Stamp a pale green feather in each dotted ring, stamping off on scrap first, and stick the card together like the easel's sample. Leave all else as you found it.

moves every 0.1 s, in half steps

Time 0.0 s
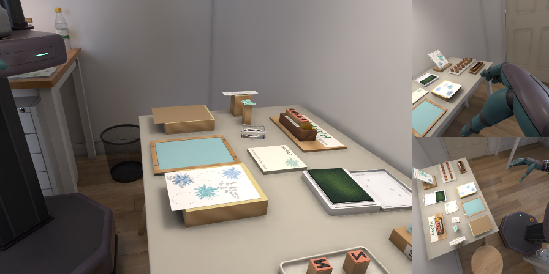C527 R425527349576563516538477411096t515488623i521606624m504606625r487607622l472604602e362421393

hold
B501497503
B502491512
R498500499 B504482524
B506473537
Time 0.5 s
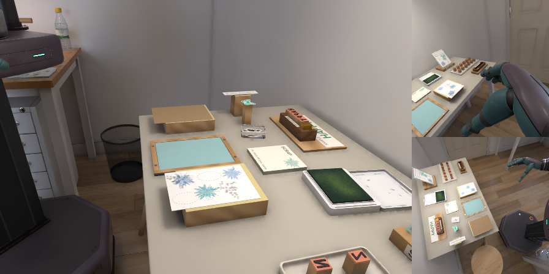C527 R428527348575563520543477413096t515488623i521606624m504606625r487607622l472604602e362421390

B509464547
B511457556
B513452564
B515448570
B516445574
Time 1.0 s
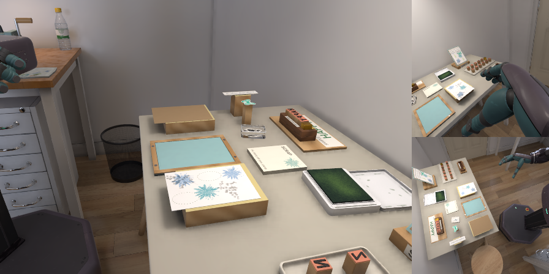C527 R438527342569563535560477423096t515488623i521606624m504606625r487607622l472604602e365421368

B516443576
B516443576
B515445575
B515448571
B513452565
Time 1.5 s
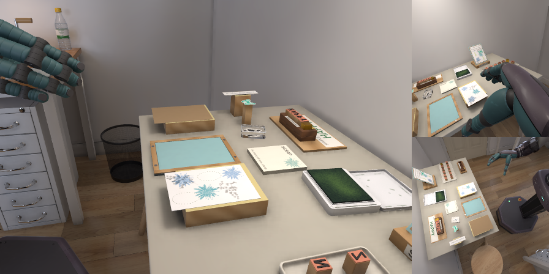C527 R454527337555563554580477445096t515488623i521606624m504606625r487607622l472604602e376421342

B512458557
B509464548
B507472538
B504480527
B502489515
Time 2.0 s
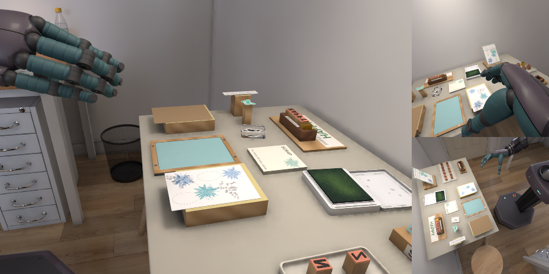C527 R463527337546563562588477458096t515488623i521606624m504606625r487607622l472604602e386421329

hold
hold
hold
hold
hold
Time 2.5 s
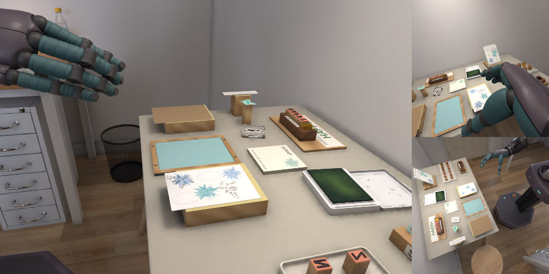C527 R463527337546563562588477458096t515488623i521606624m504606625r487607622l472604602e387421328

Rm500499500
Ri498500500m500488501r500494501l500499500
Ri496500500m500457488r500467498l502482507
Ri495500500m502442464r502438474l505451500
Ri496500500m502454454r502443453l507437475
Rm502478464r503467451l505454453
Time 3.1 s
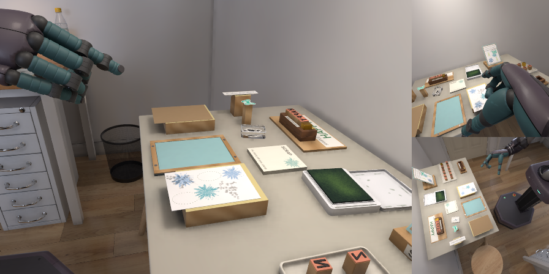C527 R463527337546563562588477458074t515488623i516605624m505549594r488547599l476557603e387421328

Rr502492470l503482460
Rm500498493r500499490l500499479
Rm500500495l501500496
Rr500501496l501501496
R503500499r500500498l501500498
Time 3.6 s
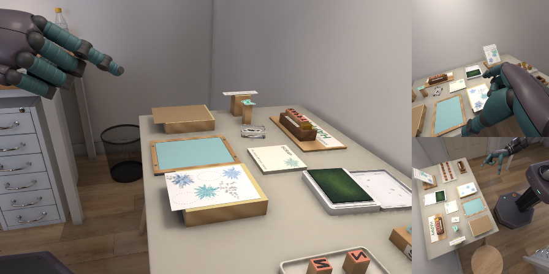C527 R463527337546563562588477458071t515488623i515605624m506544575r490540570l479538562e387421328

R508502496497500501500r500500498l500501498
R517506492493502500500r500500498
R527508489491502499500e520504499
R536510486488504499500e527506499
R545514484486504500500e536508500
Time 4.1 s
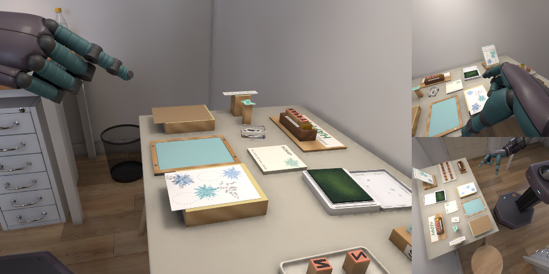C527 R467528336547566559587475458072t515488623i515605624m506544574r490540566l479539560e389422328

R553518483482504502500e540508501
R562522484479504503500e547512503
R569524484479506503500e553514507
R576526489476506503500e560516512
R579530494473504504500e567518519
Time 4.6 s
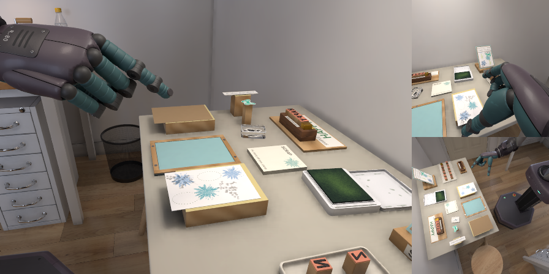C527 R480533332547574548587471459072t515488623i515605624m506544574r490540566l479539560e399425328

R584534502471504507500e570518529
R587536511471504507500e573520535
R587536521470502509500e573522545
R587538533470500509500e574524555
R584538543470498509500e571526566
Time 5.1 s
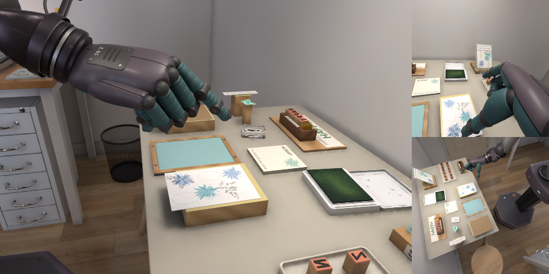C527 R497541333544584532588468464072t515488623i515605624m506544574r490540566l479539560e413429335

R583538556472496510500e569528576
R580534567472496510500e563528585
R574532580472494510500
R567530590472492510500
R560528599474490509500
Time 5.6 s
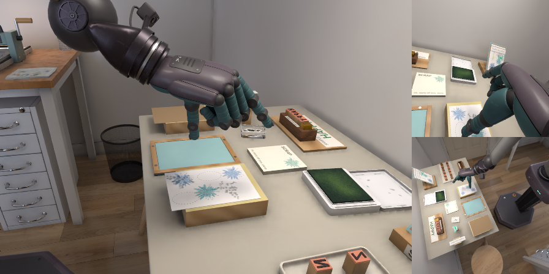C527 R513549346537592516591468474072t515488623i515605624m506544574r490540566l479539560e426435351

R555524608477488509500
R546522614480486508500
R538518618481486506500e515528598
R529514617484486506500e506528594
R523512615485486504500e501526588
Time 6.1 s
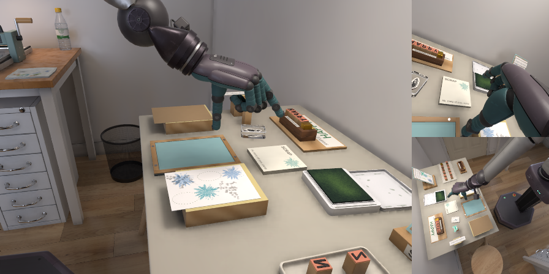C527 R523554369530595505595471487072t515488623i515605624m506544574r490540566l479539560e431440371

R516510611488486504500
R510508602491486503500
R506506591492488502500
R502504579494488501500
R500502563496490499500e493512539
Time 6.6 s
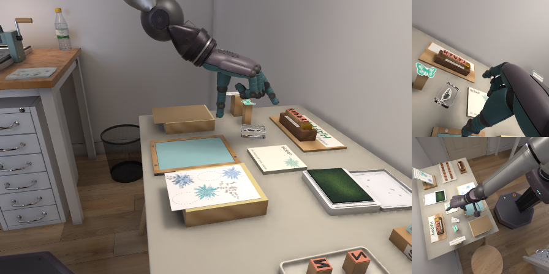C527 R525556389528596501596472498072t515488623i515605624m506544574r490540566l479539560e429445386

R498502545497494501500e495508525
R498500528497496501500e497506515
Re497504508
R498498506500498500500
hold
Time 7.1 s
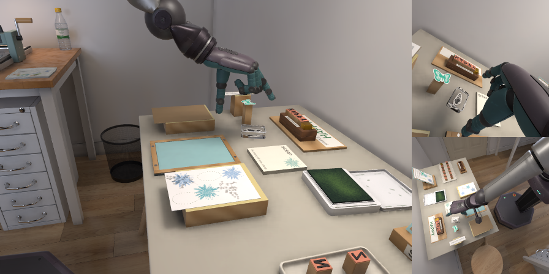C527 R525556395527596500596473501072t515488623i515605624m506544574r490540566l479539560e428446390

R498498499
hold
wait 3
R498496496
hold
hold
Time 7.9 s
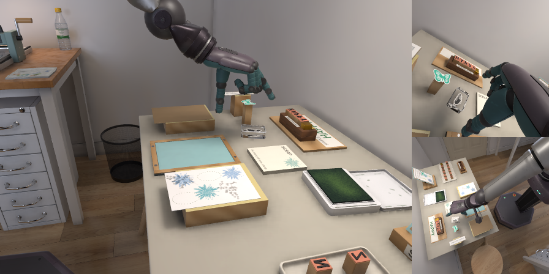C527 R525556395528596500596472502072t515488623i515605624m506544574r490540566l479539560e428446389

hold
R499500497t500501501i500498501
R506508499500502507500t500512501i500483501
R512518503501504516500i500484501
R523530509502508526500t500514501
R531540511502510533500
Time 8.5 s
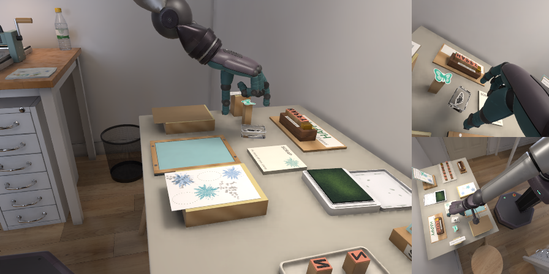C527 R527558396521598500598479500051t515500626i515589625m506544574r490540566l479539560e429448391

R531546511501510534500i500499500
R528548512500510532500t500501500i500494501m500500499l500500499
R519546508501506523500t500501500i500500501m501500500l500499500
R512546503500504514500
R506542499m500500501
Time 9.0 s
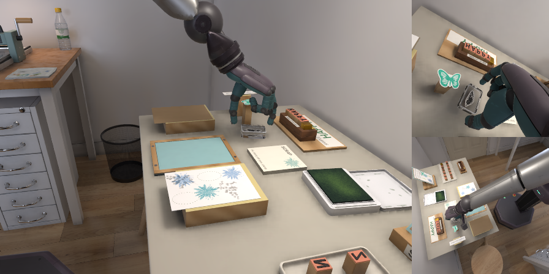C527 R531568398501600500600499494046t515504625i515588626m507544574r490540566l478539560e435460398

R501538498
R498526499l500501500
R498514499
hold
Rt500503500i500498500
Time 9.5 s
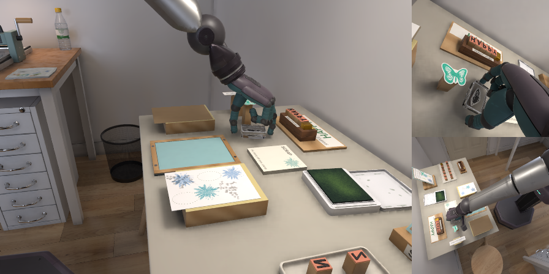C527 R531574398500600500600500494046t515505625i515589626m506544575r490540566l478539560e437464399

hold
Rt500504500
Rt500503500i500497500
Rt500503500
Rt500503500
Rt500503500i500497500
Rt500503500
Rt500503500
Rt500503500i500497500
Rt500503500
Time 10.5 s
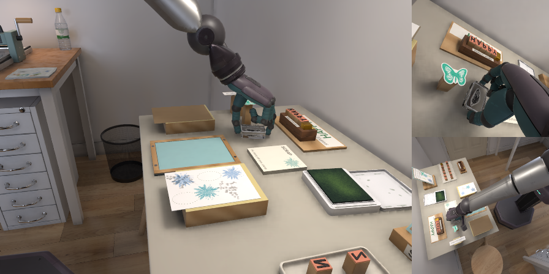C527 R532574398500600500600500494035t515513625i515582626m506544575r490540566l478539560e437464399

Rt500503500i500496500
Rt500506499i500494499m500500499l501500499
Rt501514498i501486498m500500497r500500497l501500497
Rt502521496i502479496
Rm500500497r500500497
Rt502523496i502478496m500500497r500500497l501500498
Rt501523496m500500497l501501498
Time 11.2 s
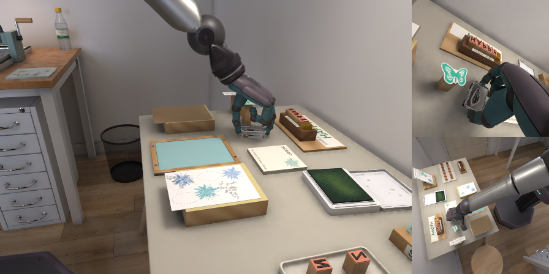C527 R532574398500600500600500494032t515515624i516580625m506544571r490540562l479539557e437464399

Rm500500497r500500497l501500498
Rm500500497r500500497l500500498
hold
R499486497m500500497r500501497l500500498
R499468497
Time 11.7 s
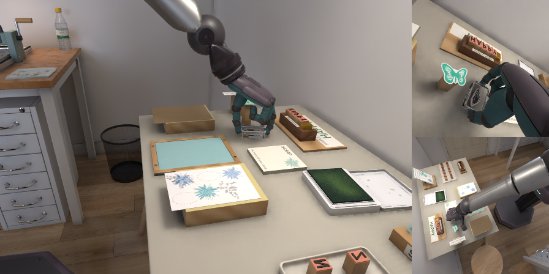C527 R532573398500600500600500494032t515515624i516580625m506544566r490540559l479540554e437464399

R510456478500498500500m500500497l500501498
R526460445500492500500
R545472410502486501500t502523496m500501498r499501499
R558482387502482501500
R565486377501480498500r500502499l500501499
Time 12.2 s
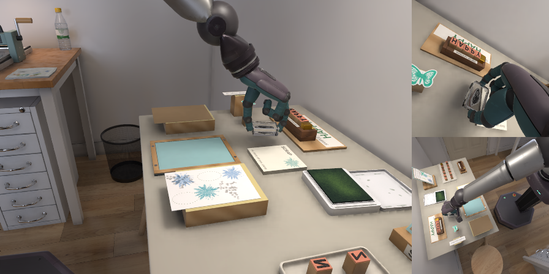C527 R537567387499600500600501500032t515515624i516580625m506545563r490541557l478541552e441460385

R567486374501480498500
R566488371501480498500
R566488371501480498500
R564488374501480498500
R561488379501480498500
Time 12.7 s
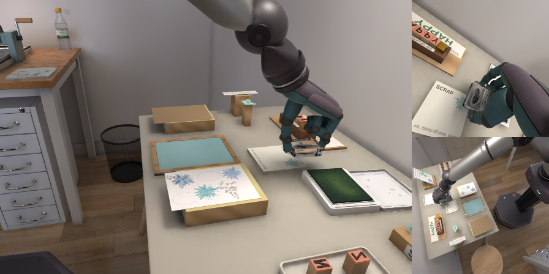C527 R550566364500600500599500513032t515515624i516580625m506545563r490543556l478542551e451465357

R552490395500484500500
R540492416500486500500
R526494445
R513496470
hold
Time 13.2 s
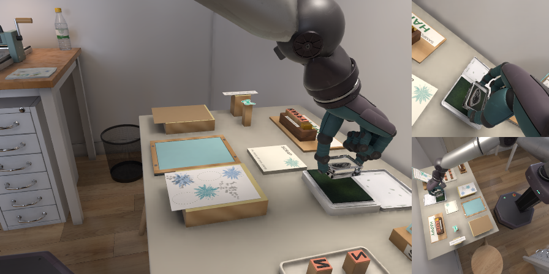C527 R559564346499600500597501523032t515515624i516580625m506545563r490543556l478542551e454474344

hold
hold
R498498499
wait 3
R499498502
hold
hold
R497510501
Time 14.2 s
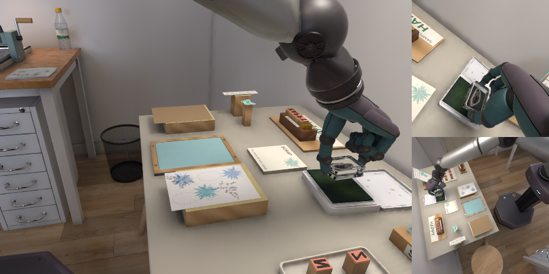C527 R560564346500600500597500523032t515515624i516580625m506545563r490543556l478542551e454475344

R497522501
R497530501
R498528499
R498524499
R498520499
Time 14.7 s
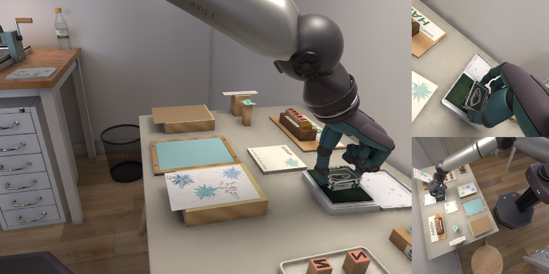C527 R560569346500600500597500523032t515515624i516580625m506545563r490543556l478542551e455478344

R497514501
R497512501
R497500501
R496488502
R488474511500498500500
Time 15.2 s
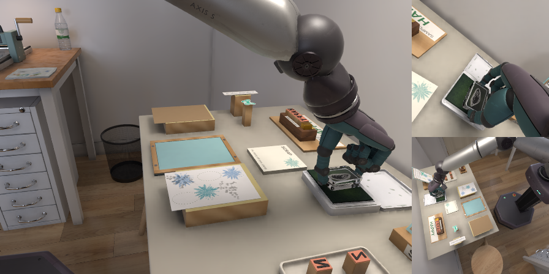C527 R560569346500600500597500523032t515515624i516580625m506545563r490543556l478542551e455478344

R479464524500496500500
R457468548501492498500t503523495i501478496r499501500
R438484574500488500500
R422500589500484500500
R417508596500484500500
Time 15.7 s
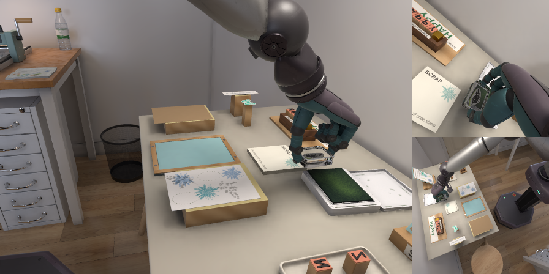C527 R550566358500600500596500529032t517515624i514580625m506545563r490543556l478542551e451467346

R424514586500484500500
R439520572500488500500
R460528545
R480532522502496501500t500523496
R490532508
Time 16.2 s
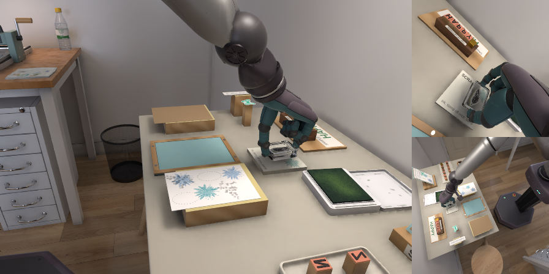C527 R540571369500600500593500536032t516515624i514580625m506545563r490543556l478542551e448461347

R496528499
R498518499
R498510499
R497500501
R496488499
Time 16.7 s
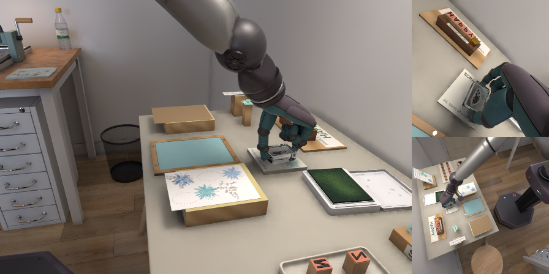C527 R540572369500600500593500536032t516515624i514580625m506545563r490543556l478542551e449463347

R491472496
R482456488500502500500
R457450471500506500500
R431454455500508500500t500523496
R411464442500510500500
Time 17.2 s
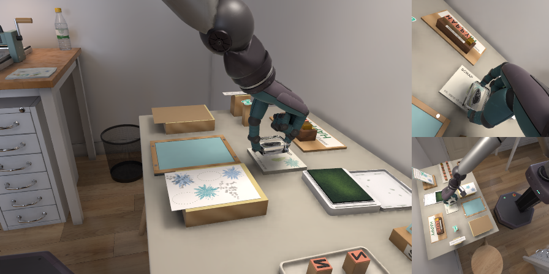C527 R535565366500600500594500534032t516515624i514580625m506545563r490543556l478542551e444455344

R400472434500512500500
R395480430500512500500
R394484432500512500500
R400490437500512500500
R410496443499510502500
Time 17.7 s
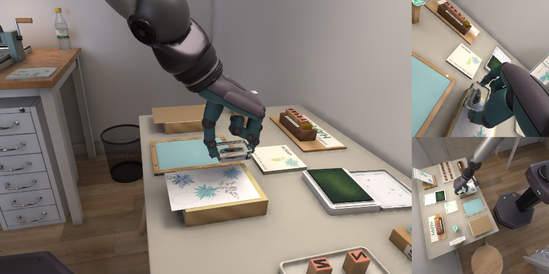C527 R515561352500600500597500526032t515515624i514580625m506545563r490543556l478542551e431443332

R430506454
R449512468
R469510481
hold
R492502497
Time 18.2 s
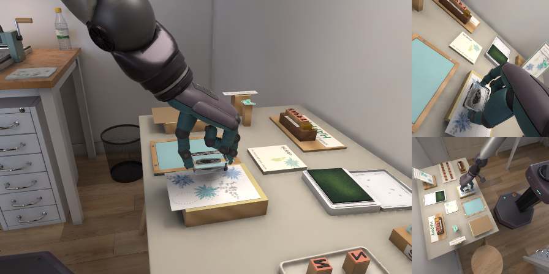C527 R505563346500600500597500523032t514515624i514580625m506545563r490543556l478542551e426442325

hold
hold
hold
R502510501
R502520501
R502528501
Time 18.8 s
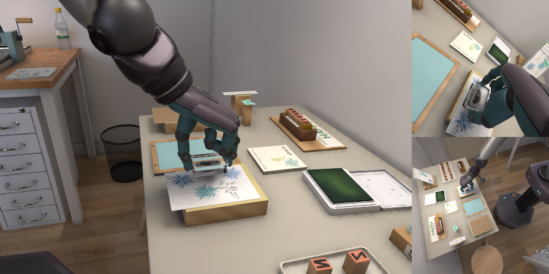C527 R505564346499600500597501523032t514515624i514580625m506545563r490543556l478542551e427443324

R502526501
R500518500
R498510499
R498500499
R500486500
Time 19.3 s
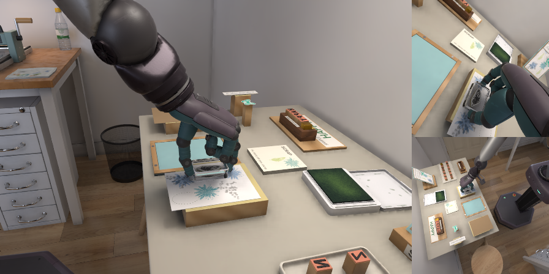C527 R505566346500600500597500523033t515514624i514579625m506545563r490543556l478542551e428444323

R512472501t500523496i503479497
R529462500
R563468500
R597484501
R621498500e569546552
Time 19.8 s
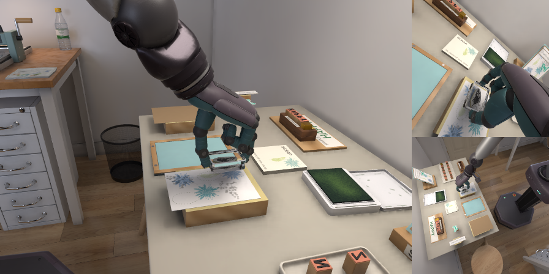C527 R512562346499600500597501523032t513515624i516580625m506545563r490543556l478542551e430444329

R633504501e574560555
R635504501e576570555
R637506502499500497500t503523496i502478496e573582552
R637504502e571592549
R633506501e570606543
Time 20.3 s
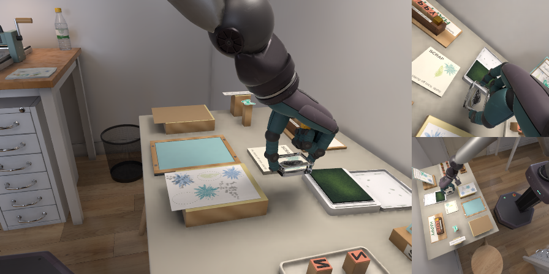C527 R541563346499600500597501523032t513515624i516580625m506545563r490543556l478542551e445458339

R618510501
R594516501
R560524500
R532530500
R512530501t504523496
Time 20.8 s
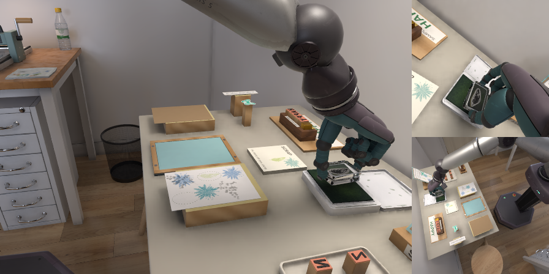C527 R559567346499600500597501523032t513515624i516580625m506545563r490543556l478542551e454476344

R503528499
R500518500
R496512499
R496500499
R494486501
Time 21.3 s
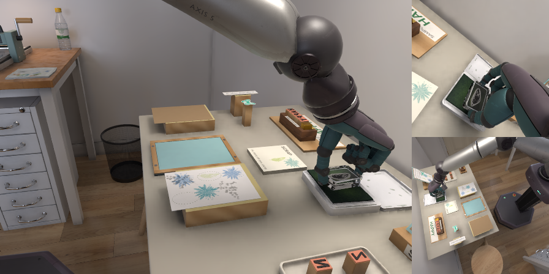C527 R560569346500600500597500523032t515515624i516580625m506545563r490543556l478542551e455478344

R484472513
R470464530
R448468559
R426486583
R412500600
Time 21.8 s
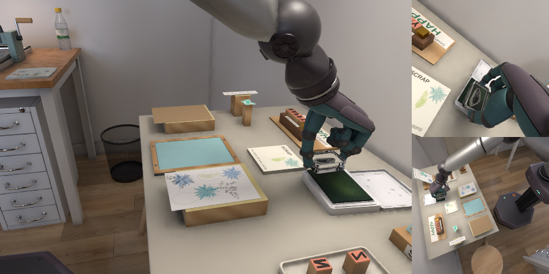C527 R553565353500600500597500523032t515515624i516580625m506545563r490543556l478542551e451467347

R406506605
R412510597
R425516582
R448526554
R471534528
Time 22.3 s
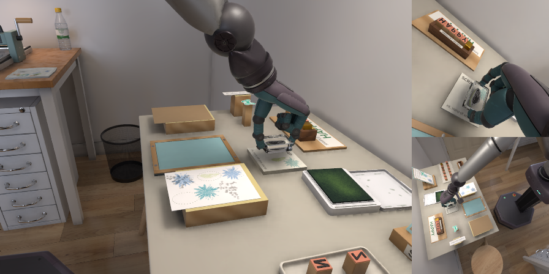C527 R538568372500600500597500523032t515515624i516580625m506545563r490543556l478542551e446457356

R488536511
R494532501
R498520499
hold
R498500499
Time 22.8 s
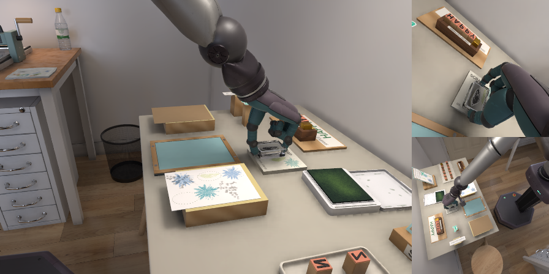C527 R536572373500600500597500523032t515515624i516580625m506545563r490543556l478542551e447459356

R497486498
R490470490
R479454481
R456450455
R434458433
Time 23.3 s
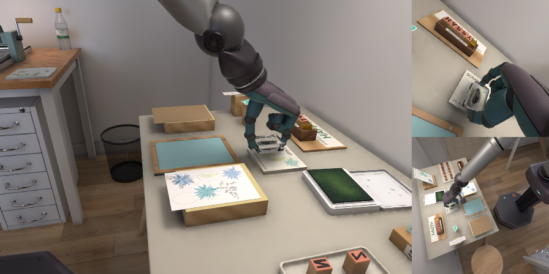C527 R534567371500600500597500523032t515515624i516580625m506545563r490543556l478542551e444454354

R419468413
R411476407
R407480405
R406486404
R404488403
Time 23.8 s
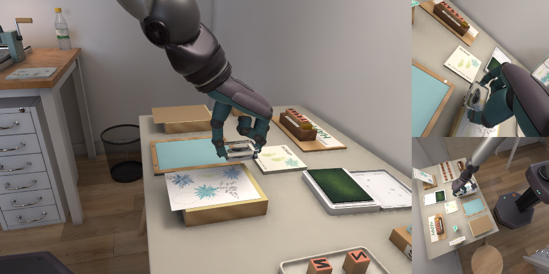C527 R516562352500600500597500523032t515515624i516580625m506545563r490543556l478542551e432444334

R406490404
R411492410t503523495i501478496
R420498419
R436506434
R452514453
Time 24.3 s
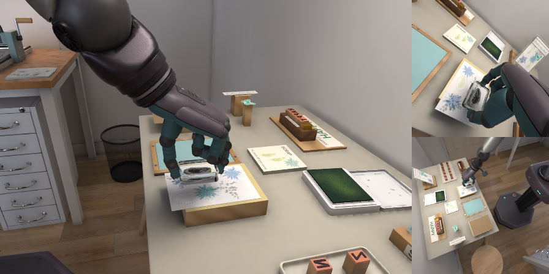C527 R500561335500600500597500523032t516515624i515580625m506545563r490543556l478542551e418441315

R472512474
hold
hold
hold
hold
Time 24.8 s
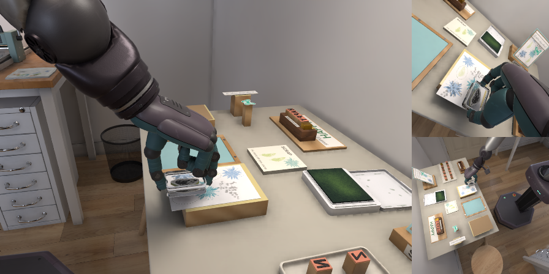C527 R496563331500600500597500523032t517515624i515580625m506545563r490543556l478542551e416442311

R497506498500496500500t500523496
R497512498500494500500
R497518498500494500500
R498520499
R498520499500498500500
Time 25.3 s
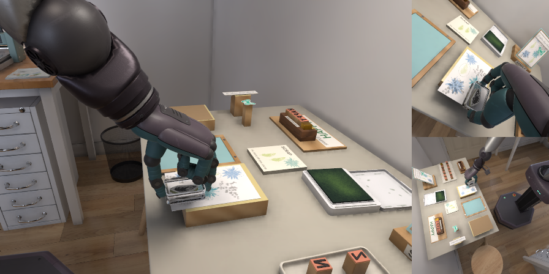C527 R496566331500600500597500526032t516515624i515580625m506545563r490543556l478542551e417445308

R498518499
R497512501
hold
R497498501
R499486502
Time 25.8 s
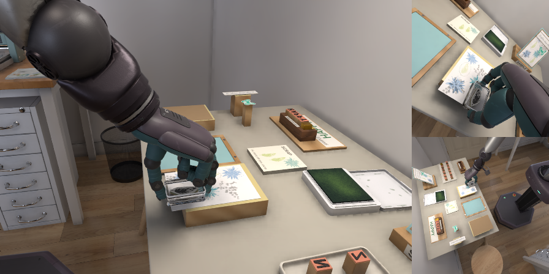C527 R496566331500600500597500526032t516515624i514580625m506545563r490543556l478542551e417446308

R507472515500502500500
R516462533500504500500
R534468564500508500500
R548484593500512500500t500523496
R559498613500514500500
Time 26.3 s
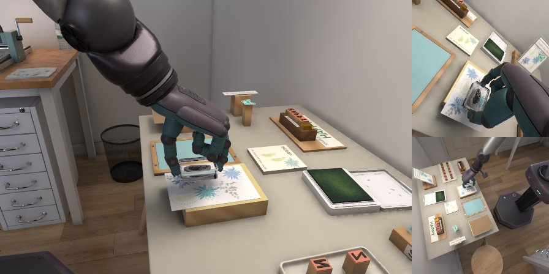C527 R502562341499600500598501522032t515515624i514580625m506545563r490543556l478542551e421441319

R562504622498514499500
R565506625499516497500
R564508626499516497500
R564510626500516500500
R564512626500516500500
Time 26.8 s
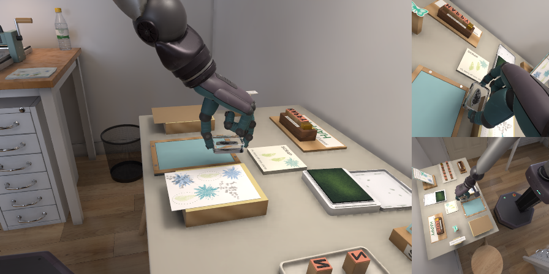C527 R515564366499600500599501511032t514515624i515580625m506545563r490543556l478542551e434442350

R566512627498516499500
R564512629498516499500e508560704
R564510629499514497500e496576701
R562510622499514497500e488588681
R549520599499510497500e489586636
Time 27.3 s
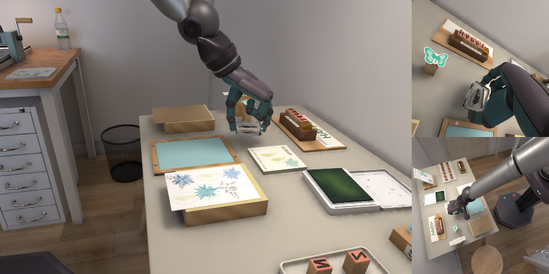C527 R528568391499600500600501500032t514515624i515580625m506545563r490543556l478542551e436454388

R533530569499508497500
R517536536
R506534516
R502522504
hold
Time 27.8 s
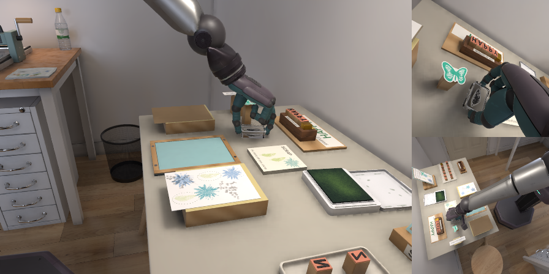C527 R532574398500600500600500497032t514515624i515580625m506545563r490543556l478542551e436464400

hold
hold
hold
hold
R498500496
hold
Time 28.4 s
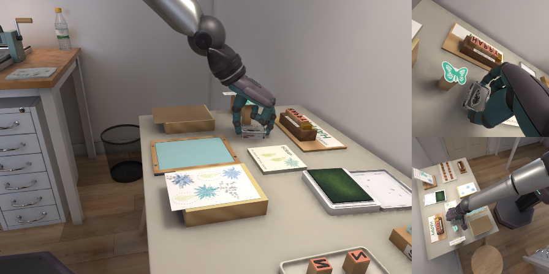C527 R532574398500600500600500497032t514515624i515580625m506545563r490543556l478542551e437465400

hold
R498500496t500518497i502484498
Rt500506500i501494500
Rt500499500i500501500
Rt500497500i499503500
Rt500495500i499505500
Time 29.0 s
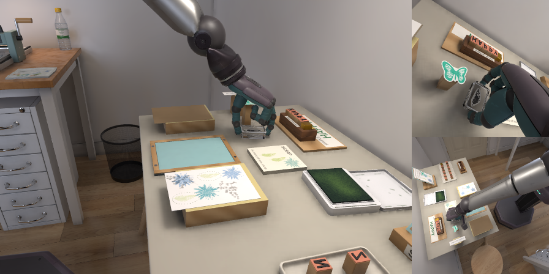C527 R532574398500600500600500497035t514513624i515582625m506545563r490543556l478542551e437465399

Rt500490500i500509500m500499505r500498503l500499504
Rt501492500i501507500m500500506r500499503l500499503
Rt501496500i501503500m500500506r500499505l501498506
Rm500500506r500499503l501500503
Rm500499505r501497504l500500503
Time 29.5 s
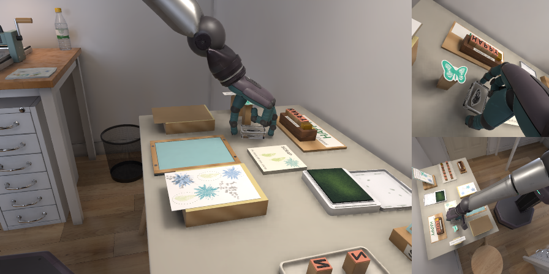C527 R532574398500600500600500497047t515504624i515589625m506544570r490542561l478540556e437465399

Rm500499504r500499505l500500502
Rr500499503
Rm500500501r500500502
Rr500500501l501500501
hold
R498490499
R498472499l500499501
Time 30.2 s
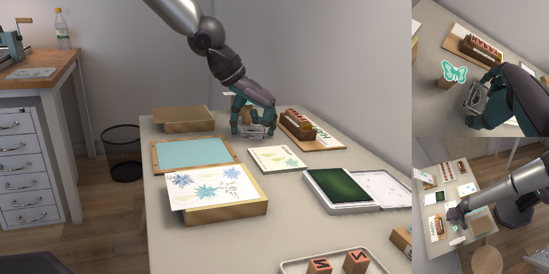C527 R532574398500600500600500497046t515505624i515589625m506544574r490540566l479540559e437465399

R494450498t500512500i500488500
R488426499499498497500
R462428503501496491500t500511500i500489500
R422448507504492481500t500509500i500488500
R386472511504490473500t500509500i500488500
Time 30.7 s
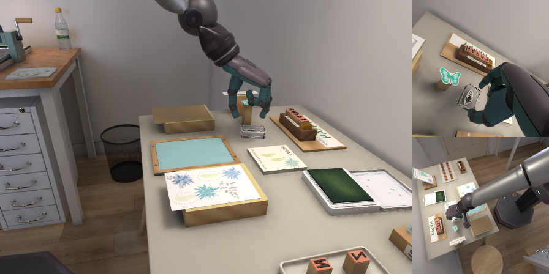C527 R529563398503600500600497498029t515516624i515577626m506544574r490540566l478539560e431454397

R366486515503488468500t500509500i500489500
R358488519502486465500t500509500
R356488523503484463500t500502499i500495499
R357488525504484462500t501509498i502488497m500500498r500500498l501501498
R356490523506484463500t500502499i500497499m500500501r500500501l501500500
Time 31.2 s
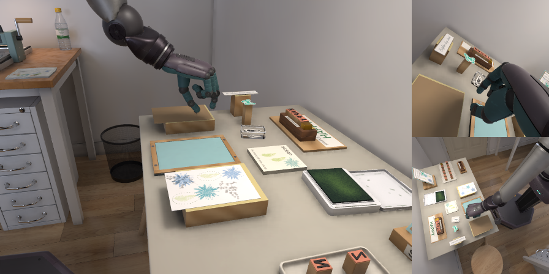C527 R500560402528596504596472507010t515528624i516562625m506544574r490540566l479539559e426439380

R360494520505484465500t501508498i501493498m500500499r500500499l500500499
R364500518504484466500t499499501i498506501m500500501r500500501l500500501
R371506516504486469500t500501500i499500500
R379510514504488469500t500504499i501496499m500500498r500501498l500501498
R396510511504490473500t500498501i500504501m500500501r500500501l500500501
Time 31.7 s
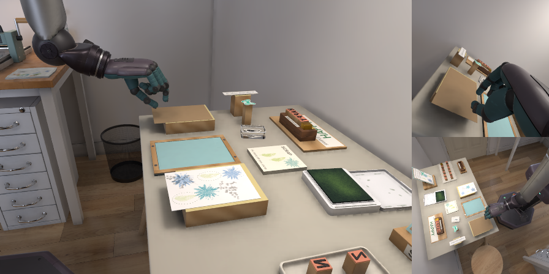C527 R474560406549587510585450516003t516532623i516559624m506544573r490540565l479539559e426442386

R417508508503492478500i499505501m500500501r500500501
R443506505501494484500l500500501
hold
R487502498
Rl501499500
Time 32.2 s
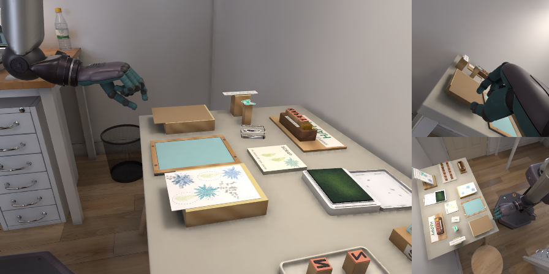C527 R463561408557581513579441519008t515530624i515563625m506544574r490540566l478540559e429450395

hold
hold
R501512498502500494500
R506524499505500486500
R507540500506500477500
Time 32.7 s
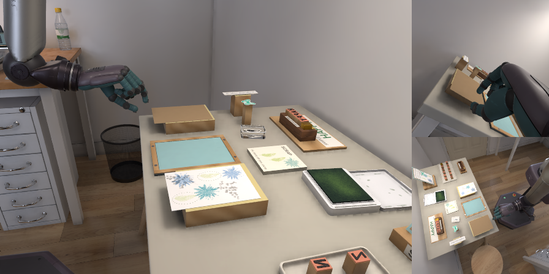C527 R464563408560579514577439518009t515529624i515563625m506544574r490540566l479539559e430454397

R512546501508500471500
R518542502506500473500
R525534503506500477500
R531520504
R533510505
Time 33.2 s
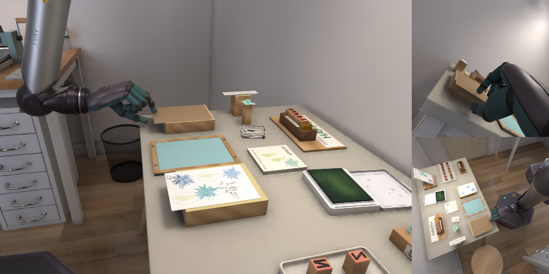C527 R469570409572567517566426515009t515529624i515563625m506544575r490540566l479539559e437472405

R524502504
R513500502
hold
Rt500505500i501497501
hold
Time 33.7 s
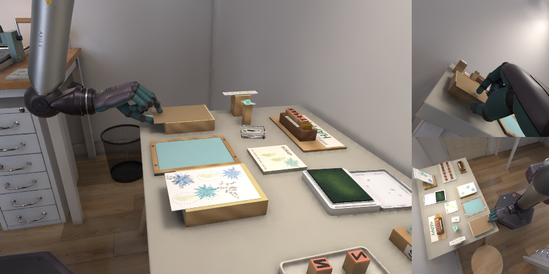C527 R472570410572567517565426515008t515530625i515563625m506544574r490540566l479539559e437472404

Rt500505500i501496500
Rt499505500i500494500
Rt500505500i500494500
Rt500505500i500495500
Rt500505500
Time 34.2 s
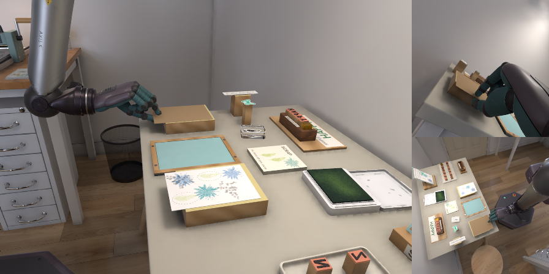C527 R472570410572567517565426515000t515537625i516557626m506544574r490540566l479539559e437472404

Rt500504498i501495498r500500499
Rt501506497i502492497m500500497r500500497l500501498
Rl500500497
Rt501508498i501492498m500500497r500500497
Rt500508498m500500497r500500497l500500498
Rm500500497r500500497l501501498
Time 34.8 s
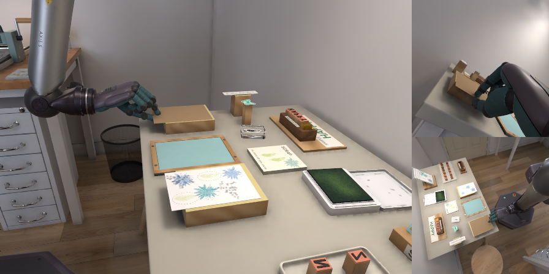C527 R472570410572567517565426515000t515538624i516555626m506544571r490540563l479539556e437472404

hold
Rm500500497r500501498l500501498
R499492497
R499478497
R501460498
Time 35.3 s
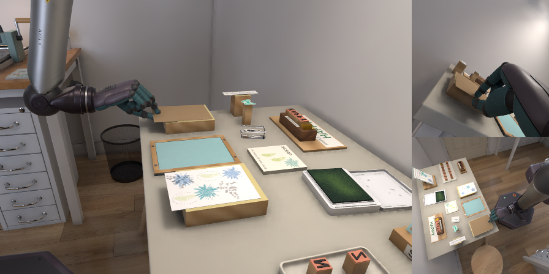C527 R472569410572567517565426515000t515538624i516554626m506544567r490541560l479540554e437471404

R506444499t501507498r500501499
R513432502
R524422504
R534414507
R544410506
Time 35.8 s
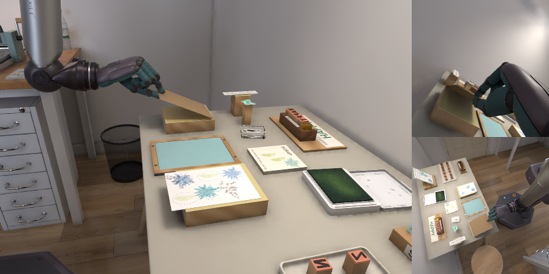C527 R476554411572567517565426515000t515540624i517553625m506544567r490542559l479540554e431456398

R548412494
R545420470
R539438439
R534462407
R531484388
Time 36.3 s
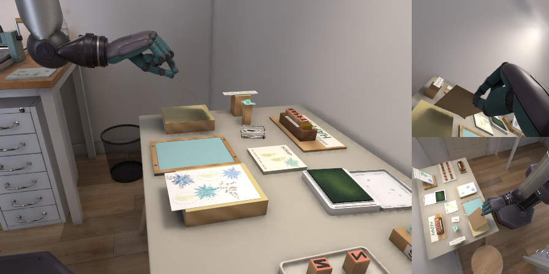C527 R485542402572567517565426515000t515541624i517552625m506544567r490542559l479540554e424441386

R528498378
R524510380
R520522390
R518528406
R515528425
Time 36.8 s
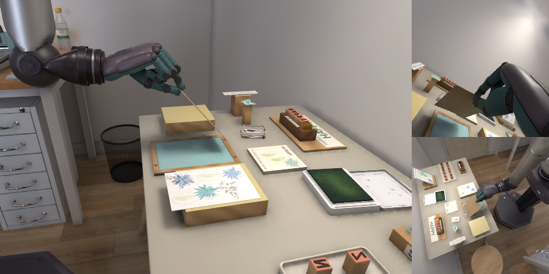C527 R489544381572567517565426515000t515541624i517552625m506544567r490542559l479540554e432444376

R510520446
hold
R500504486
hold
hold
hold
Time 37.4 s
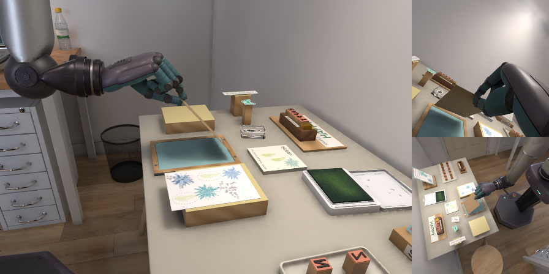C527 R491547375572567517565426515000t515541624i517552625m506544567r490542559l479540554e436447373

hold
hold
hold
R500498500
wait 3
R498502499503504499500
R499506497504508501500
R499512497506510502500
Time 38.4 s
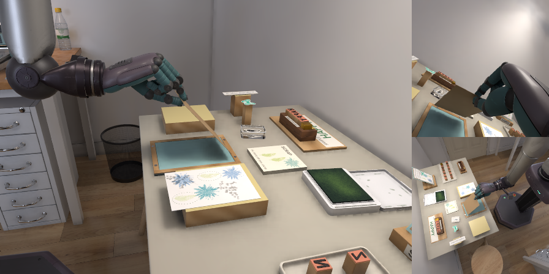C527 R491548375572567516566426512000t515541624i517552625m506544567r490542559l479540554e437447374

R501512498506512502500
R501514498
R499514497503506502500
R498510496502502504500
R497506498500500507500t501503499i501496499
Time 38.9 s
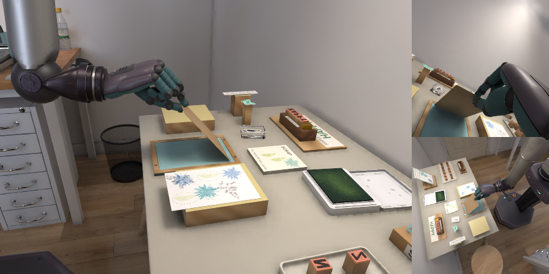C527 R491550374572568515568427507000t515541624i517552625m506544567r490542559l479540554e438450374

R497502498497500512500t500501500i500499500
R495502497494498515500t500499500i500501500
R495506497495498518500t500496500i499503500
R492510497495498518500t500500499i500500499
R491516496495498521500t500498500i500502500
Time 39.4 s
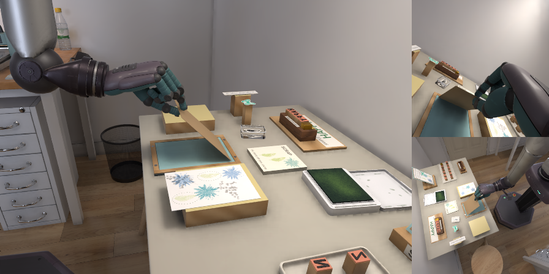C527 R490552374564576513575435510000t515539623i516554625m506544567r490542559l479540554e435445373

R488520497494498523500t500494500i499507500m500500501r500500501l500500501
R488524497494496523500t500487501i499511500m500499503r500500502l500500502
R488526497493496524500t500489501i499507500m500500505
R489528498493496524500t500485500i499509500m500500505r500500502
R491530496493498524500t500488499m500501503r500500502l500500502
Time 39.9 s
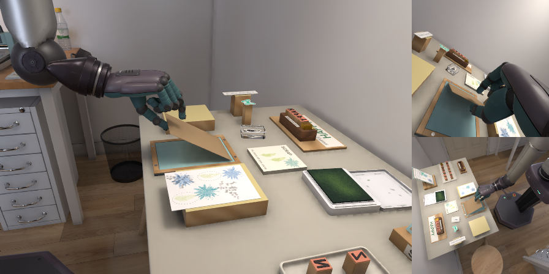C527 R488558374550586511585449515015t515524624i515565625m506543572r490542561l478540556e432442373

R492530497493498524500t500488499i500507500m500500502
R494532498493498524500t500490499i500507500m500500502r499500502
R496532499494496523500t500492500i500506500r499500502l500500502
R498532499495496521500t500493500i500507500
R498530499495498521500r500500502
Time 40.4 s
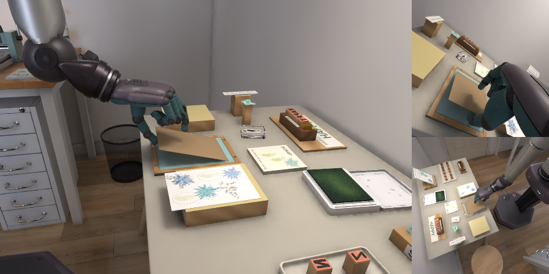C527 R487564373537593508591462518033t515511623i515574625m506544574r490542564l478540558e431441372

R500528500495498518500t500496500i500505500r500499501l501499501
R503524499496498517500
R503520499495498514500t500496500i500505500r500499501
R503514499t500498500
Rt500499501
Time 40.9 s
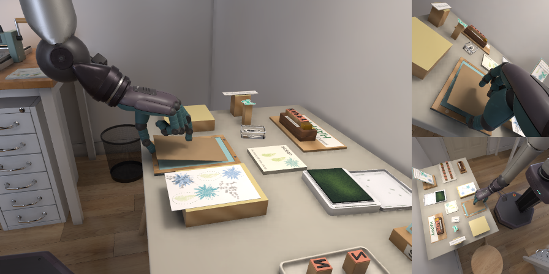C527 R487570373526596505594474520042t515505623i515581625m506544574r490540566l479539559e432442372

Rt500501501
Rt500503501
hold
Rt500504500
hold
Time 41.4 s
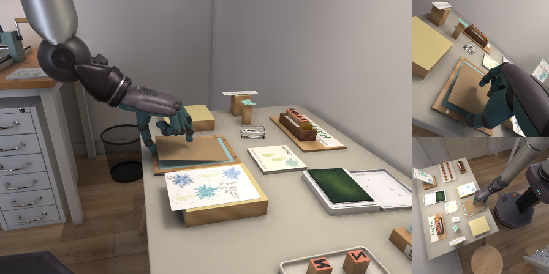C527 R487570374525597505594474520039t515509624i515582625m506544574r490540566l479539559e432442372

Rt500503500
hold
hold
hold
R498500499499498509500
R500504500497498515500
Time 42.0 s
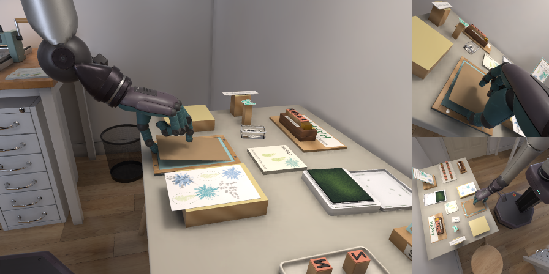C527 R487570374525597505595475521036t515511624i515582625m506544574r490540566l479539559e432442372

R501504498495498521500
R503506499496498524500
R503506499495498525500
R503506499495500525500
R503506499495500525500
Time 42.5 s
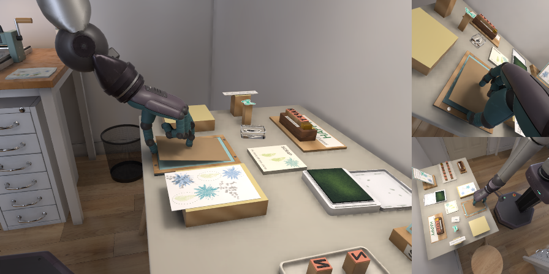C527 R487572374509600502597491523036t515511624i515582625m506544574r490540566l479539559e430439369

R503506499495500525500
R503506499495500525500
R503504499494500527500t500501500
R503504499493500524500
R504504498494500523500
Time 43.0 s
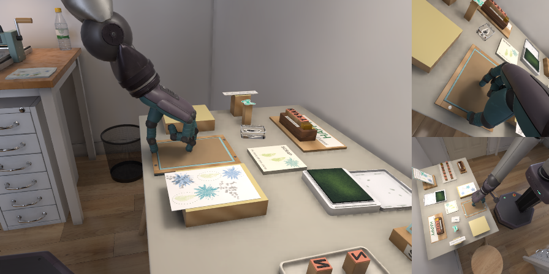C527 R487573374492600499597508522036t515511624i515582625m506544574r490540566l479539559e430438362

R501508498496500517500
hold
R497512498i499501501
hold
Ri499503501
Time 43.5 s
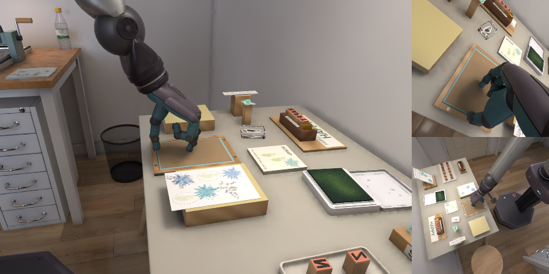C527 R488572374485599497596515522034t515512624i515579625m506544574r490540566l479539559e431439358

Ri499504501
Ri499505500
R492510497i499506500
R492498497
R493484495500500500500i499507500
R497472498501500491500
R501464498504500481500i500502500
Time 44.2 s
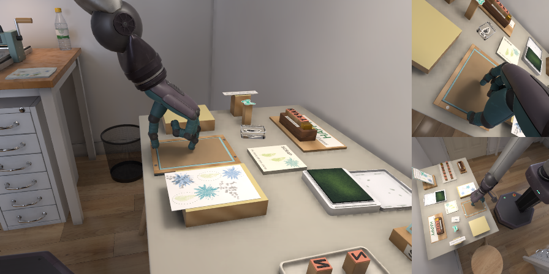C527 R488570374487599497597513523037t515512624i514586625m506544574r490540566l479539559e429437357

R502466501506500473500i501497500
R503472502508500471500
R504478501506500473500e487494547
R504482501505500479500e492498540
R501488498503500485500i500499500e496500527
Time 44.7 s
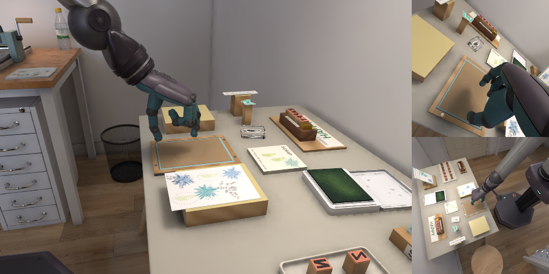C527 R489565374504600501597495523036t515512624i515582625m506544574r490540566l479539559e425435365

hold
hold
hold
hold
R494496484502500494500t500505500i500494500
R490492464503500488500t500511500i500488500
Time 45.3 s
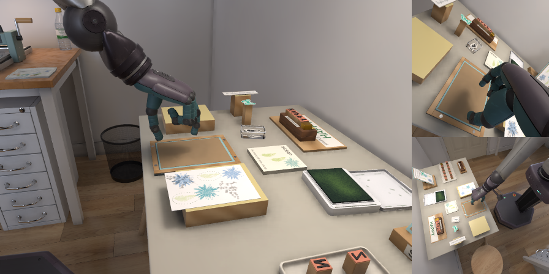C527 R489565374507600502597493523036t515512624i515582625m506544574r490540566l479539559e425435367

R484486438506500477500t500511500i500488500
R480480416507500468500t500511500i500488500
R474480400509500462500t500510500i500495500
R471482390511500459500t500503500i500495500
R470490388511500459500t500504500i500497500
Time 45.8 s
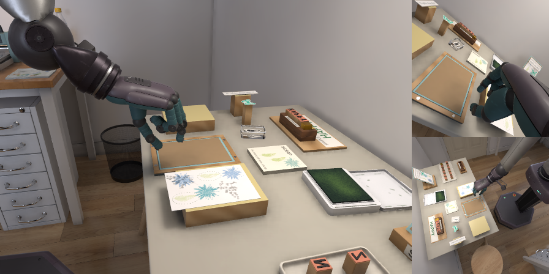C527 R486561358528596506593471522012t515528625i515567626m506544574r490540566l479539559e427436359

R471496390511500459500t500502499i500494499m500500499
R471500398510500461500t500502500i500499500m499500500
R472504406509500462500
R477504424507500468500i500501500m500500501
R485504441506500477500
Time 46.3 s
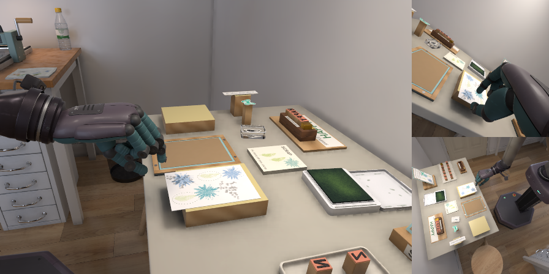C527 R482561338552585512582447519009t515529625i515564625m506544574r490540566l479539559e437447341

R490502464505500486500
hold
hold
hold
hold
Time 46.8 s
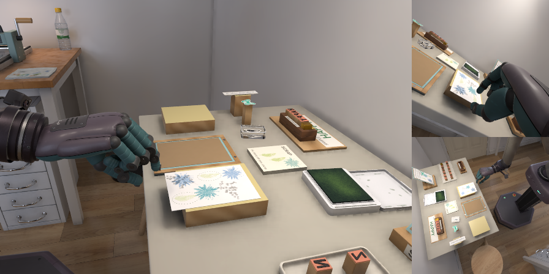C527 R481561334557581514579441518009t515529625i515563625m506544575r490540566l479539559e439451336

R500510500501500491500
R503524502503500485500e532554481
R506540502505500475500e548588465
R512546501506500470500
R518542502506502473500
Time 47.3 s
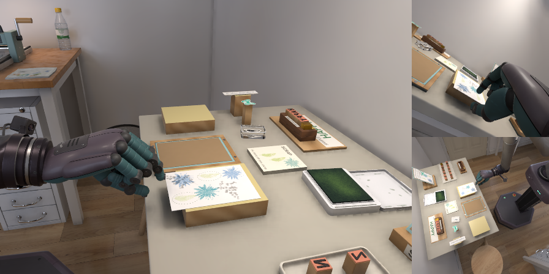C527 R483567334567573516571431517009t515529625i515563625m506544575r490540566l479539559e445462332

R525532505505502479500
R532520510
R533510508502500494500
R524504507
hold
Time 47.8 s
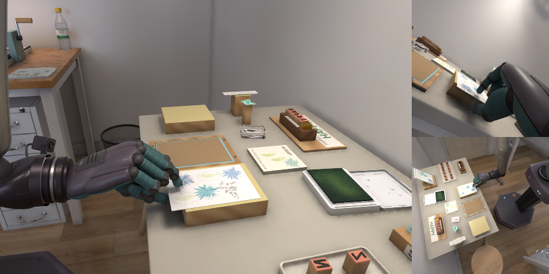C527 R489570335572567517566426515009t515529625i515563625m506544575r490540566l479539559e449471329

hold
Rt500506500i500496501
hold
Rt500506500i500495500
Rt500506500i501492500
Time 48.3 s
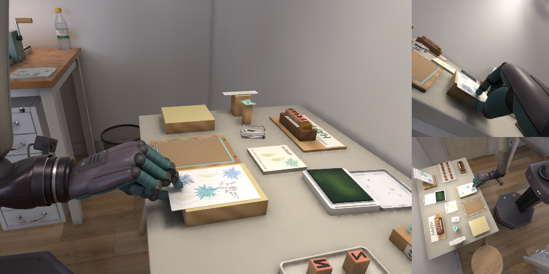C527 R490570336572567517566426515001t515535625i516559626m506544575r490540566l479539559e449471330

Rt500505500
Rt500505499i501493499
Ri501494498m500500499
Rt500507497i501491497m500500497r500500498l500500498
Ri501492497r500500497
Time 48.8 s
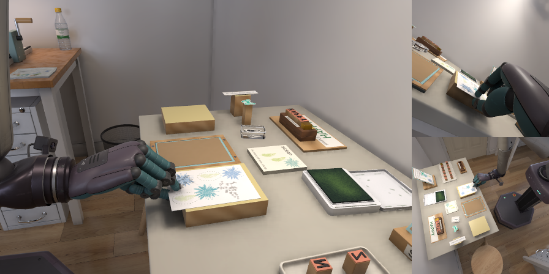C527 R490570336572567517566426515000t515537625i516555626m506544574r490540566l479539559e449471330

Rm500500497l501500497
Rm500500497r500500497
Rm500500497r500500497l501501498
hold
Rt501506498i501493498m500500497r500501498l500501498
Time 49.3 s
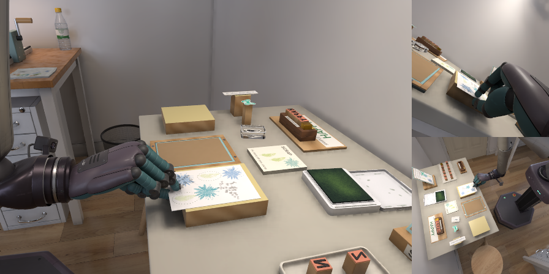C527 R490570336572567517565426515000t515537624i516555626m506544569r490540561l479540555e449471330

hold
R497492501
R499478502
R502462501
R506446502
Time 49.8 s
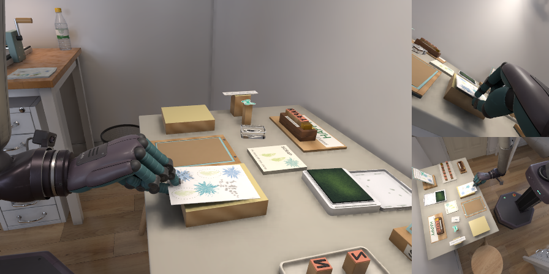C527 R490567336572567517566426515000t516537624i516554626m506544567r490541560l479540554e448468330

R515432503
R523422506
R532416510
R540412513
R538416526
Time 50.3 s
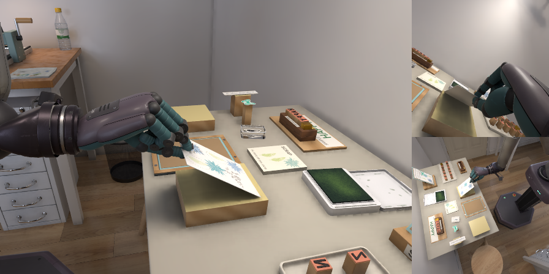C527 R496551337572567517566426515000t516540623i517552625m506544567r490541560l479540554e441453335

R526424547
R508444573
R489466597
R476486612
R471500616
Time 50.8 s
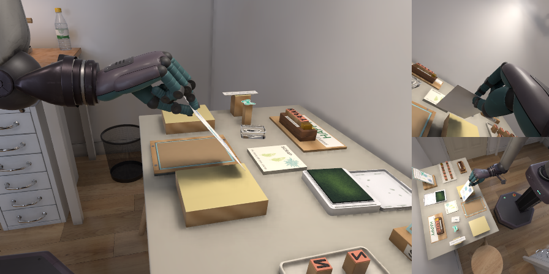C527 R497542354572567517566426515000t516540623i517552625m506544567r490541560l479540554e434442345

R472512612
R474522601
R477528586
R480528569
R486522546
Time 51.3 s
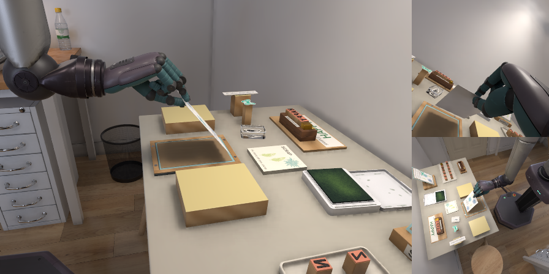C527 R492547372572567517566426515000t516540623i517552625m506544567r490541560l479540554e437445354

R490512525
hold
R498500503
hold
hold
R499506497501502498500
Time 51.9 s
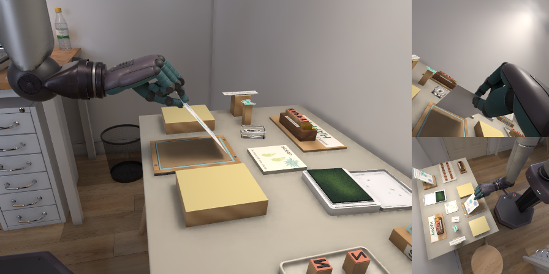C527 R492548375572567517566426515000t516540623i517552625m506544567r490541560l479540554e439447356

R499512497504506498500
R499518497505508496500
R499518497
R498512499501504503500
R498506499500502507500t500502500i500497499r500501499
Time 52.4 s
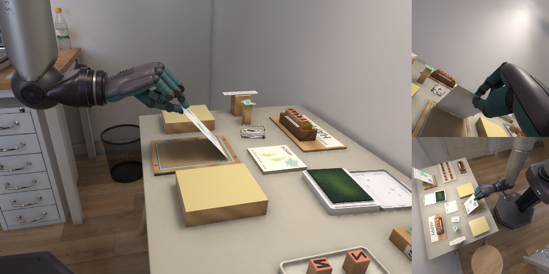C527 R492551374573566516565425511000t516540623i517552625m506544567r490541560l479540554e442451356

R498502499497500512500t500501500i500499500r500500499
R497502498496498517500t500499500i500501500r500499500
R495504497495498518500t500497500i500503500r500500501
R492510497495498521500t500500499i500499500
R489514498495500521500t500498500i500502500
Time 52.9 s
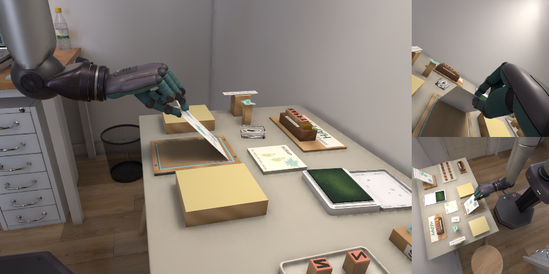C527 R491553374566574514573433513000t516538623i516554626m506544567r490541560l479540554e438446356

R488518497494500523500t500494500i499506499
R488520497495500525500t500487501i499513500m500500504r500500502l500500502
R488524497495498525500t499491501i499506499m500500505
R489526498495498525500t499485501i499510500m500500502
R492528497495498525500t499488500m500500502r500500502l500500502
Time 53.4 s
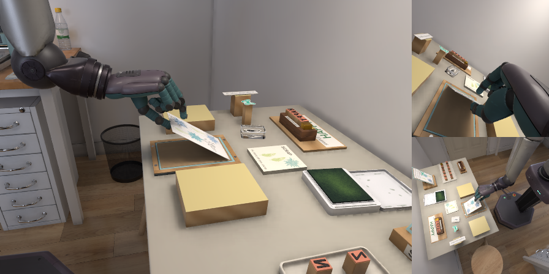C527 R489558374552584512583447516011t515527624i515563626m506544571r490541562l478540556e434442357

R494528498493498524500t500485500i500508500m500500502
R494530498493498524500t500490499r500500502
R497530498493500524500t501491499i500506500m500500502r500500502l500500501
R498530499494500523500t500492499i499507500m500500502
R500528500495500521500
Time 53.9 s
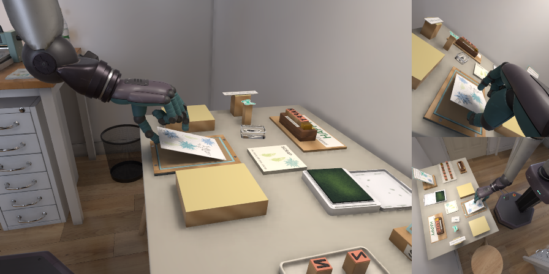C527 R487564373537593508591462519033t515510623i515573626m507544574r490541565l478540558e433440358

R500526500496498519500t500494500i500506500r500499501l500499501
R503524499496498517500t500497500
R503520499497498515500t500497500i500505499
R503514499i500504500l501500501
Rt500500501l501500501
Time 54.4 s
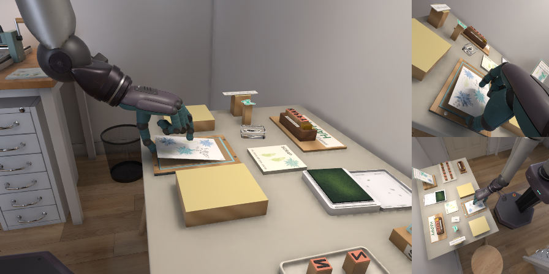C527 R488569373526596506594473521043t515504623i515581625m507544574r490540566l478539559e433441358

Rt500502501
Rt500503501
Rt500504501
Rt500504501
hold
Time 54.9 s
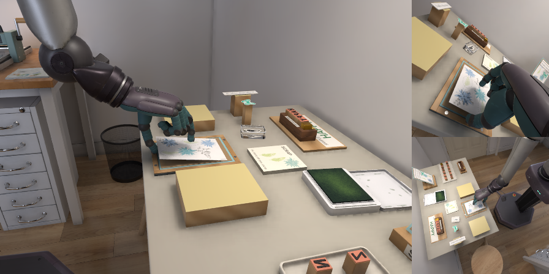C527 R488570373525597506594474521040t515508625i515582626m507544574r490540566l479539560e433441358

Rt500503500
hold
hold
R498498499499500502500
R500500500497500508500
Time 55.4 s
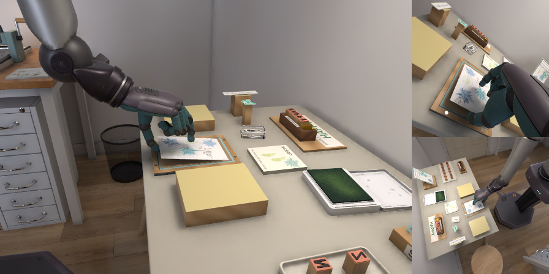C527 R488570373525597506594474521037t515511625i515582626m507544574r490540566l479539560e433441358

R501502503497498515500t500499499
R501506503495498521500
R502506501496498524500
R502506501495498525500
R503506499493500524500
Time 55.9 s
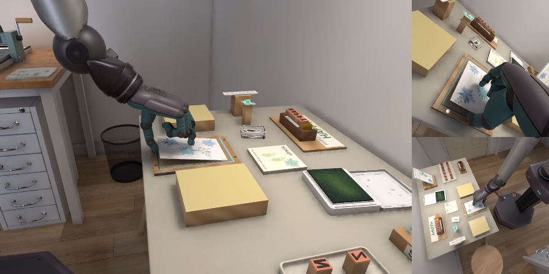C527 R488571374512599503597488522038t515510624i515582626m507544574r490540566l479539560e431439358

R503506499493500524500
R503506499493500524500
R503504499495500525500
R503504499494500527500t500503501i500499500m500500499l500500499
R504504501495500525500r500500499
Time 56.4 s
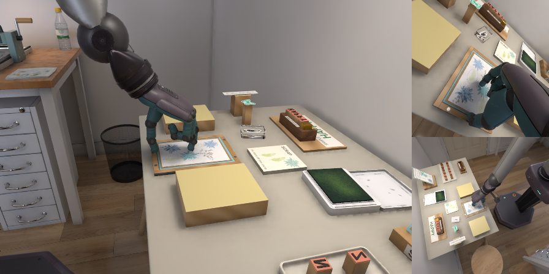C527 R488573374494600499597506523038t515510624i515582626m507544574r490540566l479539560e431438358

R504504501494500523500
R500508500496500517500t500501500m500500501r500500501l500500501
R498512499r500500501l500500501
Ri500502500
hold
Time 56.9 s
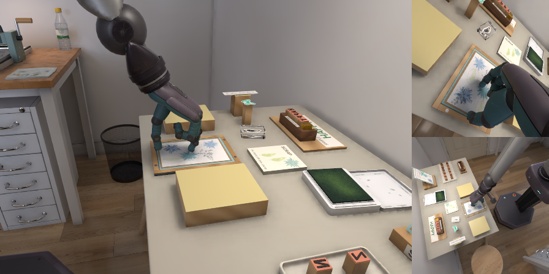C527 R489572374485599496596515522034t515512624i515580625m507544575r490540566l478539560e431439357

Ri501503500
Ri501504500
hold
R492510497
R494496498
R494482498500500500500i501505501
R497470501503500492500i501503501
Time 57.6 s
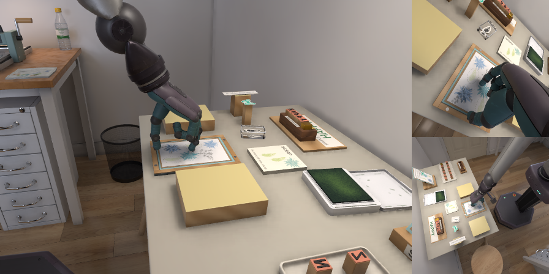C527 R488571374485599496596515522036t515512624i516584625m507544575r490540566l478539560e430438357

R500462500505500482500i500501501
R503464499506500473500i499498500
R504472501507500468500
R504478501506500473500
R503484499505500479500i500499500
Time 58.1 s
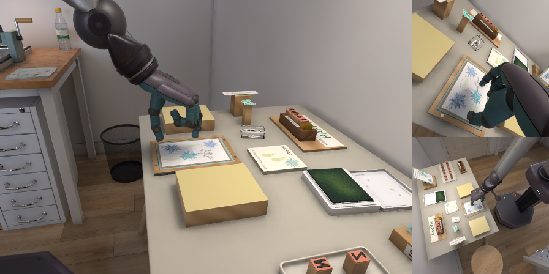C527 R490565374502600501597498522036t515512624i515582625m507544575r490540566l478539560e426435357

hold
hold
hold
R498498499501500498500
hold
hold
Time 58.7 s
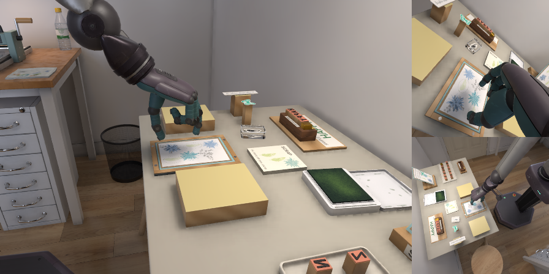C527 R490565374506600502597493522036t515512624i515582625m507544575r490540566l478539560e426434357

hold
Rt500499500i500501500
Rt500494501i500507501
Rt500487501i500512501
Rt500480499i500519499
Rt501487499
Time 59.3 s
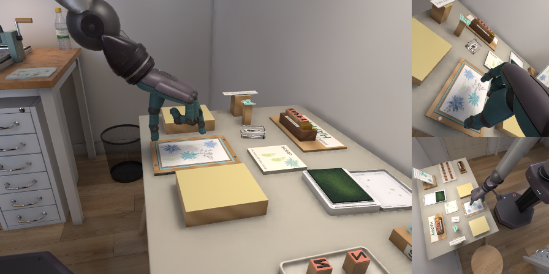C527 R490565374506600502597493522059t515496625i515598626m507544575r490540566l478539560e426434357

Rt500489498
Rt500494498i500505498
Rt500495499
hold
R500498500t500507501i500496500
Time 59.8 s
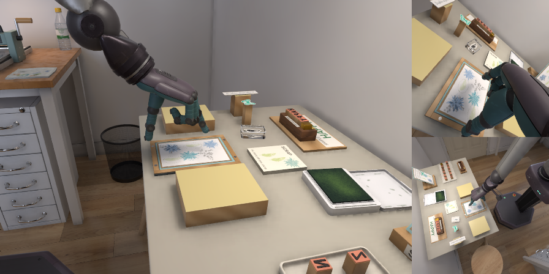C527 R490565374506600502597493522070t515488623i515602625m507544575r490540566l478539560e426434357

R509496511501496498500t500516500i500489500
R525492524501490498500t500516499i500490500
R544484545501484496500t500512494
R563478560502478494500t500511488i500492489
R575474575503476492500t501511485i501489483
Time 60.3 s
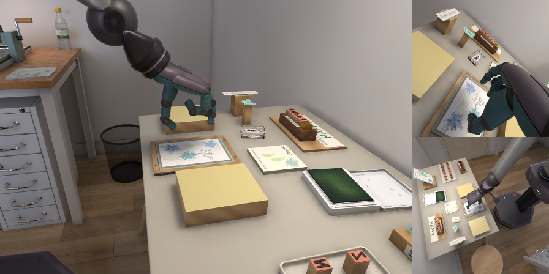C527 R498562382508600503595491531038t515510616i515585621m507544575r490540566l478539560e427436356

R583472581503476492500i501489483
R583476581t500506493i500498492
R581480580501492498500i501497497
R576488576501504503500t499499501i500500499m500500499r500500499l500500499
R572492571498512506500t500501500i500497499r499500500l501500500
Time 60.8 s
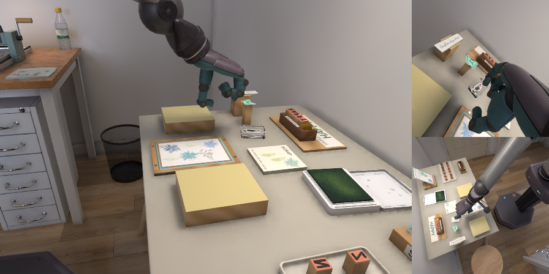C527 R515559398509599504592490538028t516517607i516577607m507544574r490540566l478539559e433441359

R567498568497520508500i500500499r500500499l500500499
R565498564496522509500i500498500r500500501l501500500
R555498557497522508500i500499500
R543496547497518505500m500500501
R528496529498512503500
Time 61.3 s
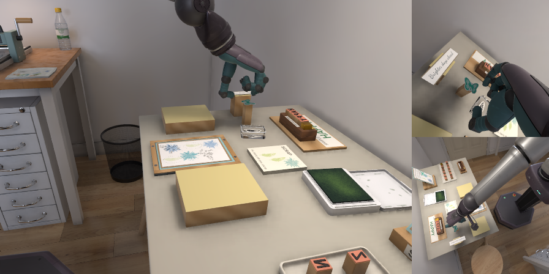C527 R526559410504600501597496525026t516519607i516575607m507544574r490540567l479539559e436448378

hold
hold
hold
hold
R503508507
R507516515
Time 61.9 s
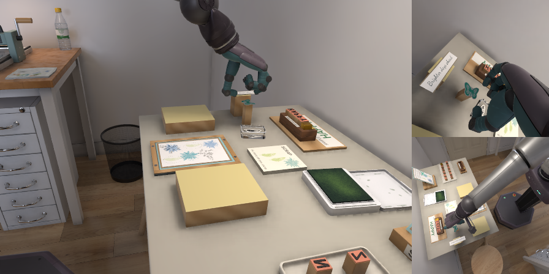C527 R528559411503600501597497523026t516519607i516575607m507544575r490540567l479539559e436450382

R511524520
R511526520
R507526512
R504522505
R500516500
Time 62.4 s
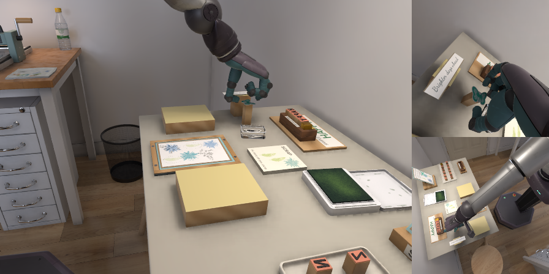C527 R530564415503600501597497523026t516519607i516575607m507544575r490540567l479539559e438455385

hold
R498502499
Rt501504500i501495501
hold
Rt501504500i501495500
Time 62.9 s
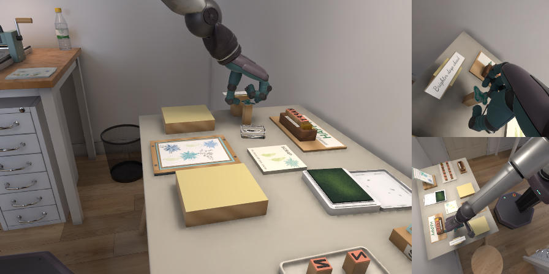C527 R530565415503600501597497523021t517521607i517572608m507544575r490540567l479539559e439455385

Ri500495500
Ri500495500
Rt500501500i500495500
Rt500503500i501495500
Rt500504500i500500499
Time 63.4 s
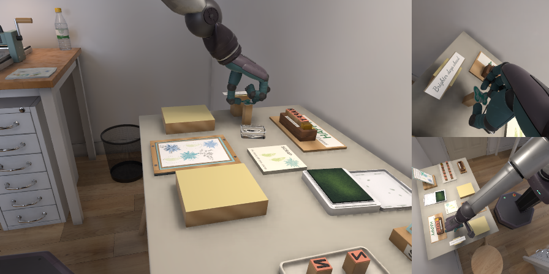C527 R530565415503600501597497523016t517524607i517566608m507544575r490540567l479539559e439455385

Rt500504500
Rt501504499
Rt500504500
Rt500499500i500498500m500500499r500500499
Rm500500498r500500498l500500499
Rt500499499m500500497r500500497l500500498
Rt500501499
Rm500500498r500501498
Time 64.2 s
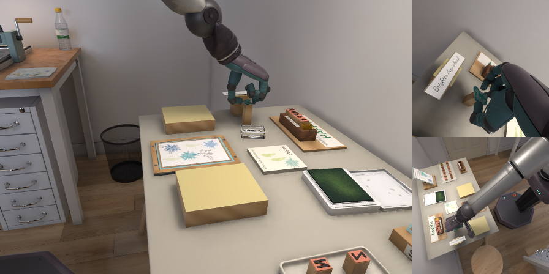C527 R530565415503600501597497523012t517527606i517566608m507544571r490540563l479539557e439455385

Rl500500499
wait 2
R498488496
R496478492
R482476473i500498499
R466484450
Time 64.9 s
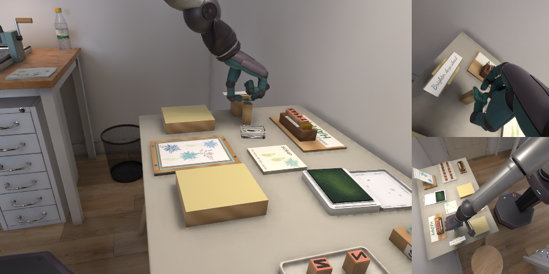C527 R528563413503600501597497523012t517528606i517566607m507544571r490541563l479539557e438453384

R449496422t500501500
R434508402
R426518391i500499500
R423528386
R424538388500502500500
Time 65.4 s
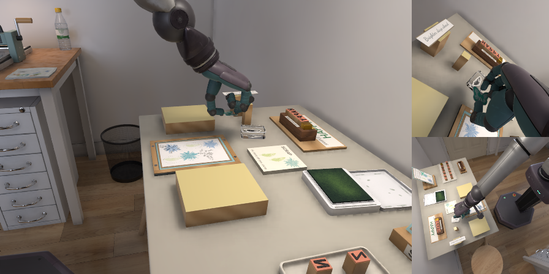C527 R517565395504600501597496523011t517528606i517566608m507544571r490541563l479539557e435445372

R425544390
R429544398
R437538408
R449528426
R461518444
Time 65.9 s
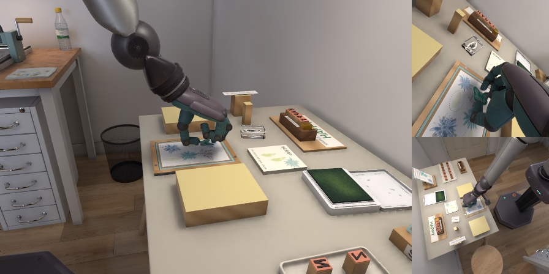C527 R503574374504600501597496522011t517528606i517566608m507544571r490541563l479539557e436444359

R475510466
hold
hold
hold
hold
R499508497500496500500e508508496
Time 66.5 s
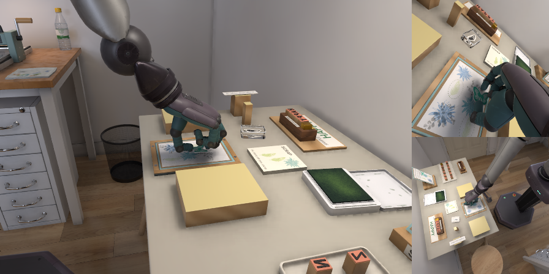C527 R501575371503600501597497522011t517528606i517566608m507544571r490541563l479539557e436444355

R499514497500492500500e513514485
R499520497500492500500e516518484
R499520497500494500500e515518489
R498514499e512514493
Re507508497
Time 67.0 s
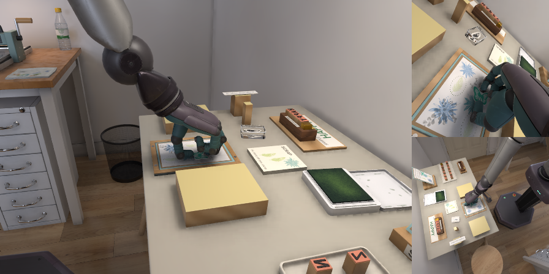C527 R501578371503600501596497526011t517528606i517566608m507544571r490541563l479539557e439447353

Ri500499500
R498502499t500499500i500501500
Rt500496501i500503500
Rt499494501i499506500
Rt499492502i499508500m500500502r500500501l500500501
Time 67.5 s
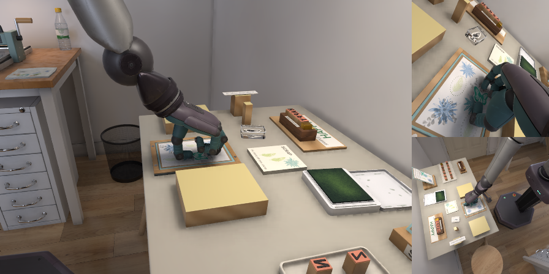C527 R501578371503600501596497527016t517525606i517570608m507544571r490541563l479539557e439447353

Rt499492502i499505500r500500502l500500502
Rt500493500m500500503
Rr500500502
Rl500500501
Rt502497500
Rt502498500
hold
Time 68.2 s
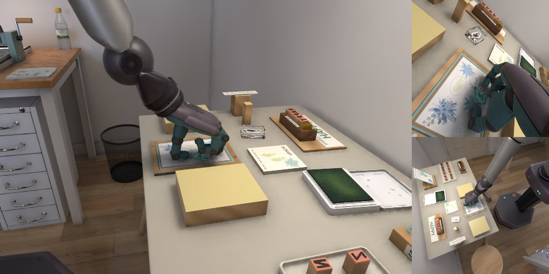C527 R501578371503600501596497527025t517518606i516573608m507544574r490541566l478539559e439447353

Rt502499500
Rt502500500
R496494499
R494482498501500503500
R488474499499502509500t500501501
R478474497497506515500t498502500
R471480497495508521500t498502500
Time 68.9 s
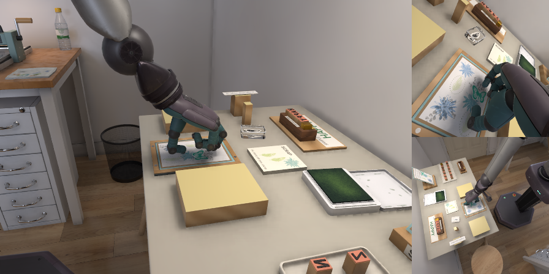C527 R499575371498600500597502525024t518520606i516573608m507544574r490541566l478539559e436444352

R469488496494510523500
R475498495495508521500
R482510495
R489518498497502508500
R494522498
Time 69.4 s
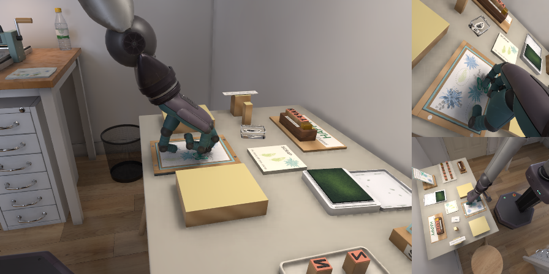C527 R494576370487599497597514521023t517520606i516573608m507544574r490541566l478539559e435442353

R497520501
hold
hold
hold
Ri500501502
R496506499501500503500
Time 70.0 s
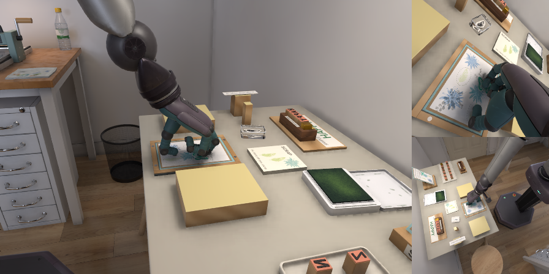C527 R495577370487599497597513520022t517521606i517572606m507544574r490541566l478539559e436444355

R496500499i499502503
R496486499i499503503
R496472502501500498500i499503503
R498460506501498491500
R501454513504498483500i500500499
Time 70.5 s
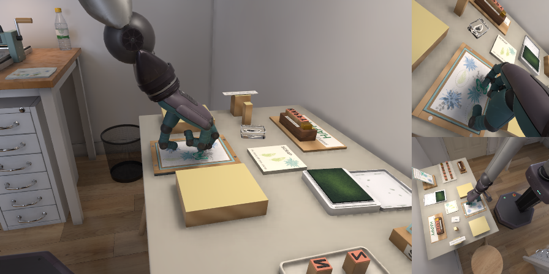C527 R494573370489599498597511521023t517521606i516574609m507544574r490541566l478539559e434441354

R500454517505496479500
R502462518506498477500i501499499
R501470516504498481500
R500478510503498485500i500499500
hold
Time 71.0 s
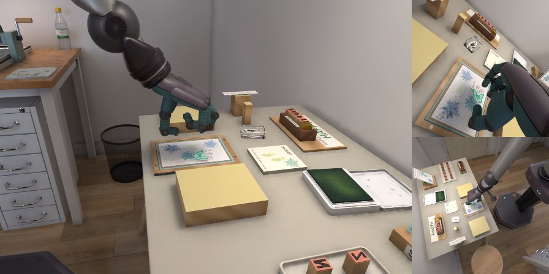C527 R495567374502600501597497523022t517521606i517573608m507544574r490541566l478539559e429437357

hold
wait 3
Rt500498504i499504506
Rt502490513i498513514
Rt500479517i498525516
Rt499472512i500527509
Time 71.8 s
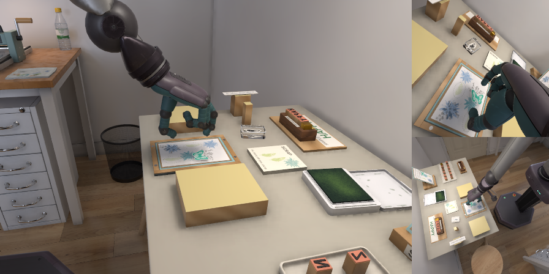C527 R495566374503600501597497523039t518511618i514587622m507544574r490541566l478539559e429437357

Rt498477505
Ri501508499
Rt499496500
Rt499499500
Rt499499500
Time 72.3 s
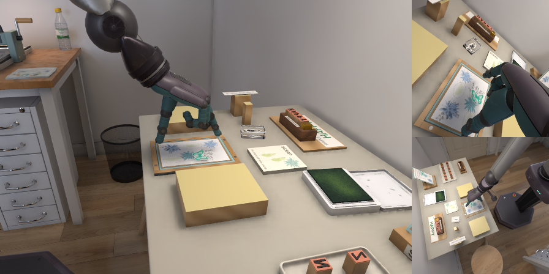C527 R495566374503600501597497523071t516489623i515606624m507544574r490541566l478539559e429437357

R502494508501500498500t499511501i500488502
R505486525503500492500
R507474543503500485500t500514501i500487501
R509466557504500481500i500489500
R511462566505500479500i500489500e475490572
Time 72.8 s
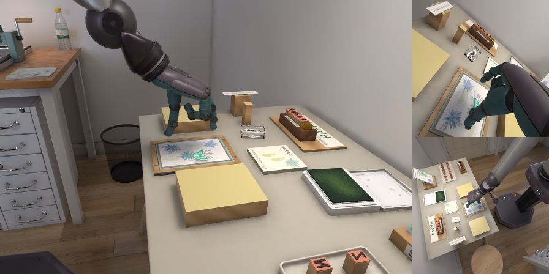C527 R497563380509600502597490523050t515502626i515590626m507544574r490541566l478539559e427436362

R511460568506500477500i500489500e473492571
R510460570506500477500t500501498i500489500e475494568
R510462570506500477500t500508499i500488500e477498562
R512466571506500477500t500511500i500488500e481502560
R512474571506500477500t500511500i500488500e484508559
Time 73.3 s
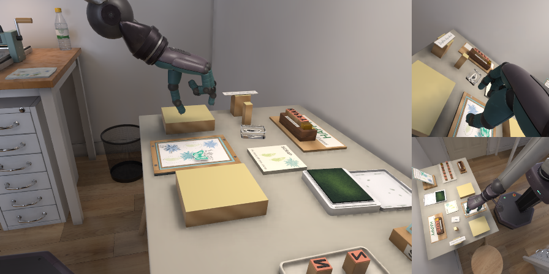C527 R500556394524597506594475522033t515510624i515572626m507544574r490541566l478539559e422435376

R512480571506500477500t500511500i500494500e489514558
R510488570506500477500t500510500i500495500e495520557
R511492568504500476500t500510500e499524558
R511496568506502477500t500507500
R511500568505500479500t500503499i501494498m500500499r500500499l501500499
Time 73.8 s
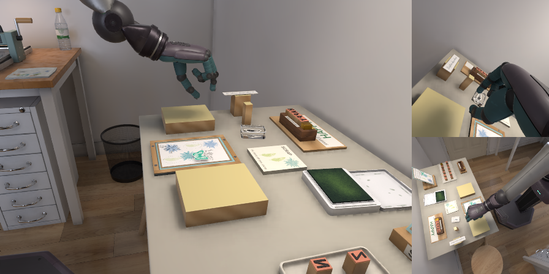C527 R503553409539591510589460521014t515525625i515564626m507544574r490541566l478539559e421438387

R511502568505500479500t500504500i500499500m499500500r500499500l501500500
R511502568505500479500t500503499i500497499
R511502568505500479500t500505499i500497499m500500497r500500498l500500498
R510502563505500479500t500502500i500502500m500500501r500500501l500500501
R509502557505500482500t500502500i500499500m501500500r499500500l500499500
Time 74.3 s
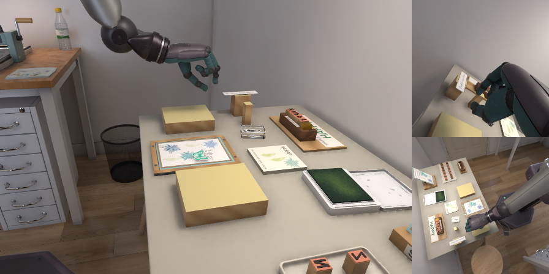C527 R506553423552585512582447520007t515530623i516560624m506544572r490540564l479539558e421445398

R507500543505500486500t500503500i500498500m500500498r500501498l500500499
R504500527r500500497
Rt499499501i499503501m500500501r500500501l500500501
Ri499505501m500500502r500500502l500500502
Rr500500502
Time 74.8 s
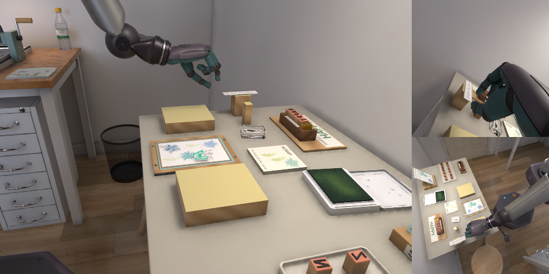C527 R508553429557581514579442518007t515530624i515562625m507544573r490540565l479539559e422448402

Rm500500501r500500501
R499500497501500498500
R501510498501500491500
R504522498503500485500
R507536500504500476500
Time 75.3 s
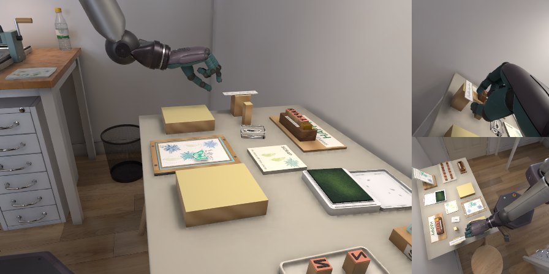C527 R508556429561578514576438518009t515529625i515563625m507544574r490540566l478539560e423451403

R512544501508500471500
R518542502506500473500
R525534505506500477500
R533518505
R533508505
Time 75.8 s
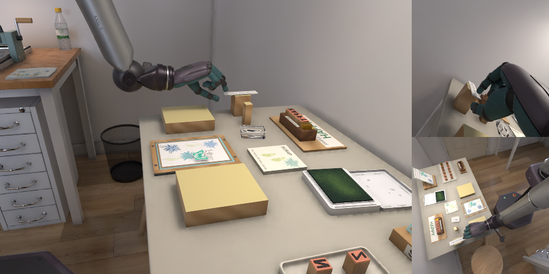C527 R514562430572567517566426515009t515529625i515563625m507544574r490540566l478539560e429465409

R525502503
hold
hold
Rt501507500i501495500
hold
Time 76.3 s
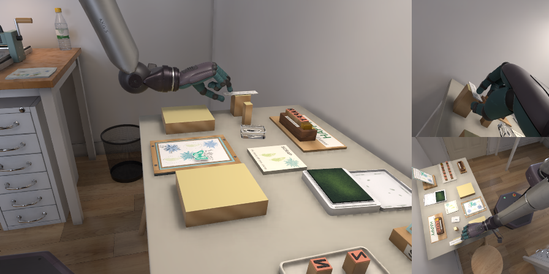C527 R516563431572567517565426515005t515532625i516561626m507544574r490540566l478539560e431467409

Rt500507500i500495500
Rt500506500i501495500
Rt499506499i500495500
Rt500506499i500497500
Rt500505498i500495498r500500499l500500499
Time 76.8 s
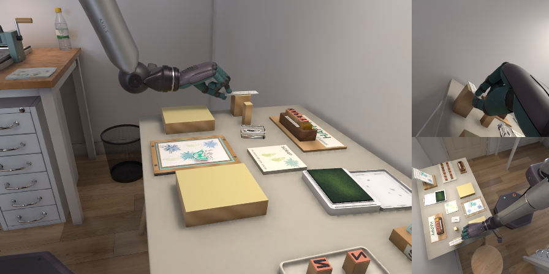C527 R516562431572567517565426515000t515538625i516558626m507544574r490540566l478539560e431467409

Rt501505498i501494498m500500497r500500497l500500498
Rl501500497
Ri501495498m500500497r500500497
Rm500500497r500501498l501501498
hold
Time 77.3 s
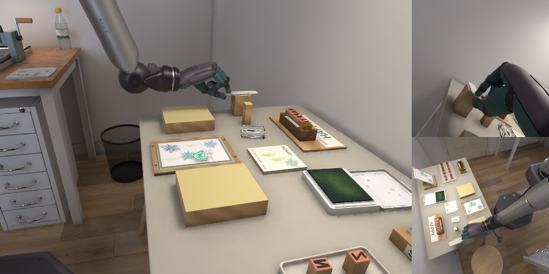C527 R516562431572567517565426515000t515538625i516557625m507544570r490541562l479540556e431467409

hold
R500486500
R503472499
R509454501
R516440501
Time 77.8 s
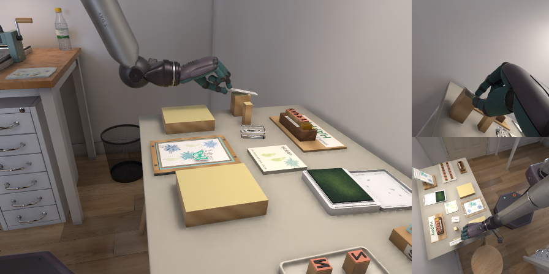C527 R517559431572567517565426515000t515539624i516556625m507544569r490541562l479540556e430464408

R521426497
R518416491500504500500
R507428478500516500500m500500499r500500499l500500499
R495448468500530500500
R488472460500542500500
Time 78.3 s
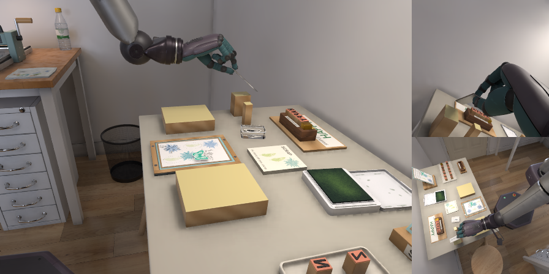C527 R519545428574567510566426509000t516541624i516555625m507544568r490541561l479540555e425454405

R486486457500548500500
R484496455500550500500
R484498455500550500500
R483500454500550500500
R484500453500550500500
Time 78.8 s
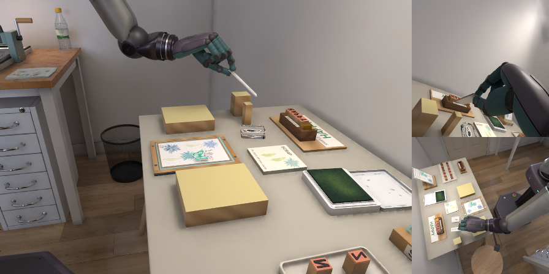C527 R517544418573567485565426486000t516541624i516555625m507544568r490541561l479540555e421454408

R486500454500552500500
R486498454500552500500
R486498454500552500500
R487500452500550500500
R488504450500550500500
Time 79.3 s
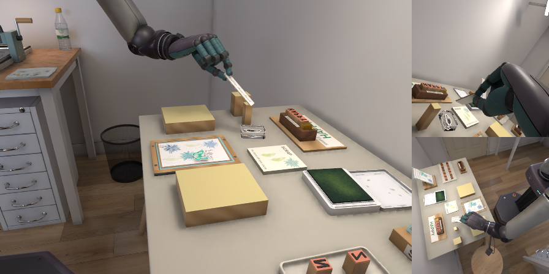C527 R514544409565567463557426466000t516541624i516555625m507544568r490541561l479540555e422457410

R488508450500550500500
R486514449499550502500
R487518448500552500500
R486522447500550500500
R486524447500550500500
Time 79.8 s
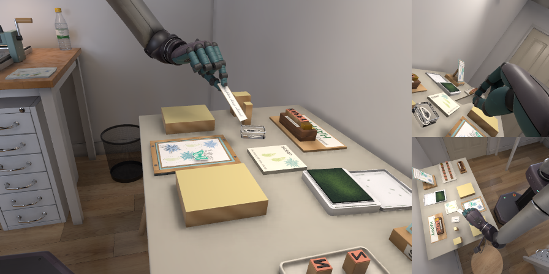C527 R511547398548567443542426448000t516541624i516555625m507544568r490541561l479540555e427464410

R487526445500550500500
R488528443500550500500
R488526446500548500500e535556495
R489524449500544500500
R492518458500536500500
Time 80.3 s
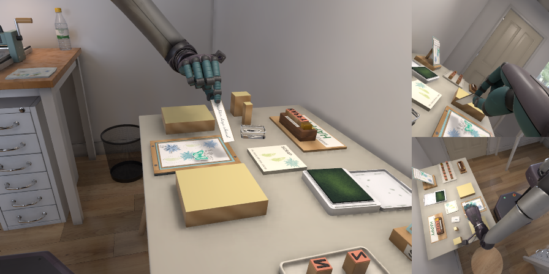C527 R508553386524567429521425437000t516541624i516555625m507544568r490541561l479540555e435474409

R493514468502528501500
R495508479
hold
R498500496500504500500
hold
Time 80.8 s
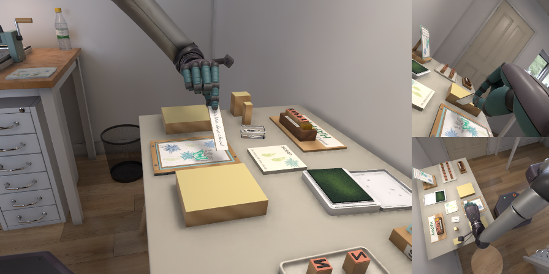C527 R507554383517567428515426435000t516541624i516555625m507544568r490541561l479540555e438478407

hold
hold
R497508501499502497500
R497518505501506496500
R496528509502508494500
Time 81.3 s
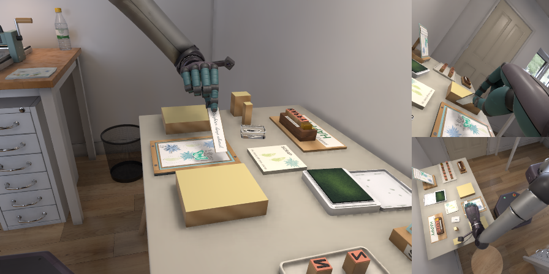C527 R507556384516567427512426434000t516541624i516555625m507544568r490541561l479540555e438480407

R495530511503510492500
R494526508502508494500
R498520503
R497510498506502499500
R498502492509500501500t500501500
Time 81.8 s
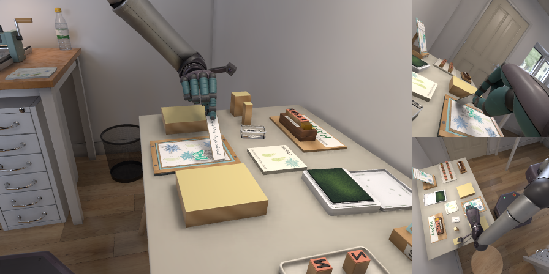C527 R506561385515568428507427433000t516541624i516555625m507544568r490541561l479540555e439485408

R498496492512500503500i500499500
R500496490517498504500t500499500i500501500
R500498493518498505500t500497500i500503500
R500500493521498505500t500500499i500501500
R499502494521498505500t500498500i500502500
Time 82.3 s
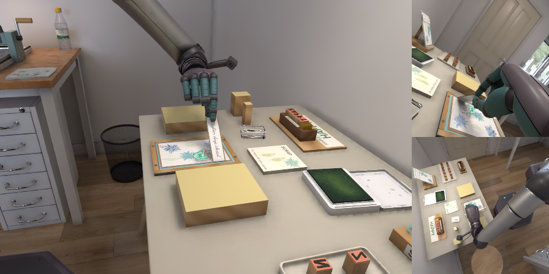C527 R507561384513576436510435425000t515539624i516557625m507544568r490541561l479540555e440479405

R498506496523498506500t500493500i499506500m500500501r500500501
R498508496524498507500t500488500i499507500m500500502r500500502l500500502
R499510497524496507500t500489500
R499510497524496507500t500487500i499507500m500500502r500499503
R499512497524496507500t500488500i500507500m500500502r500500502l500500502
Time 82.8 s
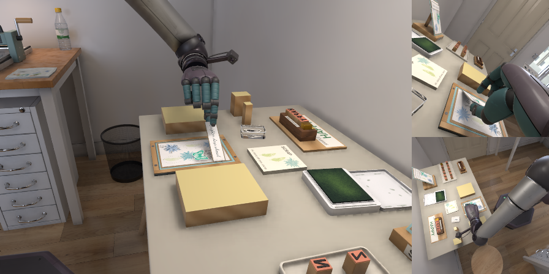C527 R507564385511586450515449415015t515525624i515565625m507544570r491540564l479540557e441472400

R499514494524498507500t500489500i500507500r500500502
R499514494525498505500t500490500i500507501m499500502r499500502
R500514493523498506500m499500502l500499501e503478478
R502514494523498506500t500493500i500506500m500500503r500500501
R500514493521498505500m500500502
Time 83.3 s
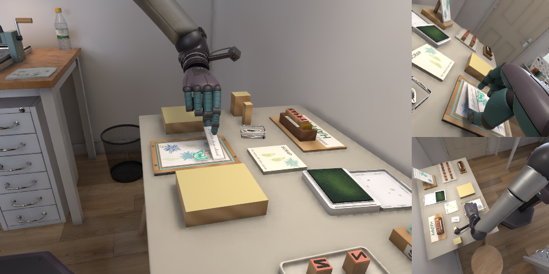C527 R507567384508593465518464409032t515512624i515575625m506544574r490540566l478539559e442467394

R500512493519498504500t500495500i500505500l501499501
R500510493517498504500
R500508493514498505500t500496500i500505500
R499506494t500498500
Rt500499500
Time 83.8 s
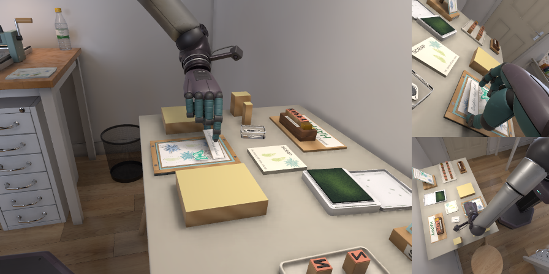C527 R507569384506596474520473406040t515507624i515581625m506544574r490540566l479539560e442465390

R499500497503500499500t500501500
Rt500503500
hold
Rt500504500
Rt500503501
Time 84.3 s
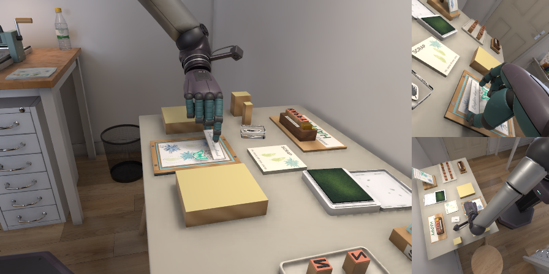C527 R507570384506597475520474405037t515510624i515582625m506544574r490540566l479539560e442464390

Rt500503501
hold
hold
R501502496506498502500
R502504494515496503500
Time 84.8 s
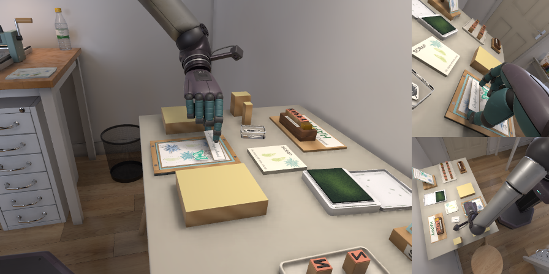C527 R507570384505597476521476405035t515512625i515582625m506544574r490540566l479539560e443464389

R500506493521498505500
R500504493523498506500
R499504494523500506500
R499506494523500506500
R501506496524500504500
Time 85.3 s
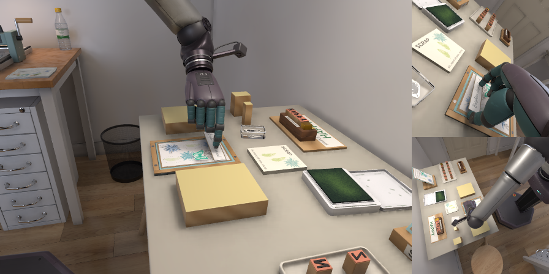C527 R507571383502600491522491403035t515512625i515582625m506544574r490540566l479539560e443460382

R501504496524500504500
R500504493524500504500t500499499
R500502493525500505500
R500504493527500506500
R500506493525500505500
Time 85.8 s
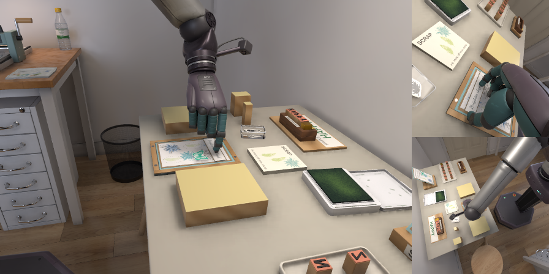C527 R508572383498600508522509403036t515512624i515582625m506544574r490540566l479539560e444457374

R499506494
R497510498
R497512501t500500501i500501501
hold
Ri500501501
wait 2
R496510499i500502501
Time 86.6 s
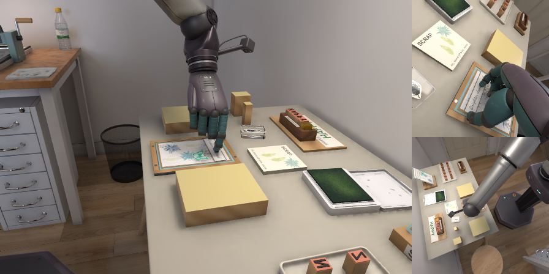C527 R508572383498599513522513403035t515512625i514581625m506544574r490540566l479539560e445457370

R496498499
R496484499502500501500
R495474497493500500500i501502500
R497464493485500497500
R500464493476500496500i500500499
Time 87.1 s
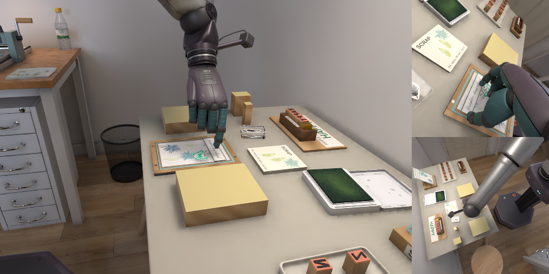C527 R507568382498600508522508403036t515511625i515583626m506544574r490540566l479539560e443455371

R500468493473500494500e488500543
R502476494476500493500i500499500e491504542
R499484494480500494500
R499490494488500497500
hold
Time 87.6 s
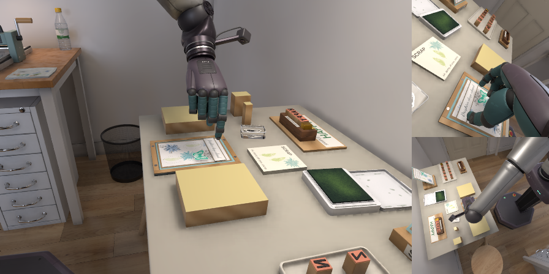C527 R508565381502600494522494403036t515511625i515582626m506544574r490540566l479539560e441455378

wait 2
R498498499
hold
R493494500498496499500t500487500i500513500
R482488502492492497500t500478499i500521499
R462478506487486494500t500478498
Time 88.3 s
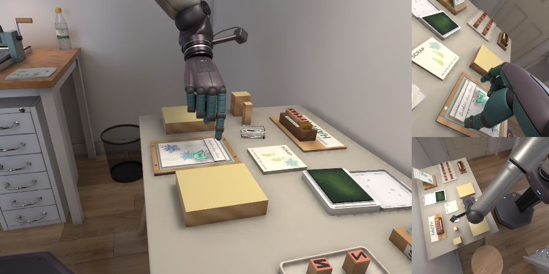C527 R506563381503600491524491403060t515496625i515598626m506544574r490540566l479539560e440454379

R444468510480480491500i500512498
R428458514475474487500
R418454517471470485500
R414450516470468484500
R412450515467466485500
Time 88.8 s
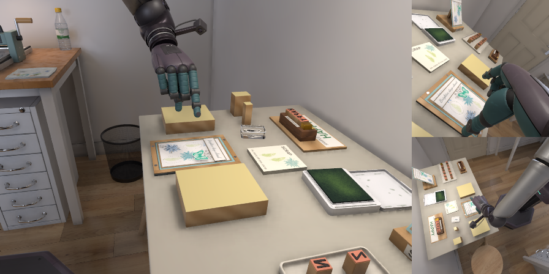C527 R494556383513596477538474412071t515488623i515604624m506544574r490540566l479539560e430445386

R412452515469466486500
R418454514470468487500
R427460511475474487500
R444468508480480491500
R461478505486486493500
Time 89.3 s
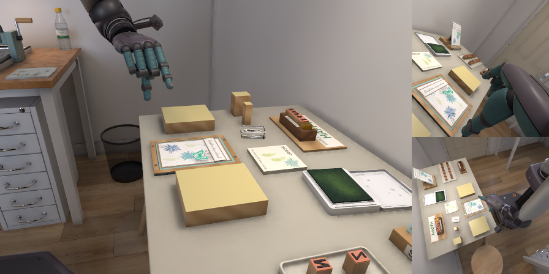C527 R478547386529588462552452429071t515488623i515604624m506544574r490540566l479539560e418438391

hold
hold
hold
hold
hold
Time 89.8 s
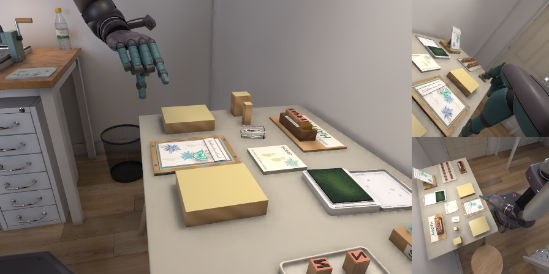C527 R477546386531587461553450432071t515488623i515604624m506544574r490540566l479539560e416437392

hold
hold
hold
hold
hold
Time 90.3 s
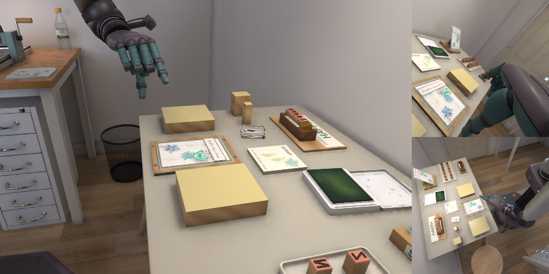C527 R477546386531587461553450432071t515488623i515604624m506544574r490540566l479539560e416437392

done
